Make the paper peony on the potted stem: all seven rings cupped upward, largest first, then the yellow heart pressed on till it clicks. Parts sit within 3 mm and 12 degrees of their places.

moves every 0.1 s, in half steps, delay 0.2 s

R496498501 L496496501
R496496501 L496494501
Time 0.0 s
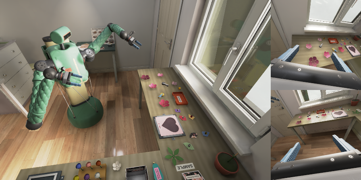C540 R389654455586546523526499403110e280731407 L512634590583551477476495403110e412615716

R498488500e502494502 L496488501e510492497
R498480500e502484502 L498480500e510484497
R498470500e500476502 L498470500e510474497
R496464501e500468502 L496462501e510466497
R496454501e502460502 L496452501e510458497
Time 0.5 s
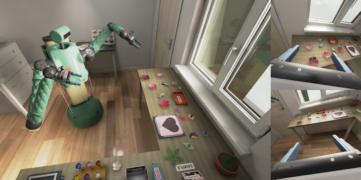C540 R389651456586546523526499403110e280728407 L512631590583551477476495403110e412612716

R496448501e504454499 L496446501e509456495
R496444501e508450497 L496444501e511458494
R498448500e506454497 L498446500e511458494
R498450500e504456499 L498448500e511458494
R496456501e502462502 L496454501e510460497
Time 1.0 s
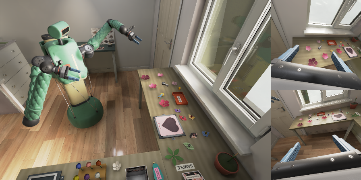C540 R389638456586546523526499403110e281716406 L512618590583551477476495403110e412601716

R496458501e501462504 L496456501e510460497
R496454501e502460502 L496452501e510458497
R498454500e502458502 L496452501e511458494
R498452500e502458502 L496452501e511458494
R496456499e500460502 L496454501e512456496
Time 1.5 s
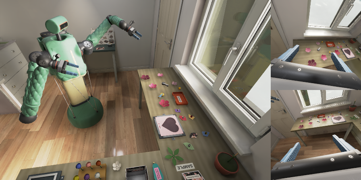C540 R389627456586546523526499403110e282705406 L512607590583551477476495403110e412590716

R496454499e500460502 L496452501e509456495
R496454501e502460502 L496454501e511458494
R496450501e504456501 L496450501e511458494
R496456501e500460502 L496454501e511458494
R498454500e502458502 L496450501e511458494
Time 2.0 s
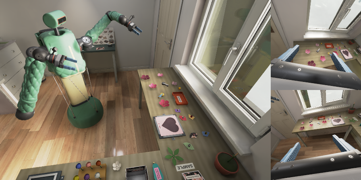C540 R389615455586546523526499403110e281693406 L512596590583551477476495403110e412578716

R496456501e502460502 L496454501e511458494
R496456501e502462502 L496456501e511460494
R496456501e502460502 L496456501e511460494
R498452500e502458502 L496452501e511458494
R496454501e500458502 L498452500e511456494
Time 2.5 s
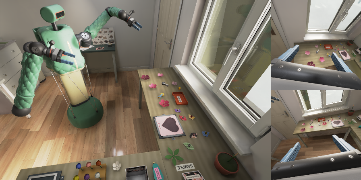C540 R389605455586546523526499403110e281682406 L512585590583551477476495403110e412567716

R496454501e502458502 L496452501e511458494
R496456501e502460502 L496454501e511460494
R496454501e504460501 L496454501e511460494
R496458501e502462504 L496456501e513460494
R496454501e502460502 L496452501e513458494
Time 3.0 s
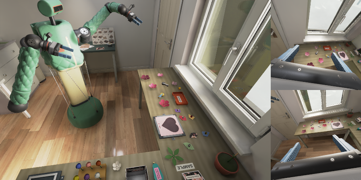C540 R389593456586546523526499403110e281671406 L512574590583551477476495403110e412556716

R496452501e502458502 L496452501e511456494
R496458501e501462504 L496458501e511458494
R496466501e495468507 L496464501e512460496
R496476501e497478506 L496474501e514472496
R496484501e501488504 L496484501e513486494
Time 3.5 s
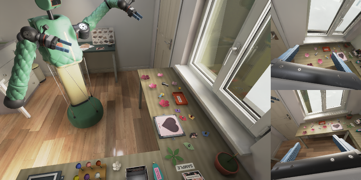C540 R389583456586546523526499403110e281661407 L512563590583551477476495403110e412545717

hold
hold
hold
hold
hold
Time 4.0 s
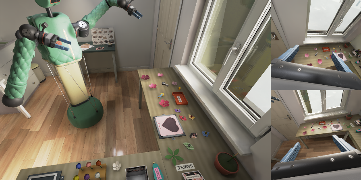C540 R389582456586546523526499403110e280659407 L512562590583551477476495403110e412543717

hold
B502499501
B505498501
B509497502
B512496502
B516495504
B519494504
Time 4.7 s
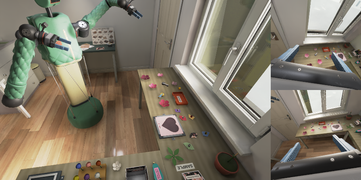C540 R390581454586546523526499404110e282659404 L513562589583551478477495403110e413543714

B522493505
B525492505
B528491506
B531489507
R498498498 B533488508
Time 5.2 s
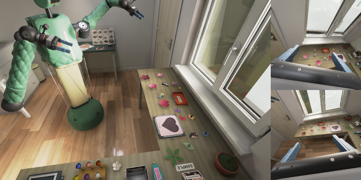C540 R397581445585546524528499404110e290659392 L517562581583551479478495403110e415543704

B535488508
B538488508
B540487508
B542486509
B544486510
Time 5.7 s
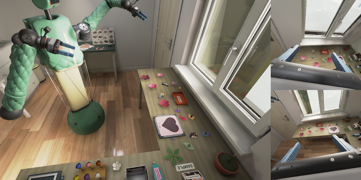C540 R408582429584546527531500405110e303659374 L524562570584551481481495402110e419543689

B545485510
B547484510
B548484510
B550484511
B549484511
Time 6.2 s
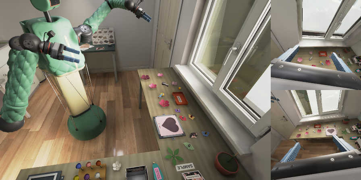C540 R424581409583546530534499406110e320659351 L535562554585551485485495401110e425543671

B549484511
B550484511
B551483511
B551483511
B551483511
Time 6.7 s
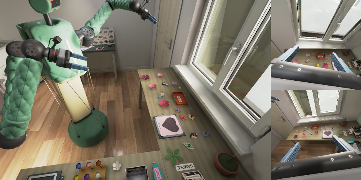C540 R442581389582546533538499408110e340659327 L546562538585551488489495401110e431543651

B550484511
B549484511
B548484511
B546485510
B545485510
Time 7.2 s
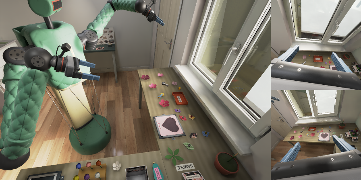C540 R458582372581546536541500409110e360659304 L557562524586551491492495400110e438543631

B542486509
B541486509
B538488508
B537488508
B535488508
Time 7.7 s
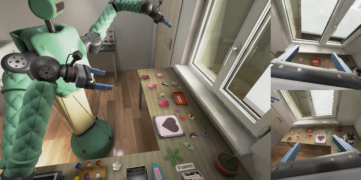C540 R475582354579546539545500411110e378659285 L569562510586551494496495400110e445543615

B532489507
B528491506
B527491506
B524492506
B520493505
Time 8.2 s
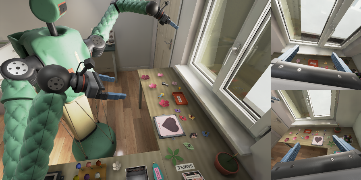C540 R486582344578546541547499412110e392659271 L576562502586551496498495400110e451543603

B517495503
B514496503
B510497502
B507497502
hold
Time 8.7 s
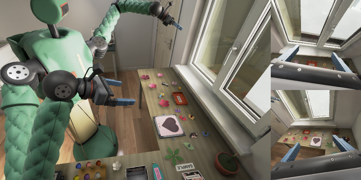C540 R493582338578546542548499412110e399659265 L581562497586551497500495400110e454543597

hold
hold
hold
hold
hold
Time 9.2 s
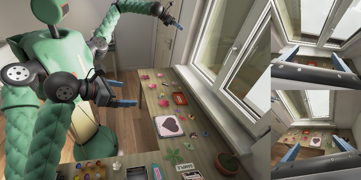C540 R494581337578546542548499412110e400659264 L581562497586551498500495400110e454543596

hold
hold
hold
hold
hold
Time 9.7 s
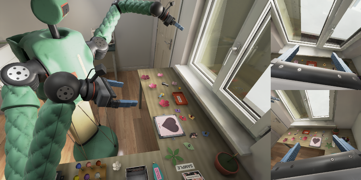C540 R494582337578546542548500412110e400659264 L582562497586551498500495400110e454543596

L493518481500502502481
L489540461501502504500
L489560443503504506500
L489572433503506506500
L490580427503506506500
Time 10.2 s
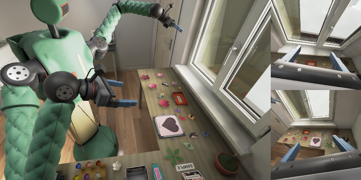C540 R494581337578546542548499412110e400659264 L581567492585553497499496400091e461544595

L490582425501506508500
L490580425501506508500
L490580421503508510500e613560471
L490580421503508510500
L488578421503508510500
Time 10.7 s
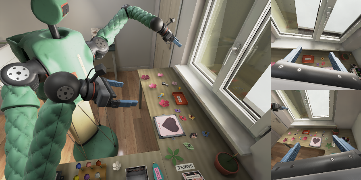C540 R494582337578546542548499412110e400659264 L579589473581558493494498400091e484554590

L485580419503508510500
L486578421503508510500
L486574423501506510500
L486574421501506510500
L484574419503508510500e590670418
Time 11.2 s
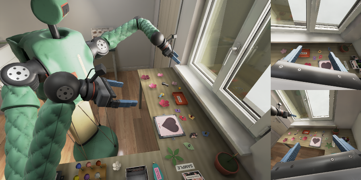C540 R494582337578546542548499412110e400659264 L577610453575566490487500401091e511583580

L484572419503508510500e576644414
L481572414503508510500e569626408
L479572414503508510500e557620412
L479570416503508510500e547608411
L479570418503508510500
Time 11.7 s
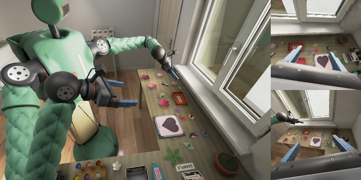C540 R494582337578546542548499412110e400659264 L573632429567573487480501402091e529618559

L477568416503508510500
L477566416503508510500
L477566414503508510500
L474566411501508510500
L472564411501508510500
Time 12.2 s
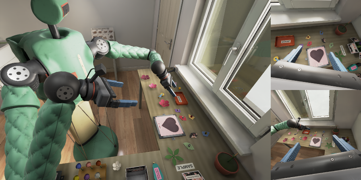C540 R494582337578546542548499412110e400658264 L568649409560579485473502404091e537641536

L470560411503508510500
L470558407503508510500
L470554407503508510500
L470556407501508510500
L468556409501508510500e506538408
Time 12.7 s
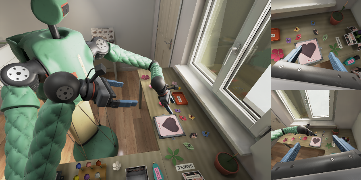C540 R494582337578546542548499412110e400658264 L562666386551584483467502406091e540657513

L469558413503506508500e518510419
L469564415503506508500e514508422
L474572423501506508500e499524432
L475582431501508508500
L480588440501506506500
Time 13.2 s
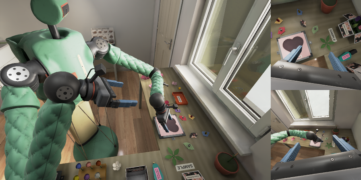C540 R494582337578546542548499412110e400658264 L554682363543589483461501408091e541663493

L485592447501504506500
L491588459
L496580468
L501568476
L508558481
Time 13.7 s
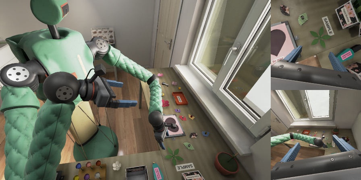C540 R494582336578546542548499412110e400658264 L551708348538591482458500409091e536673483

L510546487
L509534493
L506518497
hold
hold
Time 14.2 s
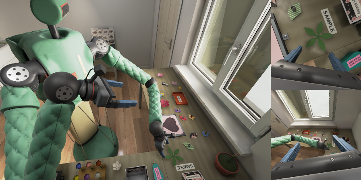C540 R494582336578546542548499412110e400658264 L553719345538591482458500409091e534676481

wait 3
L500494502
hold
L498494502
hold
hold
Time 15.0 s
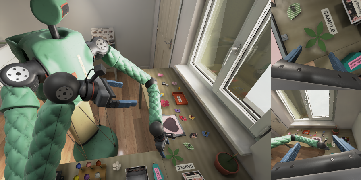C540 R494582336578546542548500412110e400658264 L553719345538591482458500409091e534676481

L506510497
L512520496
L512524496
L510520497
L508516497
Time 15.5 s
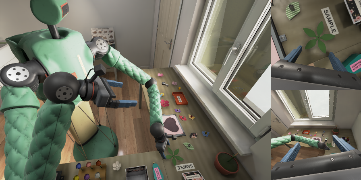C540 R494582336578546542548500412110e400658264 L555722344538591482458500409091e533677480

L504510498
hold
L500498500
hold
hold
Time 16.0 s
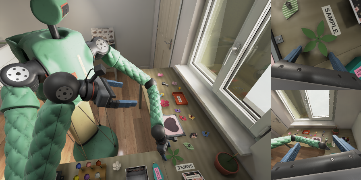C540 R494582337578546542548499412110e400658264 L556725343538591482458500409091e533677480

L498498502500500500492
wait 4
L498496500500500500492
hold
L500498500500500500492
L500498502
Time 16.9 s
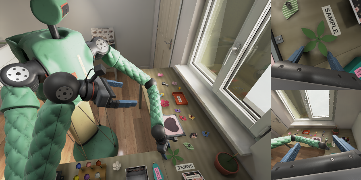C540 R494582337578546542548499412110e400658264 L556725343538591482458500409078e533677480

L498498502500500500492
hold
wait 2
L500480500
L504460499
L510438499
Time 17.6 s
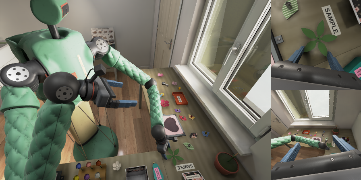C540 R494582337578546542548499412110e400658264 L556724343538591482458500409077e533677480

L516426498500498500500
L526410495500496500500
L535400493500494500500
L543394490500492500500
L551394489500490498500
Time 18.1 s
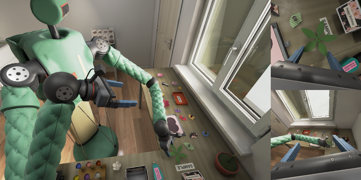C540 R494582337578546542548499412110e400658264 L561707342538591483459500409077e538671477

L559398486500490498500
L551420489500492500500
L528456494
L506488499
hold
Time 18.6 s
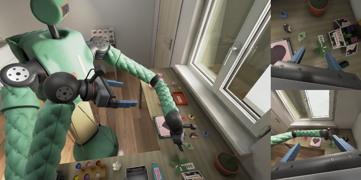C540 R494582336578546542548500412110e400658264 L574684339540591486466500406069e544661470

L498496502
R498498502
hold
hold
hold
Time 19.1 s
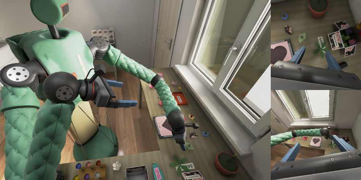C540 R494582337578546542548499412110e400658264 L574684339540591486466500406069e544661470

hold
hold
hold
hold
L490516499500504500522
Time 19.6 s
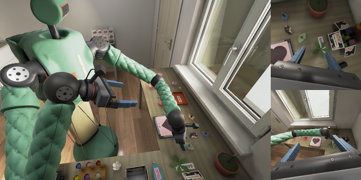C540 R494582337578546542548499412110e400658264 L574684339540591486466500406069e544661470

L479538495500508500500
L471560492500516500500
L466568490500520500500
L464572490500522500500
L464570489500522500500
L470564490500518500500
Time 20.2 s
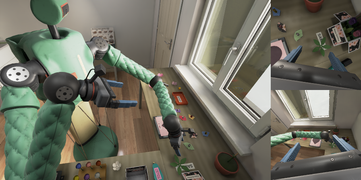C540 R494582337578546542548499412110e400658264 L568697337538591481455500410091e541667473

L475558491500516500500
L481548492500512500500
L487540492498510500500
L491534495
L496528497
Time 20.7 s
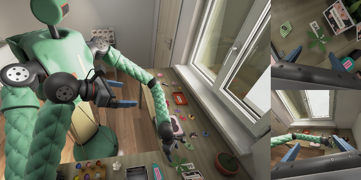C540 R494582336578546542548499412110e400658264 L562714334534591476442500418091e537672473

L500514498
L500502500
hold
hold
L504508499
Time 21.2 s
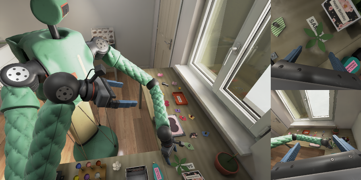C540 R494582336578546542548499412110e400658264 L561718333534591475442500419091e536673473

L509520495
L509526495
L507520495500500498500
L505516495
L504510498
hold
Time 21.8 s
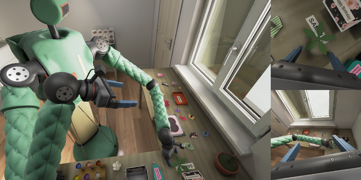C540 R494582336578546542548500412110e400658264 L563724332535591475442500419091e535675472

hold
L498498500
hold
hold
hold
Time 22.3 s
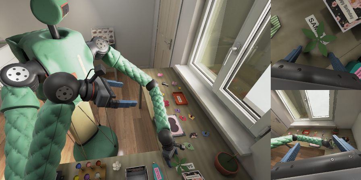C540 R494582336578546542548499412110e400658264 L564725332535591475442500419091e535675471

L500496502500500500492
hold
hold
L498498500500500500492
hold
L498496502500500500492
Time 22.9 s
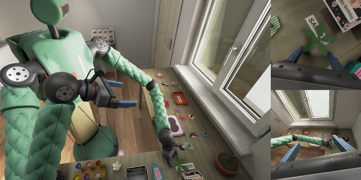C540 R494582336578546542548499412110e400658264 L564725332535591475442500419077e535675471

L498496502
hold
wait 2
L496480502
L493460505
L485440512
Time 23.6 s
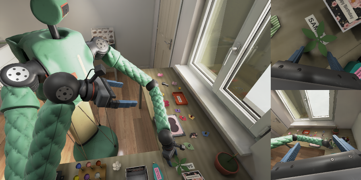C540 R494582336578546542548500412110e400658264 L564724332534591476442500419077e535675471

L478428519500498500500
L469412526500496500500
L464402531500492500500
L460398535500490500500
L464394537500488500500
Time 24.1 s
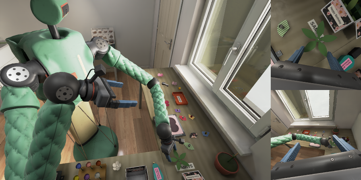C540 R494582337578546542548499412110e400658264 L558705337536590476444500417077e539670475

L474390536500486502500
L492390531502486502500
L527400519502486500500e528456484
L563416504500486500500e544426482
L591438490500486500500e541428476
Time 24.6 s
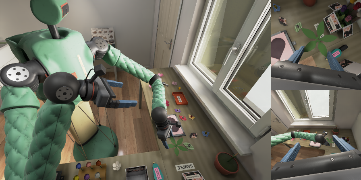C540 R494582337578546542548499412110e400658264 L553681344537591480453500412077e544662476

L606456480500486500500e528448466
L606476476500486500500
L610480474500486498500
L611486471500486498500
L609488472498486498500
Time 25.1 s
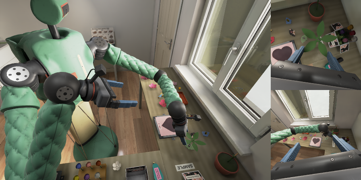C540 R494582336578546542548500412110e400658264 L578669340539591485464500407077e551649469

L607492472498486498500
L607494472498486498500
L600496475500488498500
L590496476500490498500
L582498479500492498500
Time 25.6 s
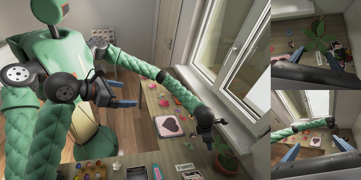C540 R494582337578546542548499412110e400658264 L606667332541591490476500403077e553643457

L572500481500494498500
L561504486500494498500
L551506487
L535516491
L519522493
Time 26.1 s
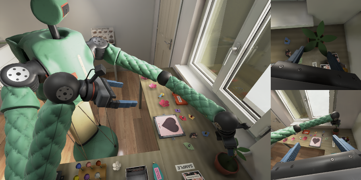C540 R494582336578546542548499412110e400658264 L626668327541591493483500401077e553637446

L506522499
L502516502
L498506502
hold
hold
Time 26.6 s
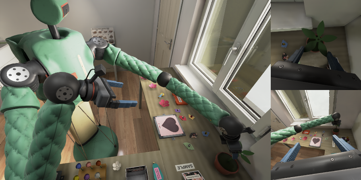C540 R494582337578546542548499412110e400658264 L630674326542591493483500401077e552638444

hold
L498498502
L496500501
L496502501
L498502500
L498504502
L498504502
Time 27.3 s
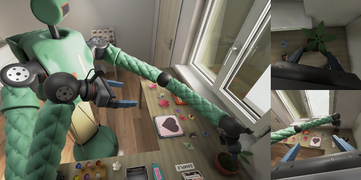C540 R494582336578546542548500412110e400658264 L630675326542591493483500401077e552639444

L498504502
L498502502
L498502502
L498502502
hold
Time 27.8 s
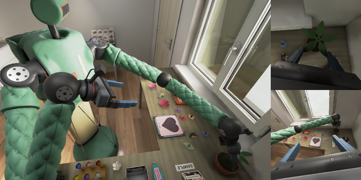C540 R494582336578546542548499412110e400658264 L630676326542591493483500401077e552639444

hold
hold
L498502502
L498510502
L498516502
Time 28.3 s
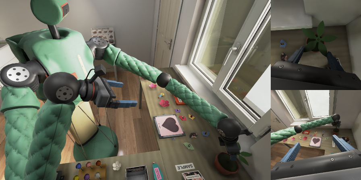C540 R494582336578546542548499412110e400658264 L630677326542591493483500401077e552640444

L498518502
L498520502
L498520502
L498516500
L498512500
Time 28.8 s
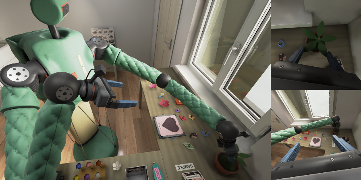C540 R494582336578546542548500412110e400658264 L630683326542591493483500401077e551642444

hold
L498500502
hold
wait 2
L498496502500500500528
hold
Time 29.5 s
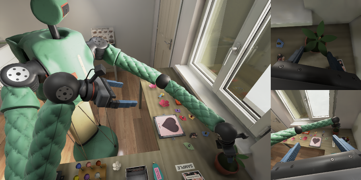C540 R494582336578546542548499412110e400658264 L630685326542591493483500401077e550643444

hold
hold
hold
hold
L498494502
L498478502
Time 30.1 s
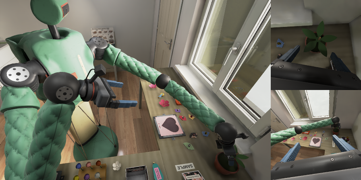C540 R494582336578546542548499412110e400658264 L630685326542591493483500401105e550643444

L498458502
L497430504
L494416515500498500500
L484428548500496500500e510490527
L473450584500494500500e508510563
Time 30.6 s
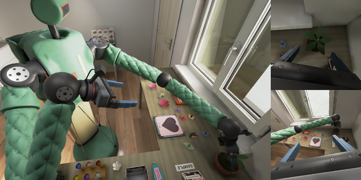C540 R494582336578546542548500412110e400658264 L629671328542590493484500401105e553638445

L466474609500490500500
L462490614500490502500
L459498616500488502500
L458500614500488502500
L458500610500488500500
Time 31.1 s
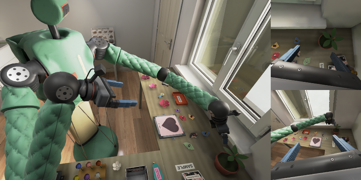C540 R494582337578546542548499412110e400658264 L621666352542590496491500400105e554642471

L458500614500486500500
L458500614500486502500
L458500614500486502500
L456498615500486502500
L456498615500486500500
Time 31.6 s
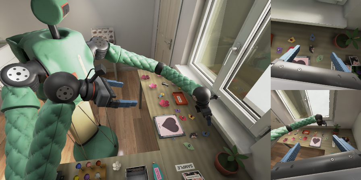C540 R494582337578546542548499412110e400658264 L610666383543590501503499400105e551643498

L458500612502486500500
L458500610502484502500
L456500613500484502500
L456498611500484500500
L454498615500484500500
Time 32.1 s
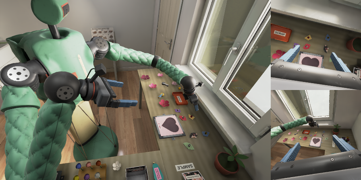C540 R494582337578546542548499412110e400658264 L601666409542591506515500401105e543640525

L454498611500484502500
L454500613500484502500
L454498609502484500500
L452498609502484500500
L452498611500484502500
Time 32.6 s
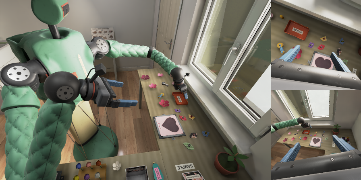C540 R494582337578546542548499412110e400659264 L590667438541590512528499404105e531627553

L452498609500486502500
L451498607500486500500
L447498608500484500500
L447498606500484502500
L447498606500484502500
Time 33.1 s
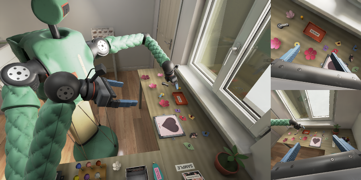C540 R494582337578546542548499412110e400659264 L578667467539590517541499409105e516597575

L445498608500486500500e434366537
L445498604500486500500
L443500604500486500500
L441502602500486502500
L441502602500486502500
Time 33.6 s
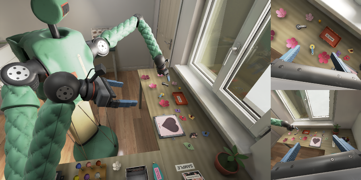C540 R494582337578546542548499412110e400659264 L565668494537590522553499415105e497561585

L441504602500486500500
L439506603500486500500
L437508603502486500500
L436512599502486502500
L436520597500486502500
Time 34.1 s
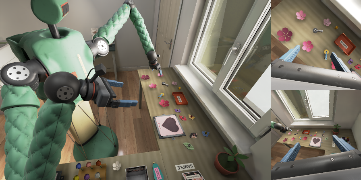C540 R494582337578546542548499412110e400659264 L548671523533590527564500423105e479537586

L436528595500488500500
L437540591500488500500
L439552587500488500500e486500504
L444566578500488500500
L448574569502490500500
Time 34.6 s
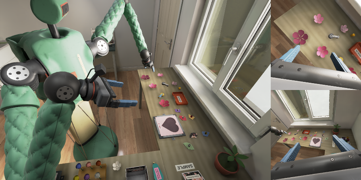C540 R494582337578546542548499412110e400659264 L534680545530591529571499430105e467529586

L453586560
L460588552
L467588543500498500500
L476584535e542564511
L487574528
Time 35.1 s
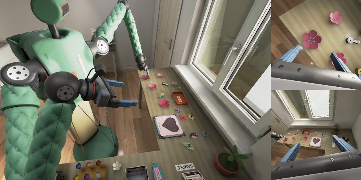C540 R494582337578546542548499412110e400659264 L523704561529591531575499433105e470542591

L497562525
L505546520
L504532514
L501514506
L498504502
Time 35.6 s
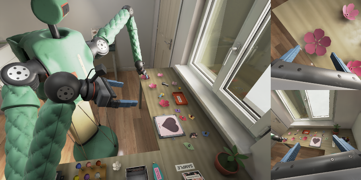C540 R494582337578546542548499412110e400659264 L524717566528591531575500434105e477553593

hold
hold
hold
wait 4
L502508504
L507520507
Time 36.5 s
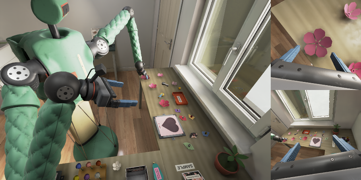C540 R494582337578546542548499412110e400659264 L524718567528591532575500434105e478554593

L507524507
L507520507
L505514505
L501510504
L498504502
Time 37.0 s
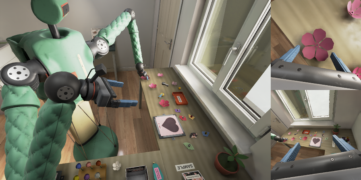C540 R494582337578546542548499412110e400659264 L526724568528591531575500434105e481558593

hold
hold
hold
L498496500500500500497
L498496500500500500496
hold
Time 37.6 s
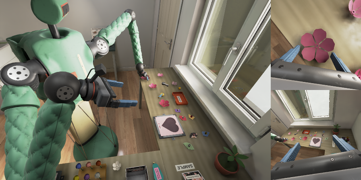C540 R494582337578546542548499412110e400659264 L526725569528591531575500434101e481559593

L498498500500500500497
hold
L498496498500500500497
L496496499
L496496501500500500497
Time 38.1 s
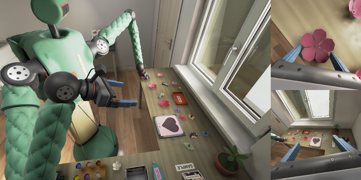C540 R494582337578546542548499412110e400659264 L526725569528591531575500434095e482559593

hold
L498498500500500500497
hold
L498496498500500500497
hold
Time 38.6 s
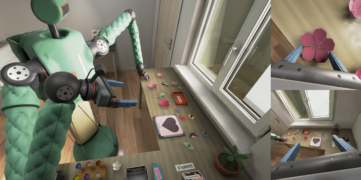C540 R494582337578546542548499412110e400659264 L526725569528591531575500434089e482559593

hold
L498498500
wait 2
L498496500500500500497
L498496500500500500496
L498496498500500500509
hold
L498498500500500498497
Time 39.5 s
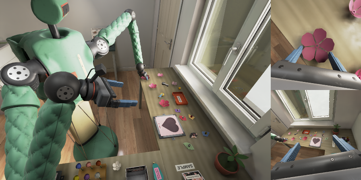C540 R494582337578546542548499412110e400659264 L526725569528591531575500434086e482559593

L498498500500500498509
hold
hold
L496496501502500500509
hold
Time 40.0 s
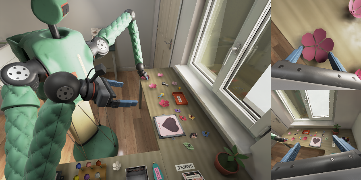C540 R494582337578546542548499412110e400659264 L526725569528591531575500434086e481559593

hold
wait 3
L498480498
L499460496
L503438490500502500500
L506424481500504500500
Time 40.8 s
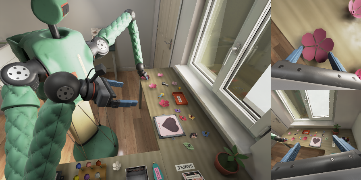C540 R494582337578546542548499412110e400659264 L526721568528590532575500434085e480556593

L512408470500508500500e474434487
L515400462498512500500e475426481
L520396453498514500500e477424477
L525396446500516500500
L528402438500516500500
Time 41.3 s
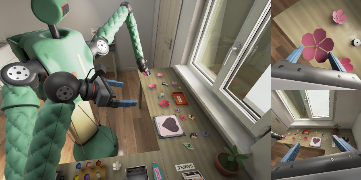C540 R494582337578546542548499412110e400659264 L529701562530591530570500429085e471538589

L531410431500518500500
L536420421500518500500e509460477
L539432414500518500500e521474479
L543446408498518500500e532494484
L546458401498520500500e541512491
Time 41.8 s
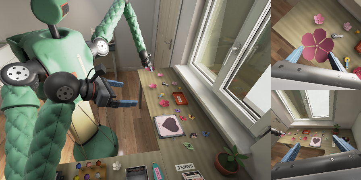C540 R494582337578546542548499412110e400659264 L538678544533591525559501419085e470525583

L547468397500520498500e554530497
L549476393500520498500e563546500
L547482393500522500500
L547488395498522500500
L549488393498522498500
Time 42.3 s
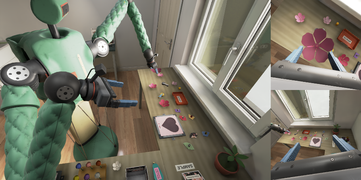C540 R494582337578546542548499412110e400659264 L550670518537591519544501410085e482532582

L549490393500522498500
L548492391500522500500
L547494393500522500500
L547494393498522500500
L546494391498522498500
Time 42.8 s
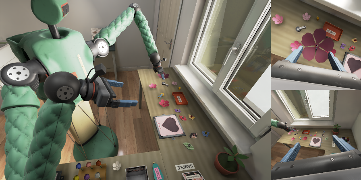C540 R494582337578546542548499412110e400659264 L563668490539591511525501403085e499555582

L545494399500520498500
L542494404500520498500
L540496406500520500500
L538496406500520500500e552684449
L540496406500520500500
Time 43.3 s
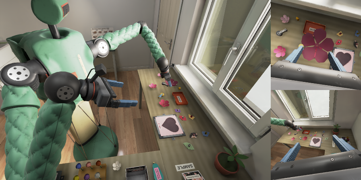C540 R494582337578546542548499412110e400659264 L576667463540591503507500400085e514593577

L544496404500520498500
L547496393500522498500
L546494391500522498500
L546494389498522498500
L546494391498522498500
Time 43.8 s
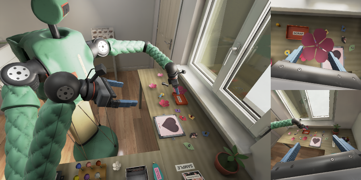C540 R494582337578546542548499412110e400659264 L589667435539592495486500401085e527631556

L546496391500522500500
L547496393500522500500
L547496393500522498500
L546494391498522498500
L545494393498520498500
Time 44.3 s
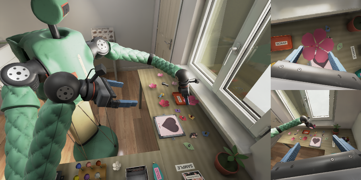C540 R494582337578546542548499412110e400659264 L601667407537592487467500406085e538647529

L545494395500520500500
L545496395500520500500
L547496395500520498500
L547498393498518498500
L547496393498518498500
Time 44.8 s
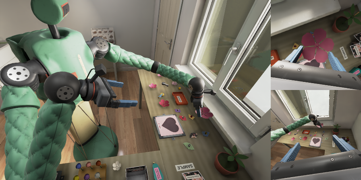C540 R494582337578546542548499412110e400658264 L614667379534592480450500414085e547650501

L547496393498518500500
L547494397500516498500
L544496402500516498500
L540496406498514498500
L538498416498512500500
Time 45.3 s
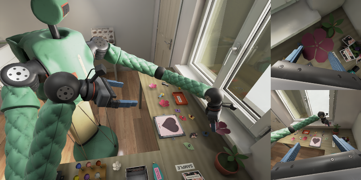C540 R494582337578546542548499412110e400658264 L625667354530592476438500421085e552647474

L535498425500510500500
L530500436500510498500
L525502444498508498500
L521510459498504498500
L515518474
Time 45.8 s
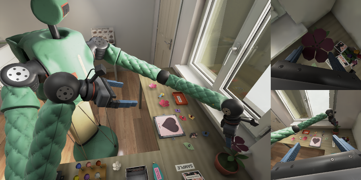C540 R494582337578546542548499412110e400658264 L634668333527592472430499429085e553641453

L506524487500500500500
L502520498
L498516500
hold
hold
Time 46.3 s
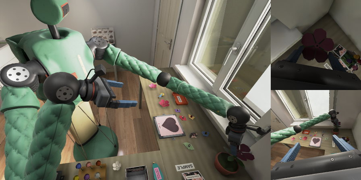C540 R494582337578546542548499412110e400658264 L637673327527592472429499430085e552641448

L498496502
hold
hold
hold
L498496502
L499496504
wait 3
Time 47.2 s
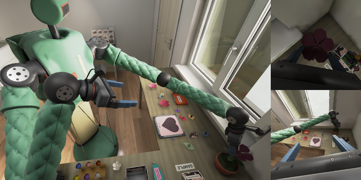C540 R494582337578546542548499412110e400658264 L637673328527592472429499430085e552641448

L498498500
hold
L498500500
L496502501
L496504501
L498504500e493506475
L498502502
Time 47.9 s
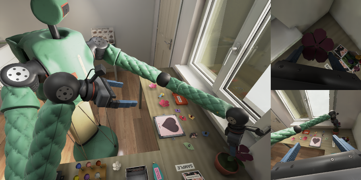C540 R494582337578546542548499412110e400658264 L637674327527592472429499430085e552642448

L498502502
L498500502
L498502500
hold
hold
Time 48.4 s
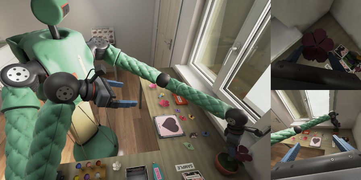C540 R494582337578546542548499412110e401658264 L637676327527592472429499430085e551643448

hold
L498500502
L496506502
L496514502
L498516500
L498516500
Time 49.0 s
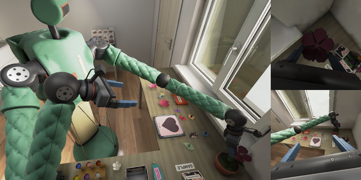C540 R494582337578546542548499412110e401658264 L637678327527592472429499430085e551644448

L498516500
L498514502
L498510502
hold
hold
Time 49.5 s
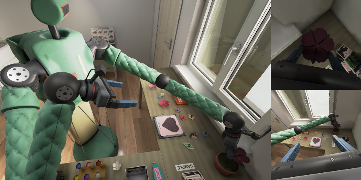C540 R494582337578546542548499412110e401658264 L637683327527592472429499430085e550646447

hold
L498496502500500500525
hold
hold
hold
hold
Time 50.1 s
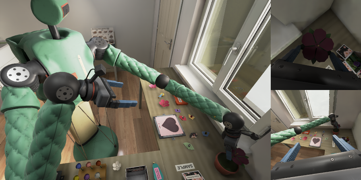C540 R494582337578546542548499412110e401658264 L637683327527592472429499430110e550646447

hold
L496494501
L496478501
L496458502
L493434509
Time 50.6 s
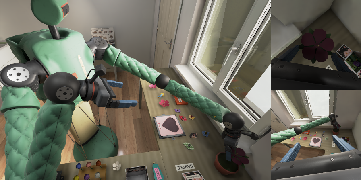C540 R494582337578546542548499412110e401658264 L637682327527592472429499430110e550645448

L487420522
L468430551500496498500
L452458581500492498500e501520572
L442482598500488500500e491536590
L439492605498486500500
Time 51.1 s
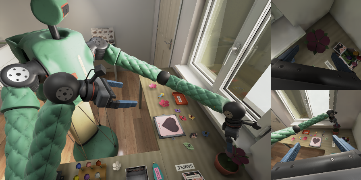C540 R494582336578546543548500412110e401658264 L631667337529592472431500428110e553644460

L437498605500486500500
L439500603500484500500
L438500599500484500500
L438500601500484500500
L437498603500482500500
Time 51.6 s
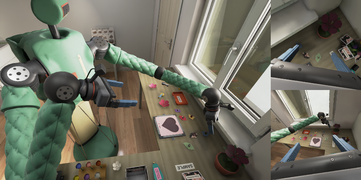C540 R494582337578546542548499412110e400658264 L616666363533591476441500419110e549650488

L437500603500482500500
L437502603500482500500
L439502603500482500500
L438504601500482500500e467498587
L438504601500482500500
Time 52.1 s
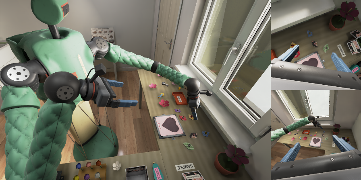C540 R494582337578546542548499412110e400658264 L599667392538591481455500410110e542650516

L436506601500480500500
L438506601502482500500
L437510603502482500500
L438514599500482500500
L438522601500482498500
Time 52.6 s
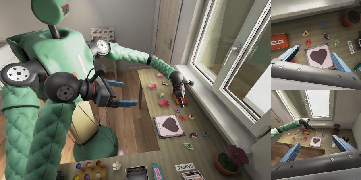C540 R494582337578546542548499412110e400659264 L585669415541590487469500405110e532643542

L440530599500482498500
L444538594500484500500
L445548588500484500500
L450562583500484500500
L455572574500486500500
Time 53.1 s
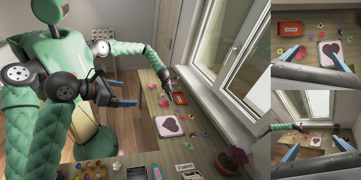C540 R494582337578546542548499412110e400659264 L571678440544590493484500401110e520623567

L460582568500488500500
L468590561502488500500
L480590549502492500500
L489584538500496500500
L497572527
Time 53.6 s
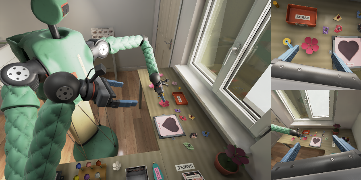C540 R494582337578546542548499412110e400659264 L562700457545589498495500400110e514611575

L504562516
L507548507
L510534503
L506516501
hold
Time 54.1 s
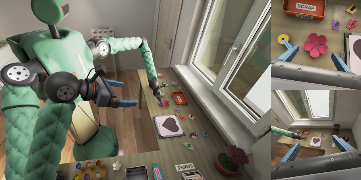C540 R494582337578546542548499412110e400659264 L564716461545590498495500400110e512617575

hold
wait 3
L498496498
hold
L498496498
hold
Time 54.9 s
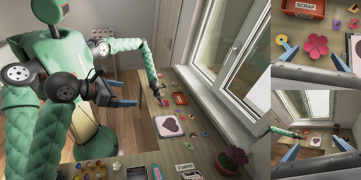C540 R494582337578546542548499412110e400659264 L564717461545589498495500400110e512618575

hold
L504508499
L510520499
L512524498
L510520501
L506514499
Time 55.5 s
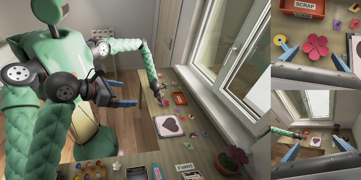C540 R494582337578546542548499412110e400659264 L566720460545589498495500400110e512622574

L502508500
L500502500
hold
L498498500
hold
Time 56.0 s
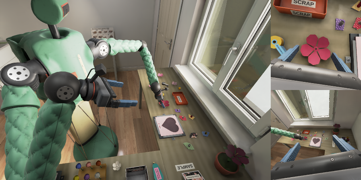C540 R494582337578546542548499412110e400659264 L568723460545589498495500400110e512624574

hold
hold
L498496500500500500497
hold
hold
L498496498500500500497
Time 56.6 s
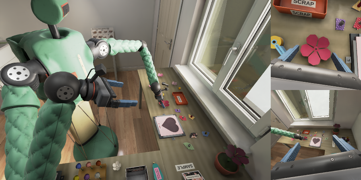C540 R494582337578546542548499412110e400659264 L568723460544590498495500400107e512624574

hold
L498496500500500498497
hold
L496496501500500500497
hold
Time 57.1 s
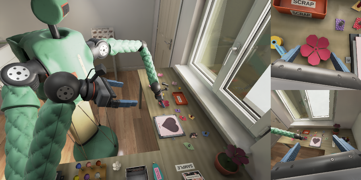C540 R494582337578546542548499412110e400659264 L568723460545589497495500400101e512624574

hold
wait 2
L500480498
L499460496
L503438490
L508422483500502500500
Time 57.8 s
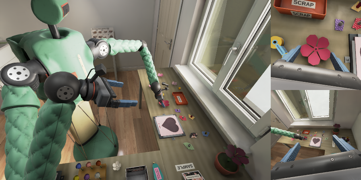C540 R494582337578546542548499412110e400659264 L568718460545590498495500400099e512622574

L513408472500506500500
L517400463500510500500e517486490
L522394455500512500500
L526396448500514500500
L529404440500514500500
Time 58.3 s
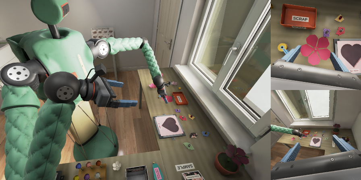C540 R494582337578546542548499412110e400659264 L572697452544590495489500401099e516616573

L534408433500514498500
L538418422500516498500
L542430418500516500500
L545442410500516500500
L548450403500516498500
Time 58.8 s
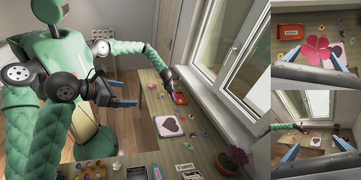C540 R494582337578546542548499412110e400659264 L582675434543590489476500403099e523630561

L550464401500516498500
L550474401500516498500
L549480399500516498500
L551484397500518500500
L553486396500518500500
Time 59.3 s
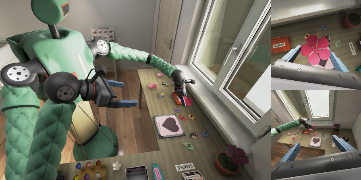C540 R494582337578546542548499412110e400659264 L595667408541590483462500408099e535646535

L551490397500516498500
L553492394500516498500
L551494397498516498500
L551492399498516498500
L553494396500518498500
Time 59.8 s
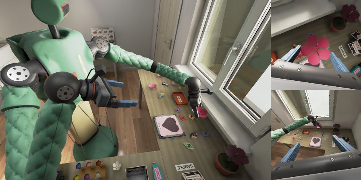C540 R494582337578546542548499412110e400658264 L609666381538590477448500414099e545651507

L552494401500516498500
L551496399500516498500
L552496401498514498500
L550496401498512498500
L547496409500512498500
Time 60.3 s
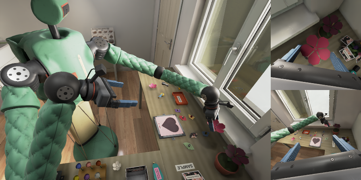C540 R494582337578546542548499412110e400658264 L623665354534590472436500423099e551649480

L544498418500510498500
L539498426500508500500
L534500435498508500500
L531502444498506498500
L525510456500504498500
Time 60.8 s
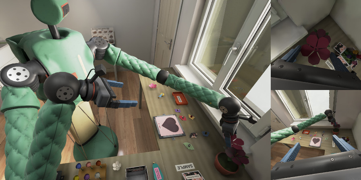C540 R494582337578546542548499412110e400658264 L634665332531590468429500430099e553642456

L518516469
L510524483
L503522496
L498516500
L498508502
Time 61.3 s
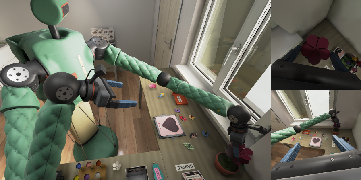C540 R494582336578546542548500412110e400658264 L639671325531590468428500431099e552641447

L498502502
hold
hold
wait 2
L498496502
L499496504
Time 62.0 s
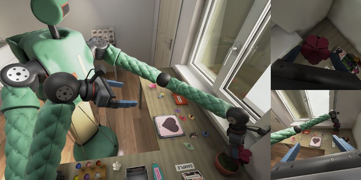C540 R494582337578546542548499412110e400658264 L639672325531589468428500431099e552642447

hold
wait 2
L498498500
hold
L498498500
L498500500
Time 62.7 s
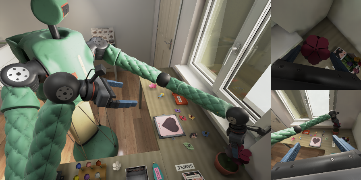C540 R494582337578546542548499412110e400658264 L639672325531589468428500431099e552642447

hold
L498502502
L498502502
L498504502
L496502502
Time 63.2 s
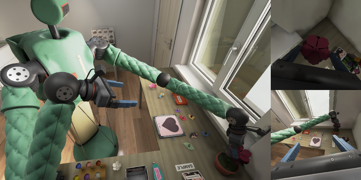C540 R494582337578546542548499412110e400658264 L639673325531589468428500431099e551642447

L496502502
hold
hold
L498496500
hold
hold
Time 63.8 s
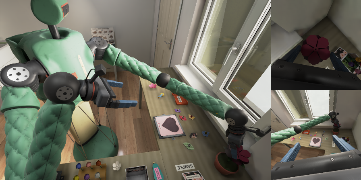C540 R494582337578546542548499412110e400658264 L639674325531589468428500431099e551643447

L498496502
L498498502
L498502502
L498508502
L498512502
L498514500
L498514500
L498514500
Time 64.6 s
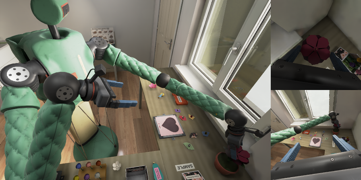C540 R494582337578546542548499412110e400658264 L639677325531590468428500431099e551644447

L498510502
L496506502
hold
hold
hold
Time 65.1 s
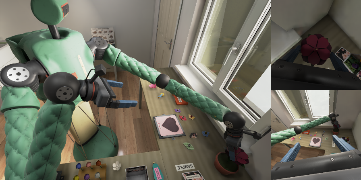C540 R494582337578546542548499412110e400658264 L639680325531589468428500431099e550645448

L498496500500500500508
hold
hold
hold
hold
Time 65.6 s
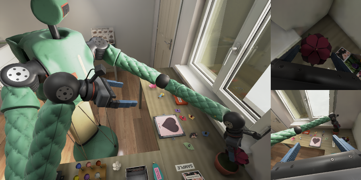C540 R494582337578546542548499412110e400658264 L639680325531590468428500431107e550645447

hold
L498486502
L498470502
L493448509e502488488
L487432522e504488503
L474436550
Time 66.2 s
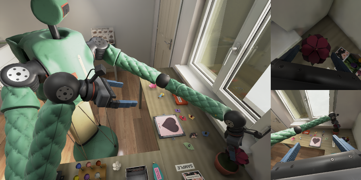C540 R494582337578546542548500412110e400658264 L639675325531589468428500431107e551643448

L462456580500496500500
L450482599500494500500
L447494606500494500500
L445498608500492502500
L447500604500492502500
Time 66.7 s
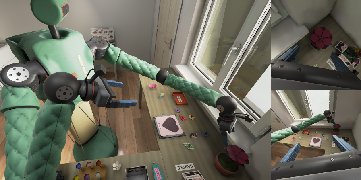C540 R494582337578546542548499412110e400658264 L629666345533589469430501428107e552646471

L445500604500492502500e480522595
L445500606500490502500e478518596
L445500606500490502500e476512596
L445500608500490502500
L447500604500490500500
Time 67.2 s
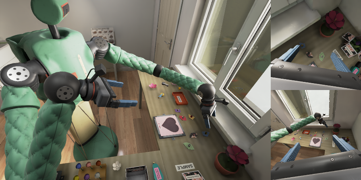C540 R494582337578546542548499412110e400658264 L614666375535589472437500422107e547650500

L447500604500490500500
L445500604500490502500
L443500606502490502500
L445500606502488502500
L445500604500488502500
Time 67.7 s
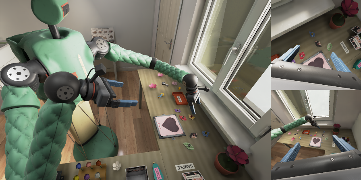C540 R494582337578546542548499412110e400658264 L603666399537589474443500418107e539646528

L447500604500490500500
L447500604500490500500
L445498606500488502500
L445498604500488502500
L446498600502490500500
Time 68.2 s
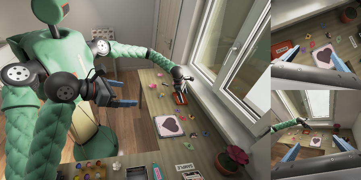C540 R494582337578546542548499412110e400659264 L588667429539589479453500412107e527630557

L450500595502490500500
L451500591500490502500
L453498589500490502500
L455498587500492500500e456350536
L451500591500492500500e448356531
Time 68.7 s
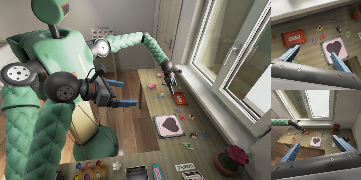C540 R494582337578546542548499412110e400659264 L577667450541589482460500408107e514592577

L450500595500490500500e444364521
L447502602500488502500
L447506602500490502500
L447508604500490500500
L445510604502490500500
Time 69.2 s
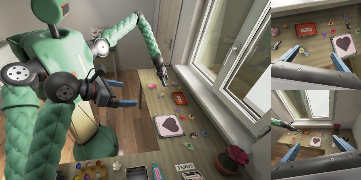C540 R494582337578546542548499412110e400659264 L565669475542589486469500405107e498554582

L445516604502490500500
L445524602500490502500
L448534597500492502500
L450546595500492500500e465488511
L455558587502492500500
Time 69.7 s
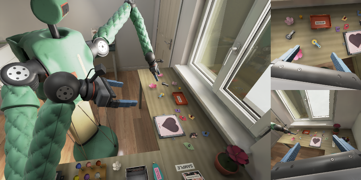C540 R494582337578546542548499412110e400659264 L552674502543590489477499403107e481536584

L460566580502492500500
L465580571500492500500
L470586562500494500500
L478586551
L487586540
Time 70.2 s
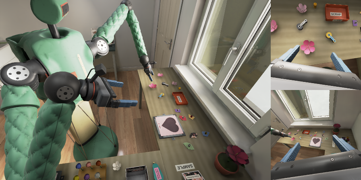C540 R494582337578546542548499412110e400659264 L542696523544589492483499401107e475545591

L497576527
L504564516e520568512
L507550507e513562510
L510538503e511554509
L506520501e512532502
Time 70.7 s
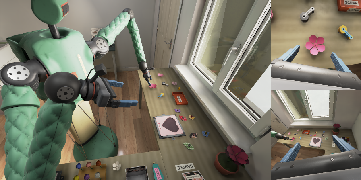C540 R494582337578546542548500412110e400659264 L543713528544589492483500401107e478561595

hold
hold
hold
L498496500
hold
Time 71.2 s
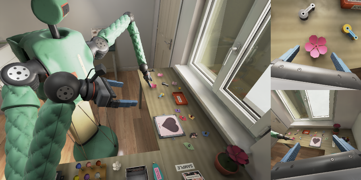C540 R494582337578546542548499412110e400659264 L544716529544590492483500401107e479565595

hold
hold
L498498498
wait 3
L504508499500500500492
L510520499e520528497
L512524496e518534500
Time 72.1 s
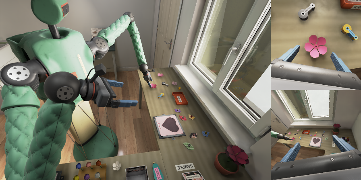C540 R494582337578546542548499412110e400659264 L544717528544590492483500401101e479566595

L510520497e514532500
L506514497e514526498
L502510500
hold
hold
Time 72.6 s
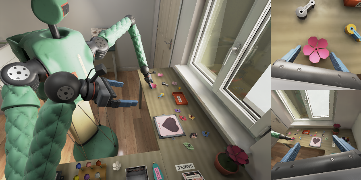C540 R494582337578546542548499412110e400659264 L547722528544590492483500401099e481572595

hold
hold
hold
L498498498
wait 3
L496496501500500500497
hold
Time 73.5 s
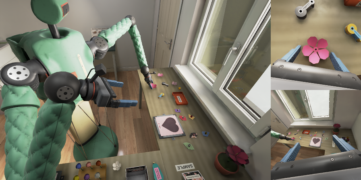C540 R494582337578546542548499412110e400659264 L547723528544590492483500401099e482572595

L498498500500500500497
L498498498
L498496498500500500497
hold
L498496500500500500497
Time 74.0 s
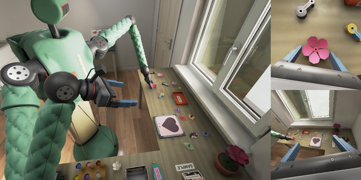C540 R494582337578546542548499412110e400659264 L547723528544590492483500401090e482572595

hold
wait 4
L498480498
L499460496
L501440490
L504424483
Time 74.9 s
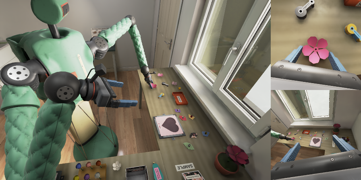C540 R494582337578546542548499412110e400659264 L547719527543590492483500401087e480570595

L508408471
L515400464
L520398455
L523400447
L526402438
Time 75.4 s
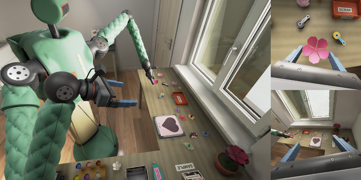C540 R494582337578546542548499412110e400659264 L550699521543590493484500401087e474557595

L527410432
L530420423
L536430417
L541444408
L544454402
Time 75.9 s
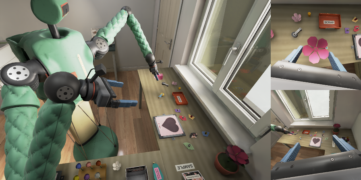C540 R494582337578546542548499412110e400659264 L558677503543590493484500401087e477556594

L545466397
L545476397
L545482393
L545484393
L544488391
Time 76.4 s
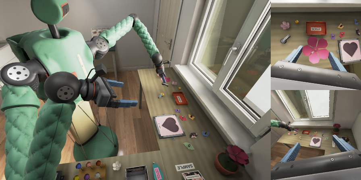C540 R494582337578546542548499412110e400659264 L570668478543590493484500401087e497575588

L545490395
L545492395500502498500
L545492393
L545494395
L543494396e580586403
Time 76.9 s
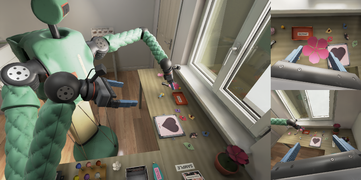C540 R494582337578546542548499412110e400659264 L583666447543590492483500402087e521601571

L545494393e577578395
L545492395e571570392
L545494393e566564389
L545494393
L547494393
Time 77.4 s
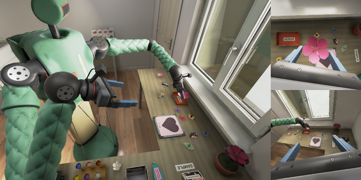C540 R494582337578546542548499412110e400659264 L595665420543590492483500401087e538619546

L547494393
L545496393
L543496396
L543496398
L545494395
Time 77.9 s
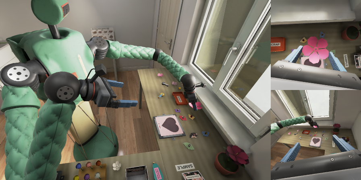C540 R494582337578546542548499412110e400659264 L607665395543590492483500402087e550629518

L545496395
L545496393500502498500
L545496395e520500376
L545494395
L545494395
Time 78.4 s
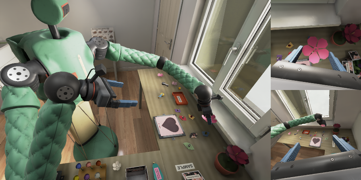C540 R494582337578546542548499412110e400658264 L620665365543590492482500402087e557632489

L543496400
L542494406
L537496414
L534496423
L529498432
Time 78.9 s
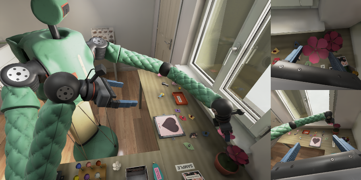C540 R494582337578546542548499412110e400658264 L631665339543590492482500402087e558629460

L527500442
L520506453
L514516470
L510522483
L503524496
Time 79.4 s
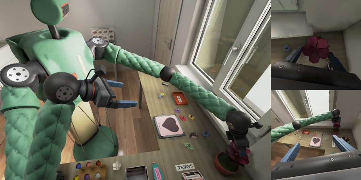C540 R494582336578546542548499412110e400658264 L637667325543590492482500402087e556627442

L500516500
hold
L498500502
L498498502
hold
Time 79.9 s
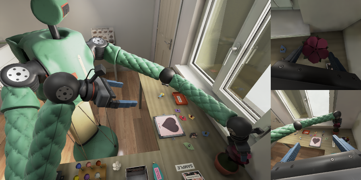C540 R494582337578546542548499412110e400658264 L638671324544590492482500402087e555628441

hold
hold
L499496504
hold
L501496504
hold
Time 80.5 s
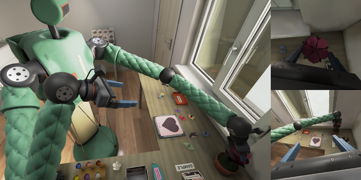C540 R494582336578546542548500412110e400658264 L638671324544590492482500402087e555628441

L498496502
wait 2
L498498502
L498500502
L496502502
L496502502
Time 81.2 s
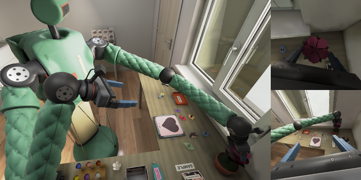C540 R494582336578546542548499412110e400658264 L639672324544590492482500402087e555628441

L498502502
L498502502
L498504500
L498504502
L498502502
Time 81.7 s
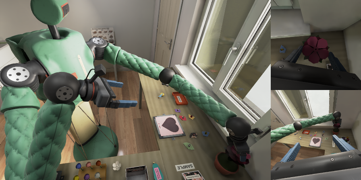C540 R494582336578546542548499412110e400658264 L638673324544590492482500402087e555629441

L498500502
hold
hold
hold
L498500502
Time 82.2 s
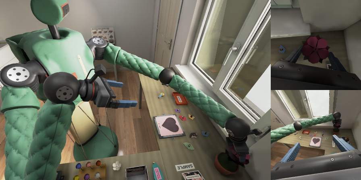C540 R494582336578546542548499412110e400658264 L639674324544590492482500402087e555629441

L498504502
L498510502
L498512500
L496512501
L496510502
L498508502
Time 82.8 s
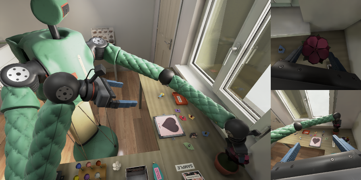C540 R494582336578546542548499412110e400658264 L639677324544590492482500402087e554631441

L498506502
hold
hold
hold
hold
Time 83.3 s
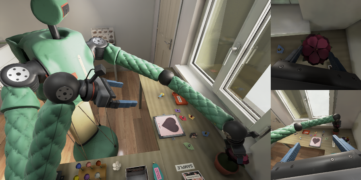C540 R494582336578546542548499412110e400658264 L638680324544590492482500402087e554632441

L498496502500500500508
hold
hold
hold
hold
hold
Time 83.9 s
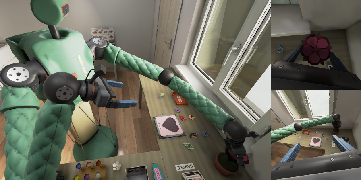C540 R494582336578546542548499412110e400658264 L638679324544590492482500402095e554632441

L498494500
L498478502
L497458504
L493438521
L486436544
L480452577
L471476601500498500500
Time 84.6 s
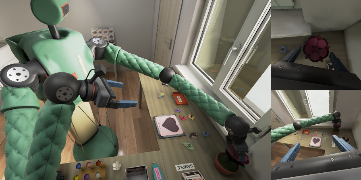C540 R494582336578546543548500412110e401658264 L637669328544590492482500402095e556628447

L469492615500496500500
L467498617
L467498615500496502500
L467500615500496502500
L466498613500496500500
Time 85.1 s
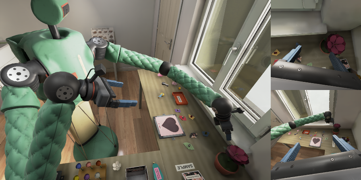C540 R494582337578546542548499412110e400658264 L629666358544589493485500401095e558630477

L467500615500496500500
L464498614500496502500
L465498616502496502500
L465498616502494500500
L466498613
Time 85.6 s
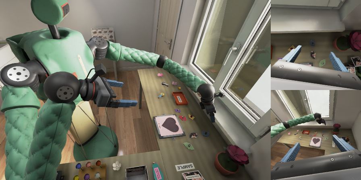C540 R494582337578546542548499412110e400658264 L622666385545589494488500401095e554630506

L466498613500496500500
L466498611500496502500
L464498614500494500500
L464498614500494500500
L464498614500494500500
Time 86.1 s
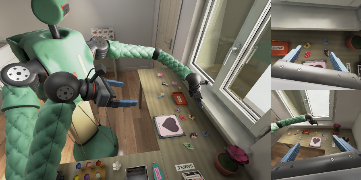C540 R494582337578546542548499412110e400659264 L614666414545589496492500400095e544624535

L466498611
L466498613500496500500
L466496613500494500500
L466496613500494500500
L464498614502496500500
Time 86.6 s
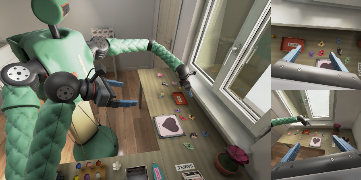C540 R494582337578546542548499412110e400659264 L605667447546589498497500400095e529611560

L466498613502496500500
L466498611500494500500
L464498614
L464498614500494500500
L466498611e433428541
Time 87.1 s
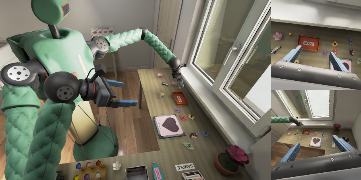C540 R494582337578546542548499412110e400659264 L597667476546589500501500400095e510588580

L466498613500494500500
L464498614
L465500616500496500500
L466500613500496500500
L466502611500494500500
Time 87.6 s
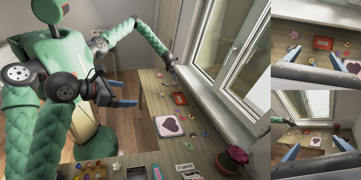C540 R494582337578546542548499412110e400659264 L589667502547588502505500400095e490566590

L466504609502494500500
L466504611e441454512
L466506613500496500500
L464510614500494500500
L464518612
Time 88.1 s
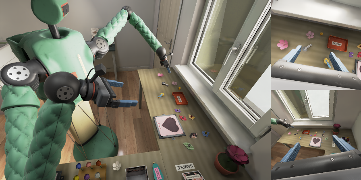C540 R494582337578546542548499412110e400659264 L582669531547588504509500400095e472551594

L467524607500496500500
L469536605500496500500
L469548601500496500500
L471560590
L475572586502496500500
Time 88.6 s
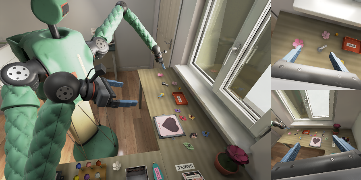C540 R494582337578546542548499412110e400659264 L574678559546588505512500401095e462544595

L480582575
L485588569
L493584553
L499582542
L506570528
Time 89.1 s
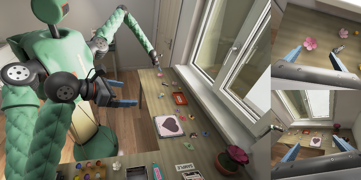C540 R494582337578546542548499412110e400659264 L570702579546588506514500401095e465554597

L511560519
L511544511
L511532507
L506514503
L500504500
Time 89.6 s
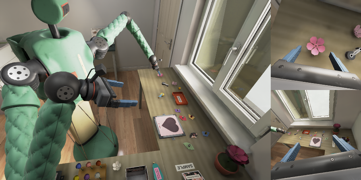C540 R494582337578546542548499412110e399659264 L573715583546588507514500401095e472566598

hold
hold
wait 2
L498496498
L496496497
hold
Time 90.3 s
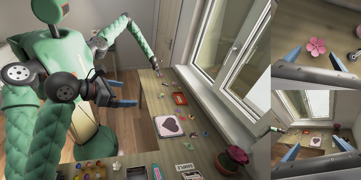C540 R494582337578546542548499412110e400659264 L573716583546588507514500401095e473567598

hold
hold
L504508501500500500492
L510520503
L512524500
L510520501
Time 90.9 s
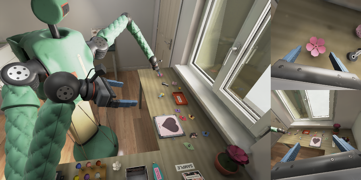C540 R494582337578546542548499412110e400659264 L574718583546588507514500401094e474569598

L506514499
L504508501
hold
hold
hold
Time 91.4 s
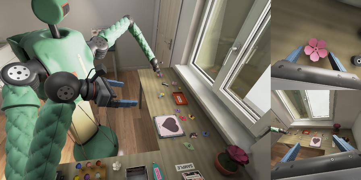C540 R494582337578546542548499412110e399659264 L577722584546588507514500401087e477572597

L498496498500500498497
L498498498500500498496
L498496500500500500500
L498496500
hold
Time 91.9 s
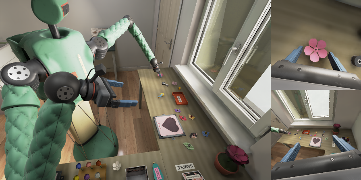C540 R494582337578546542548499412110e399659264 L577722584547588507514500401087e477572597

hold
hold
L496496499500500500497
hold
L498496498500500500497
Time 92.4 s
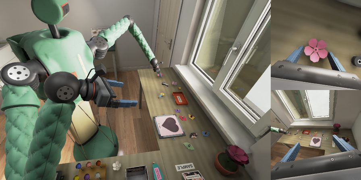C540 R494582337578546542548499412110e399659264 L577722583546588507514500401080e477572597

L498496500
L498496500500500500497
hold
hold
hold
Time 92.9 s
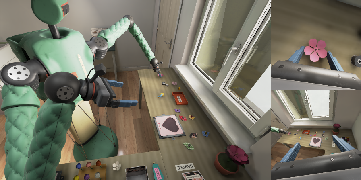C540 R494582337578546542548499412110e399659264 L577722584546589507514500401074e477572597

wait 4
L498480498
L497462494
L499440490e497462494
L502426482500502498500e495452493
L504412471500504498500
L507402461500506500500
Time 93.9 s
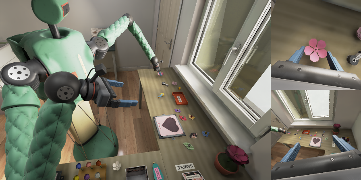C540 R494582337578546542548499412110e399659264 L577714582546588507514500401074e474564597

L510396452500508500500
L513400444500510500500
L514402436500510500500
L515410429498510500500
L518416419500510500500
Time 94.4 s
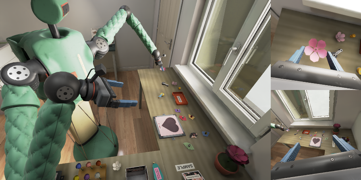C540 R494582337578546542548499412110e399659264 L580688569547588504507500400074e470548594

L519428411500510500500
L522442404500510498500
L523454400498510498500
L524464392498512500500
L524474392500512500500
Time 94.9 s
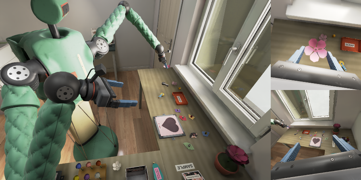C540 R494582337578546542548499412110e400659264 L585672548547588500499500400074e471545592

L526480388500512500500
L526484390500512500500
L524486392500512498500
L524490388500512498500
L524492390500512500500
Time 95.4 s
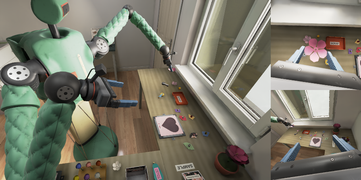C540 R494582337578546542548499412110e400659264 L592667520546589495488500401074e483555591

L525492384498512500500
L526492386498512498500
L524494388500514498500
L524494390500514500500
L524494390500512500500
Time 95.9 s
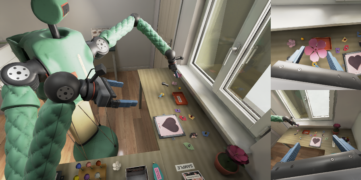C540 R494582337578546542548499412110e400659264 L599666491546588489478500403074e499573586

L524494390500512498500
L524494388500512498500
L524494388500512500500
L524496388500512500500
L524494390500514498500
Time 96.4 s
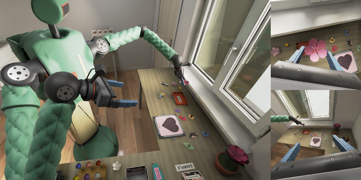C540 R494582337578546542548499412110e400659264 L606665462544588484467500406074e517597575

L524496390500514498500
L524494388500512498500
L524494388500512500500e564572405
L526494386500512500500e563566397
L524494390500512498500
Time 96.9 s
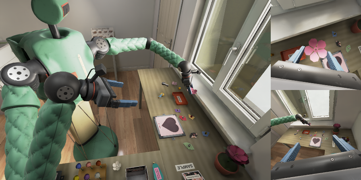C540 R494582337578546542548499412110e400659264 L613665433542588480456500410074e533617554

L522498388500512498500
L524494390500512498500
L524494388500512500500
L524494390498512500500
L524496388498512498500
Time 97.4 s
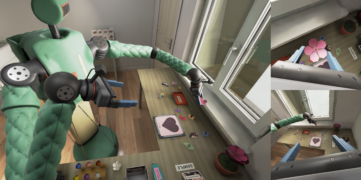C540 R494582337578546542548499412110e400659264 L621665402539589475446500416074e545630529

L524496392500510498500
L524494388500510498500
L524496390500510500500
L524496390500510498500
L524494388500510498500
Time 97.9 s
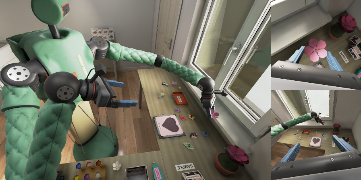C540 R494582337578546542548499412110e400658264 L627665376537588471438500421074e553635502

L522494392500510498500
L523494394500510498500
L522496402500508498500
L519496411500506500500
L516496421500506500500
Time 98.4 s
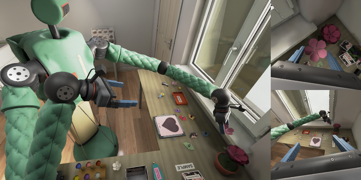C540 R494582337578546542548499412110e400658264 L634665345534588468431500428074e557635474

L515498429500506498500
L512500440498504498500
L510506450
L506516467500502500500
L504522481
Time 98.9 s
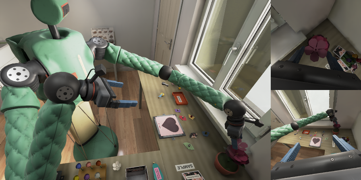C540 R494582337578546542548499412110e400658264 L638666327532588466428500431074e556633455

L501520492
L498516500
hold
L498500502
hold
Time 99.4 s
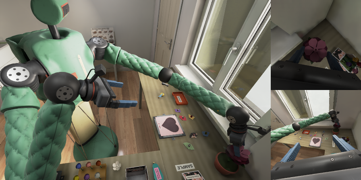C540 R494582337578546542548499412110e400658264 L639671325532589466427500431074e555634452

hold
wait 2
L496496502
L497496504
hold
hold
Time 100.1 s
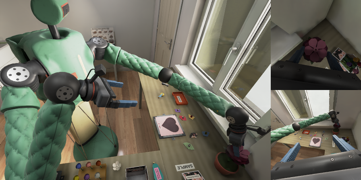C540 R494582337578546542548499412110e400658264 L639671325532588466427500431074e555634452

hold
L498498500
hold
L498500500
L498502500
L498504500
L498504502
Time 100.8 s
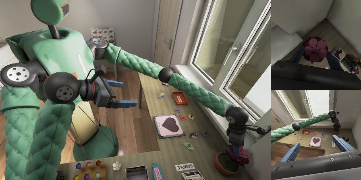C540 R494582337578546542548499412110e400658264 L639672325532588466427500431074e555634452

L496502502
L496502502
L498502500
L498502500
hold
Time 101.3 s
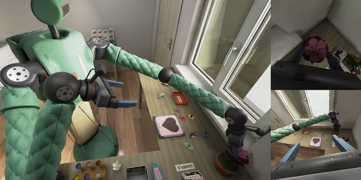C540 R494582337578546542548499412110e400658264 L639673325532588466427500431074e555635452

hold
L498496502
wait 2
L498500502
L498506502
L498510500
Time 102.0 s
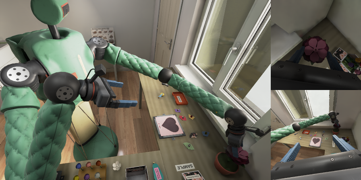C540 R494582337578546542548499412110e400658264 L639674325532588466427500431074e555635452

L498512500
L498510502
L498508502
hold
hold
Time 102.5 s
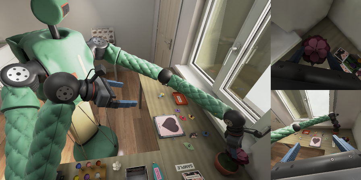C540 R494582337578546542548499412110e400658264 L639678325532588466427500431074e554637452

hold
L498496502500500498510
hold
hold
hold
hold
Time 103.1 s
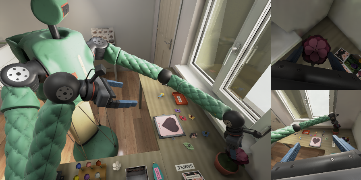C540 R494582337578546542548499412110e400658264 L639678325533588466427500431084e554637452

hold
L496494501
L496478501
L497458504
L495442525
L488440550
L483458583500496502500
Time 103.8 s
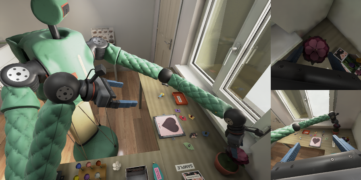C540 R494582336578546542548500412110e400658264 L639672326533588466427501431084e555634454

L479480606500494502500
L479494616500492500500
L479496616500492500500
L479498616500492502500
L477500618500492502500
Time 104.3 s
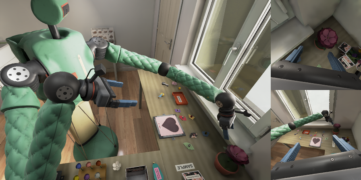C540 R494582337578546542548499412110e400658264 L634666354535588468432500427084e556635480

L475500616500490500500
L477498616500490500500
L477496616500490500500
L476498614500490502500
L476500614500490502500
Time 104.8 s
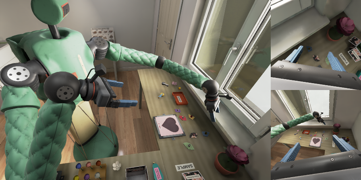C540 R494582337578546542548499412110e400658264 L629666382537588470438500422084e551634510

L479496616500488500500
L476498614500488500500
L477498618500488500500
L477498616500490500500
L477498616502490500500
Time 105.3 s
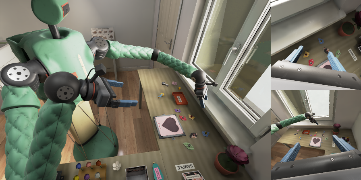C540 R494582337578546542548499412110e400659264 L624666415540588474447500415084e542627537

L477498616502488502500
L476498614500488502500
L477498616500488500500
L475498616500488500500
L476498614500488500500
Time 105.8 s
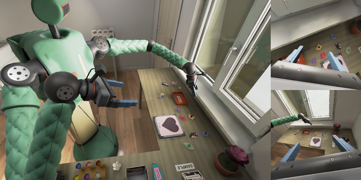C540 R494582337578546542548499412110e400659264 L618667445543588479456500410084e528613561

L476500614500490500500
L477502616500490500500
L477502616500488502500
L477502618500488502500
L477504616500488500500
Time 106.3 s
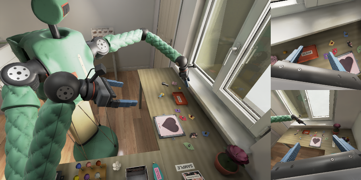C540 R494582337578546542548499412110e400659264 L614668472544588483464500407084e513591578

L476508614500490500500e451434528
L474512614502490500500e453442524
L476518612502490500500
L478526612500490500500
L479536606500490500500
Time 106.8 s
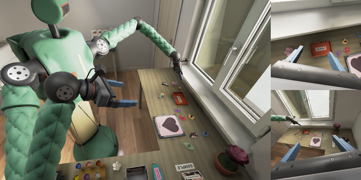C540 R494582337578546542548499412110e400659264 L608672505546588488474500403084e498570586

L479546602500490500500
L480562597500492500500
L483572589500492500500
L488582576502494500500
L492586566502494500500
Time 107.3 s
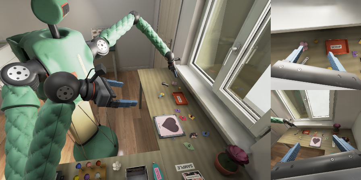C540 R494582337578546542548499412110e400659264 L604688530546588491482500402084e492562588

L497588551
L503582538
L507572525
L512558515
L513544506
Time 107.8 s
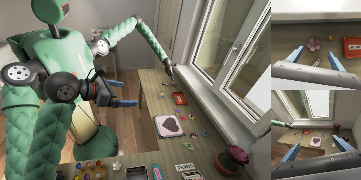C540 R494582337578546542548499412110e400659264 L605710541546588492483500401084e498571586

L510534501
L506516499
hold
hold
hold
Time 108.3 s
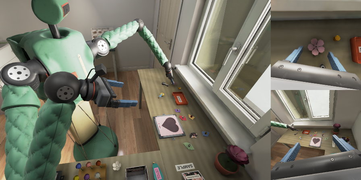C540 R494582337578546542548499412110e399659264 L608717541546588492483500401084e502577585

hold
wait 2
L496496497
L496496497
hold
hold
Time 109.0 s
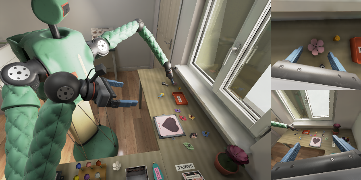C540 R494582337578546542548499412110e399659264 L608716541546588492483500401084e502577585

L504508498500500500491
L510520497
L512524496
L510520499
L506514499
L502508498
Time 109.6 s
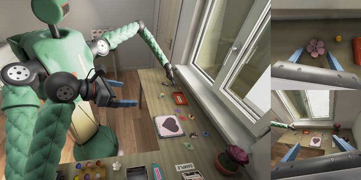C540 R494582337578546542548499412110e400659264 L610721540546588492483500401075e504582584

L500502498
hold
hold
hold
L498496500500500500497
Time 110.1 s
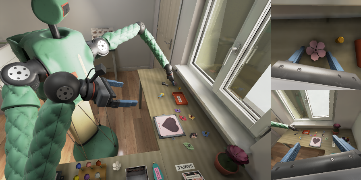C540 R494582337578546542548499412110e399659264 L611723540546588492483500401075e505583583

L498496500500500500496
hold
L496496499500500500497
hold
L496496499500500498497
hold
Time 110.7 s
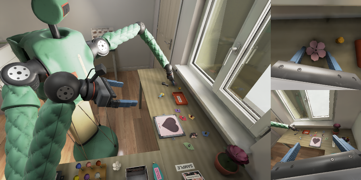C540 R494582337578546542548499412110e399659264 L611723540546588492483500401068e505583583

L498496498500500500497
hold
hold
L496496501
hold
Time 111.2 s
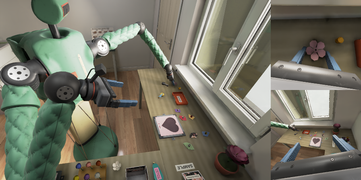C540 R494582337578546542548499412110e399659264 L611723540546588492483500401063e505583583

hold
hold
L498478496
L497460494
L499438490
L498426482
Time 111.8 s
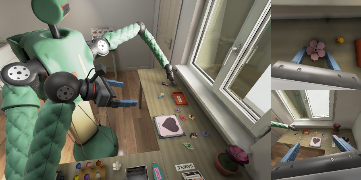C540 R494582337578546542548499412110e400659264 L611721540546588492483500401063e504581584

L502408469
L503400459
L504398451
L505398445e489492506
L506406435
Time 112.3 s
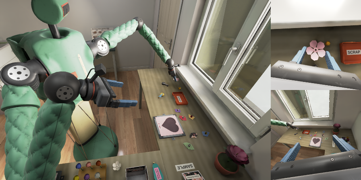C540 R494582337578546542548499412110e399659264 L612700533546588492483500401063e499571586

L507410429
L508418420500502500500
L511426410
L511440400
L512452394
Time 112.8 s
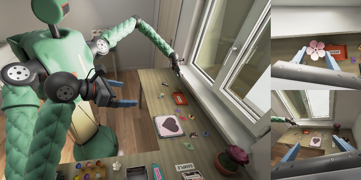C540 R494582337578546542548499412110e400659264 L614677515546588492483500402063e498571587

L512464392
L512474390
L512480388
L512484390
L511488386
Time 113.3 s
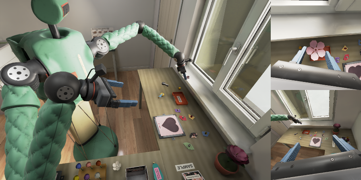C540 R494582337578546542548499412110e400659264 L618668488546589492483500402063e510587580

L513490385
L514490387
L512492388
L511492384e567580413
L512494388
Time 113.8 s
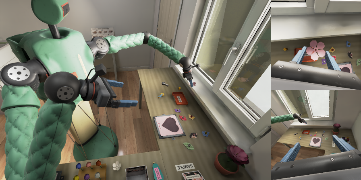C540 R494582337578546542548499412110e400659264 L622666455546589492482500402063e526609564

L512492388
L512494388
L512494388
L512494388
L512494388
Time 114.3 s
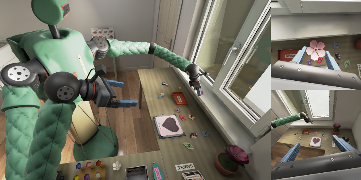C540 R494582337578546542548499412110e400659264 L625665429546589492482500402063e540624541

L511494386
L511496386500502498500
L511496386
L514494387
L514494387
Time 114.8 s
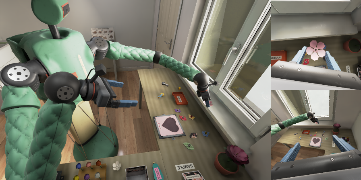C540 R494582337578546542548499412110e400659264 L630665396546588491482500402063e550633515

L512496388
L509496386
L512494388
L511494386
L512496388
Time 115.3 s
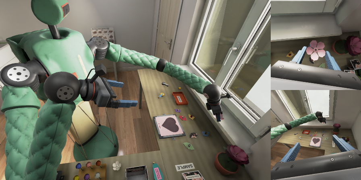C540 R494582337578546542548499412110e400658264 L633665367546588492482500402063e555636486

L510496394
L509494402
L509494410
L508496418
L509498426
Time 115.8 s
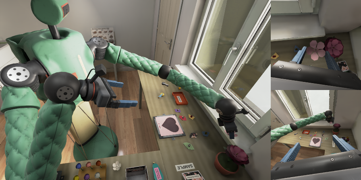C540 R494582337578546542548499412110e401658264 L637665340546588492482500402063e556634458

L506502439
L505506449
L504516465
L501522480
L499522494
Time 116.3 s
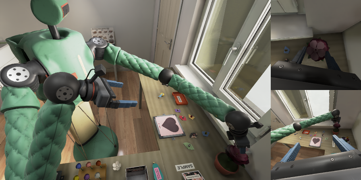C540 R494582336578546542548499412110e401658264 L639667325546588492482500402063e554632441

L498516498
L498508502
hold
hold
hold
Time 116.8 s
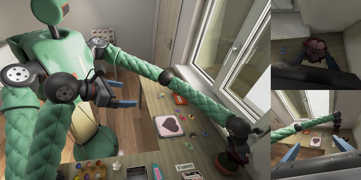C540 R494582336578546542548499412110e401658264 L639672323546588491482500402063e553633440

hold
hold
L499496504
hold
L499496504
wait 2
L498500502
L498504502
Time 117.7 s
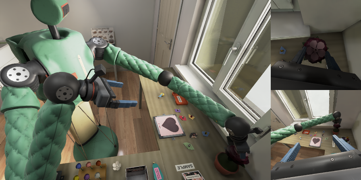C540 R494582336578546542548499412110e401658264 L639672324546588491482500402063e553633441

L498506502
L498504502
L498502502
L498502502
L498502502
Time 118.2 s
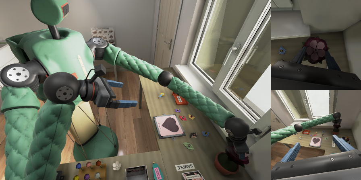C540 R494582336578546542548500412110e401658264 L639673324546588491482500402063e553634441

L498502502
hold
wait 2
L498500502
L496504502
L496508502
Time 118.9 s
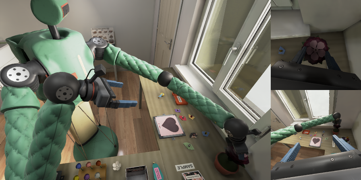C540 R494582336578546542548499412110e401658264 L639674324546588491482500402063e553635441

L498506500
L498504500
hold
L498496502
hold
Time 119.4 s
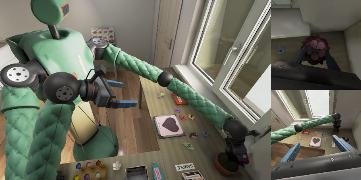C540 R494582336578546542548500412110e401658264 L639677324546588491482500402063e552635441

hold
hold
L498496502500500500510
hold
hold
hold
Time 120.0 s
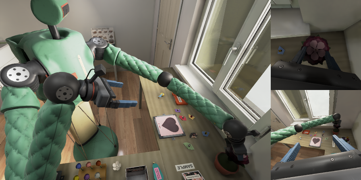C540 R494582336578546542548499412110e401658264 L639677324546588492482500402064e553635441

hold
hold
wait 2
L498488502
L498470502
L484454502
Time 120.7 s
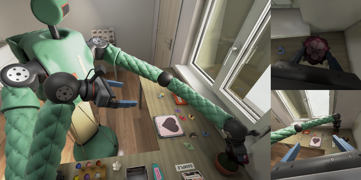C540 R494582336578546542548499412110e401658264 L639677324546588492482500402073e553635441

L460448505
L430456505500504500500
L404474508500512500500
L390490506500518502500
L386496507500522502500
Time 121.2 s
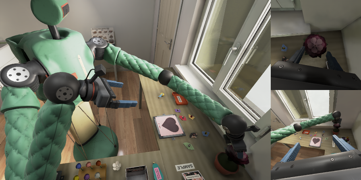C540 R494582336578546542548500412110e401658264 L629667325546588491480500402073e554635448

L381500503500524502500
L384500505500526502500
L380500506502528502500
L384500505502530502500
L381500503500530502500
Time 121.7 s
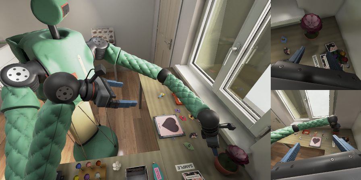C540 R494582336578546542548500412110e401658264 L600666326543588481460500408073e554641460

L380502506500532502500
L380500506500532502500
L381502503502532502500
L381502503502532502500
L382504505500532502500
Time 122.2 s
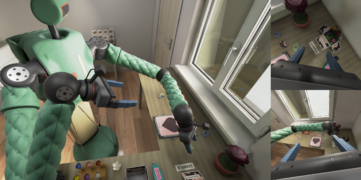C540 R494582337578546542548499412110e400658264 L570666327536589471437501422073e553645467

L382504505500532502500
L382504505500534502500
L380504506500534502500
L382508507502532502500
L380512506502532502500
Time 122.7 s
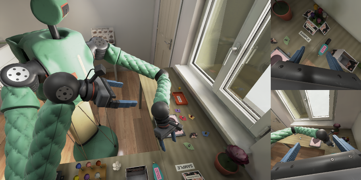C540 R494582337578546542548499412110e401658264 L540667328526589463417501444073e551648468

L384514505500532500500
L384520507500532502500
L386528507500530502500
L392538506500528502500e486524482
L396548507500528500500e484526484
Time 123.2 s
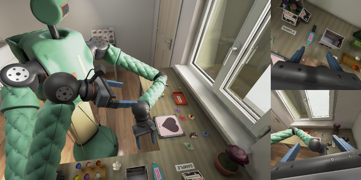C540 R494582336578546542548500412110e401658264 L507673330513589457404501472073e548654465

L402560507502528500500
L410570506500526502500
L422578502500524502500
L430586501500522502500
L441586496500516500500
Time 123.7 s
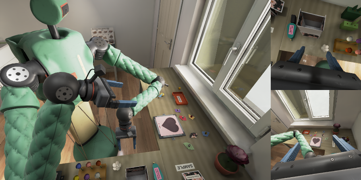C540 R494582336578546542548500412110e400658264 L483690331502590456400500495073e543663462

L453584494
L466574490
L478564487
L486548486
L494538489e491510491
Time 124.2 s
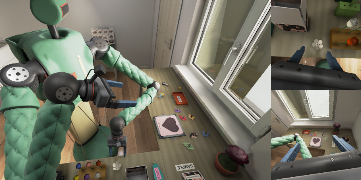C540 R494582336578546542548500412110e400658264 L473709329499590456400500502073e535674460

L497524492
L499510496
hold
hold
hold
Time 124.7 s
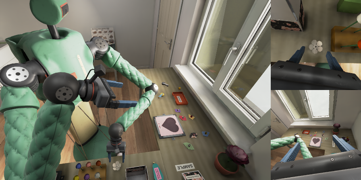C540 R494582336578546542548500412110e400658264 L471717326499590456400500502073e533676459

L500508498500502500492
L499520492
L498524488500502500500
L499522490
L499516494
L499512496
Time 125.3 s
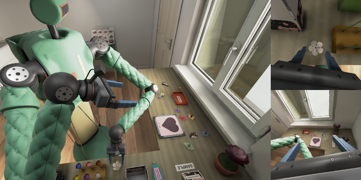C540 R494582336578546542548500412110e400658264 L471721324499590456400500503065e532677458

hold
hold
hold
L500496502500500500497
L500498502500500500496
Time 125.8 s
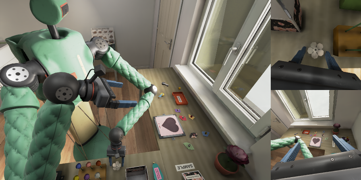C540 R494582336578546542548500412110e401658264 L471723323499590456400500503065e531678457

hold
L498498502500500500497
hold
L500496502500500500497
hold
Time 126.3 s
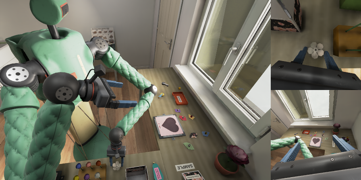C540 R494582336578546542548500412110e400658264 L471723323499590457400500503058e531678457

L500496502498500500497
hold
hold
hold
hold
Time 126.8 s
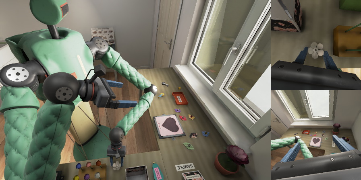C540 R494582336578546542548500412110e400658264 L471723323499590456400500503052e531678457

L500482502
L502464504
L510442503
L517430504502498500500
L527412503500494500500
L536404501500492500500e533454490
L549400502500490500500
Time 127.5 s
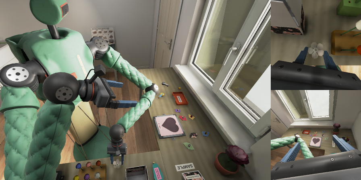C540 R494582336578546542548500412110e400658264 L474711323499590456400500502052e535673456

L557400503500488500500
L563404504500488500500
L569410503500488500500
L579416504500486500500
L585428503500486500500
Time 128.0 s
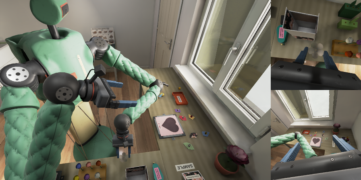C540 R494582336578546542548500412110e400658264 L488686323503590456400500492052e544660456

L597438504500486500500
L601452505500486500500
L603462505500486498500
L607470504500484498500
L609478502500484500500
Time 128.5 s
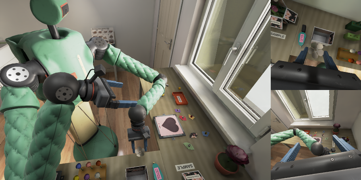C540 R494582336578546542548500412110e400658264 L512671323508590457402500480052e550650462

L615484503500484500500
L612488506500484500500
L609490504500484498500e510478513
L611490504500484498500
L611492504500484498500
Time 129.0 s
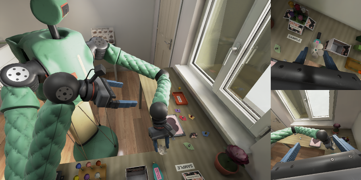C540 R494582336578546542548500412110e400658264 L541667323514590459406500466052e553644467

L613494503500484500500
L611494504498486500500
L611494504498486498500
L612494506500484498500
L609494504500484498500
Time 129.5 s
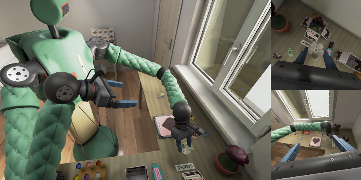C540 R494582336578546542548500412110e400658264 L571666324520590461411499454052e555640469

L611494504500484500500
L611496502500486500500
L609496502500486498500
L609496502500486498500
L605496504500488498500
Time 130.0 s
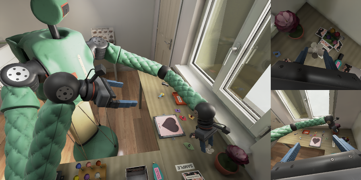C540 R494582337578546542548499412110e400658264 L600665324524590464418499443052e556636464

L595496504500490498500
L587496503500490498500
L577498502500492498500
L571498501500492498500
L559502500500494498500
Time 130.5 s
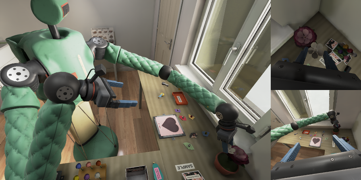C540 R494582337578546542548499412110e400658264 L626666324528590467424500435052e557631456

L549508502
L533516502500498500500
L516520502
L506520501
L500514502
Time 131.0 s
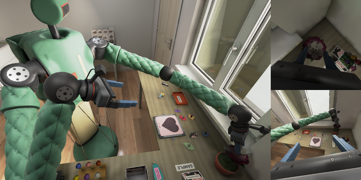C540 R494582337578546542548499412110e400658264 L639669324529590468427500432052e556630450

L498506500
hold
hold
hold
hold
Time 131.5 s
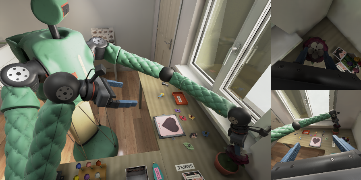C540 R494582337578546542548499412110e400658264 L640672324530590468427500432052e556631450

L496498502
hold
L498500502
L498502500
L498504500
L498504500
L498502502
L496502502
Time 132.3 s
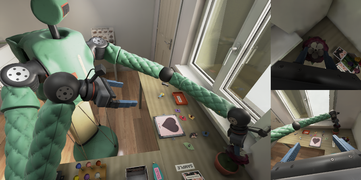C540 R494582337578546542548499412110e400658264 L640673324530590468427500432052e556631450

L496502502
L498502500
L498500500
hold
hold
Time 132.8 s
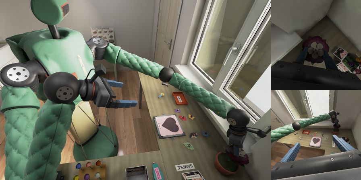C540 R494582337578546542548499412110e400658264 L640675324529590468427500432052e556632450

hold
L498496502
L498498502
L498500502
L498500502
hold
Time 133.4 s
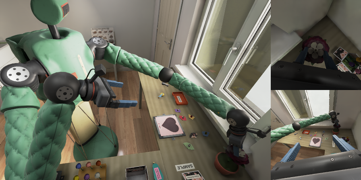C540 R494582337578546542548499412110e400658264 L640675325529590468427500432052e556632450

hold
L498496500500500498509
hold
hold
hold
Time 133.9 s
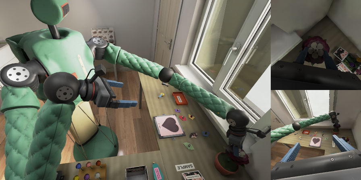C540 R494582337578546542548499412110e400658264 L640675324530590468427500432052e556632450

hold
hold
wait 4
L496494502
L496480502
L497462508
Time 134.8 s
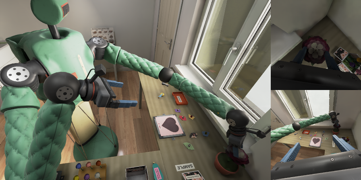C540 R494582337578546542548499412110e400658264 L640675324530590468427500432061e556632450

L494452531
L488458560500498500500
L486472591500494500500
L484484609498490500500
L483494615498488502500
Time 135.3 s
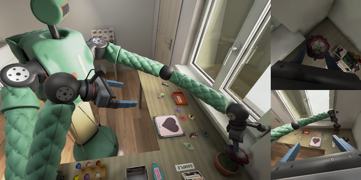C540 R494582336578546543548500412110e400658264 L638667335531590469428501431061e558630463

L481496617500486502500
L481500615500484500500
L482498613500484500500
L482498613500484500500
L481496617500482500500
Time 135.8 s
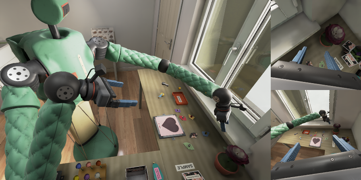C540 R494582337578546542548499412110e400658264 L634666362535589472436500423061e556632492

L480498611500482500500
L480498613502480500500
L481496615500480500500
L481498615500480500500
L481498615500480500500
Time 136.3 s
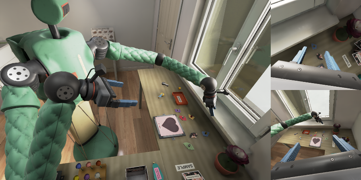C540 R494582337578546542548499412110e400658264 L630666392539589478450501414061e550629519

L480498613500480500500
L482498613500480500500
L481498617500480500500
L481500615500480500500
L481500615500480500500
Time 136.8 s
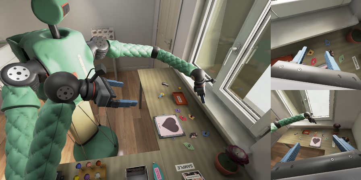C540 R494582337578546542548499412110e400659264 L626667421543589485466500406061e540622543

L480500613500480500500
L481502617502478500500
L481504615502478500500
L478506614500480500500
L480510613500482500500
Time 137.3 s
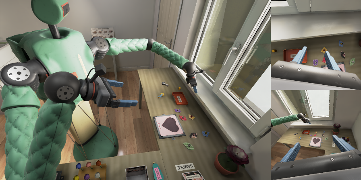C540 R494582337578546542548499412110e400659264 L622668454546589494486501401061e527609563

L480514613500482500500
L480520613500482500500
L480528611500482500500
L482540607500482500500
L483550599500482500500
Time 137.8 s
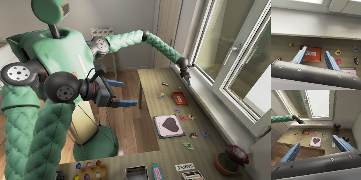C540 R494582337578546542548499412110e400659264 L618673481546589500500500400061e513592578

L486562593500484498500
L488572582500486498500
L489580574500488500500
L494584565502490500500
L499586555502492500500
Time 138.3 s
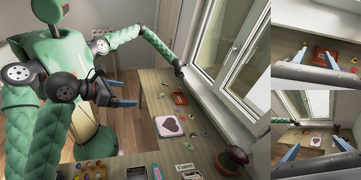C540 R494582337578546542548499412110e400659264 L615691507546588507516499401061e508584582

L505580540
L510566527500500500500
L511558521
L512542513
L511530507
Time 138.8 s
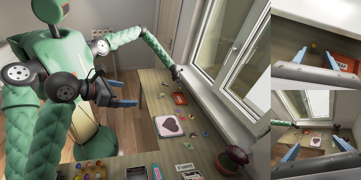C540 R494582337578546542548499412110e400659264 L617711517546588509519500402061e511591580

L506514501
hold
hold
hold
hold
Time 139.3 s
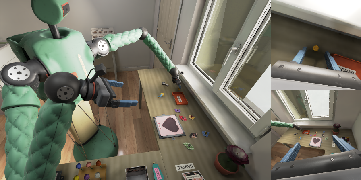C540 R494582337578546542548499412110e399659264 L619716518546588509519500402061e512594579

hold
L498496498
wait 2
L496494499
hold
L498498500500500500477
L504508501
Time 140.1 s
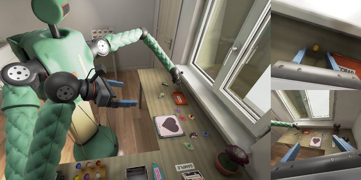C540 R494582337578546542548499412110e399659264 L619716518546588509519500402061e512594579

L508520503
L510522501
L508520501
L506512501
L504508501
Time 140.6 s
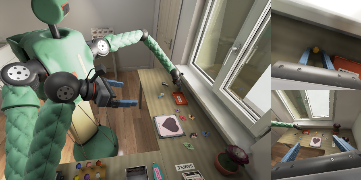C540 R494582337578546542548499412110e400659264 L621721518546589509519500402038e514598577

L502502502
L498498500
hold
hold
L498496500500500498492
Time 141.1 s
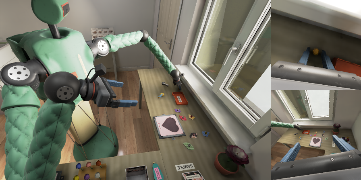C540 R494582337578546542548499412110e399659264 L622722518546588509519500402038e514600577

hold
hold
L498496498500500500492
hold
L498496498500500500492
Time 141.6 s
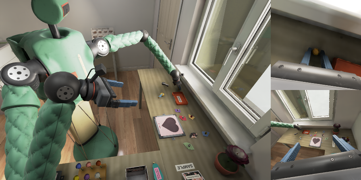C540 R494582337578546542548499412110e399659264 L622723518546588509519500402022e514600577

hold
hold
hold
L496496501500500500492
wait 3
L498478498
L499460496
L499438490
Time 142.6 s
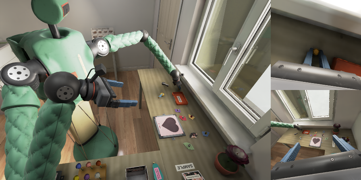C540 R494582337578546542548499412110e399659264 L622722518546588509519500402021e514599577

L498426482500502500500
L500410470500504500500
L503400459500508500500
L504396451500510500500
L503400443500510500500
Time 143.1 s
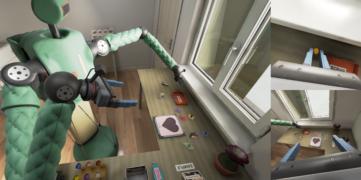C540 R494582337578546542548499412110e399659264 L623702512546588507516500401021e512591579

L503402433500510500500
L507406427500510500500
L507416416500512500500
L507428410500512500500
L507442402500512498500
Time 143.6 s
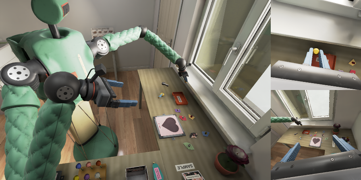C540 R494582337578546542548499412110e400659264 L624679495546588503506500400021e513591578

L509452396500512498500e549562455
L508462388500514500500e555566444
L509470386500514500500e559564438
L507480386500512500500
L509484386500512498500
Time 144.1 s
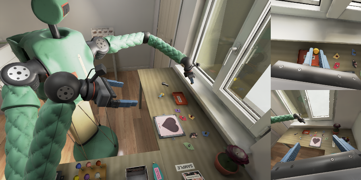C540 R494582337578546542548499412110e400659264 L627668468546589498495500400021e523604568

L509486384500514498500
L507490384500514500500
L507490386500514500500
L507492386500514498500
L509492386500514498500
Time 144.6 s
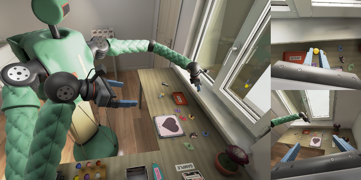C540 R494582337578546542548499412110e400659264 L630666438546589492483500401021e536618550

L507494384500514500500
L509494384500514500500
L507494386500514498500
L507494386498514498500
L508494388500512498500
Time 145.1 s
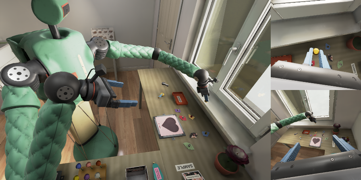C540 R494582337578546542548499412110e400659264 L633665408545588487470500404021e547628526

L508494388500512500500e532518391
L507494384500514500500e530514387
L507494386500512498500e526514386
L507496386500512498500e521512384
L507494386500512498500
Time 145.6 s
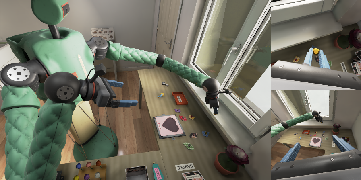C540 R494582337578546542548499412110e400658264 L635665379543588482460500408021e554632501

L507494384498512500500
L507496386498512500500
L508494392500510498500
L506494402500508498500
L504496407500508498500
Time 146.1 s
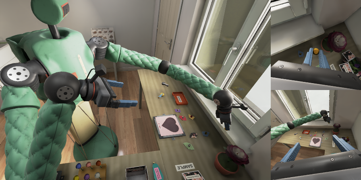C540 R494582337578546542548499412110e400658264 L638665347541588477450500413021e557632475

L504496419500508500500
L505498427500506500500
L504500439500504498500
L502508449500504498500
L502514466
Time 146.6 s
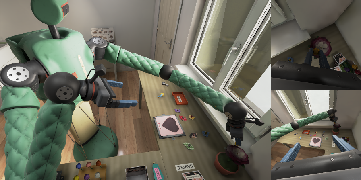C540 R494582337578546542548499412110e400658264 L640666329539589475446500416021e557630454

L499520480
L499522494
L498516500
L498506502
hold
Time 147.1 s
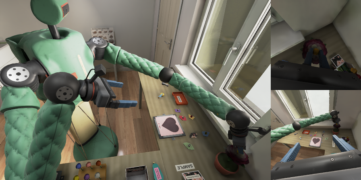C540 R494582337578546542548499412110e400658264 L640671323539588474445501417021e556631448

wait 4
L498498502
hold
hold
L498496502
hold
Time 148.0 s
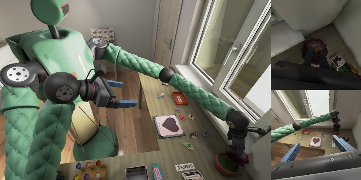C540 R494582337578546542548499412110e400658264 L640672324539588474445500417021e555631448

hold
L498500502
L498504500
L498506500
L496504501
L496502502
L498502502
L498504502
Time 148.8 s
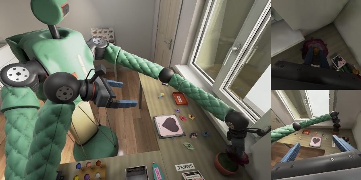C540 R494582337578546542548499412110e400658264 L640673323539588474445500417021e555632448

L498506502
L498504502
L498504502
L498502502
L498504502
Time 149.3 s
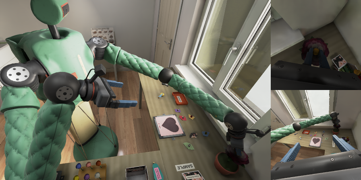C540 R494582336578546542548499412110e400658264 L640675324539588474445500417021e555633448

hold
hold
L498508502500500502490
L498512502
L498514502
L498516502
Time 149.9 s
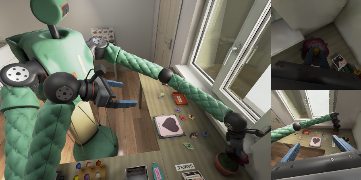C540 R494582337578546542548499412110e400658264 L640675324539588474445500417021e555633448

L498516502
hold
L498516502
hold
hold
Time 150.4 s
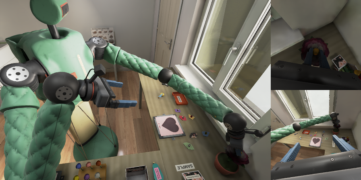C540 R494582337578546542548499412110e400658264 L640676323540588473445500417020e555634448

L498508502
L498502502
L498500502
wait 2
L498496502
L498494502
hold
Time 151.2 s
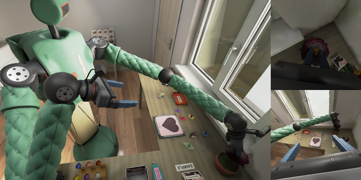C540 R494582336578546542548500412110e400658264 L640676323539588474444500417020e555633448

hold
hold
L498494502500500498510
hold
hold
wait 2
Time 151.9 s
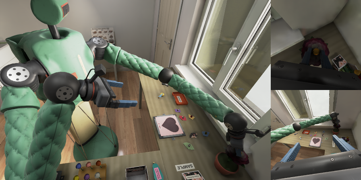C540 R494582337578546542548499412110e400658264 L640675324539588474444500417030e555633448

hold
hold
hold
L496490502
L496476502
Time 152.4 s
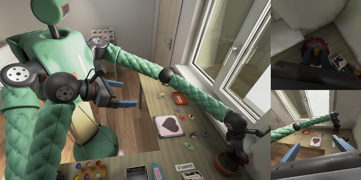C540 R494582337578546542548500412110e400658264 L640676324539588474444500417030e555633448

L494458503
L489442507
L476436517
L463438527
L454446534
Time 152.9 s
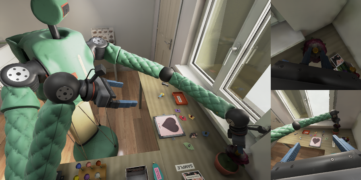C540 R494582336578546542548500412110e400658264 L637664326540588474445500417030e557630451

L450462535
L455476530500500502500
L465486523
L476492515
hold
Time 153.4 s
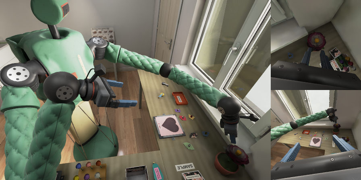C540 R494582337578546542548499412110e400658264 L627657333539588474444500417030e558629463

hold
hold
hold
hold
hold
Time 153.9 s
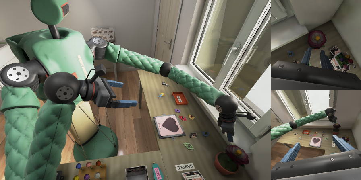C540 R494582337578546542548499412110e400658264 L626657334539588474445500417030e558629464

hold
hold
hold
hold
hold
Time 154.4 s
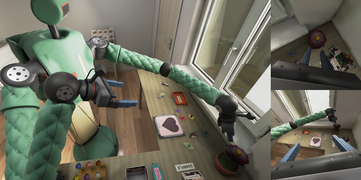C540 R494582337578546542548499412110e400658264 L626657334539588474444500417030e558629464

done
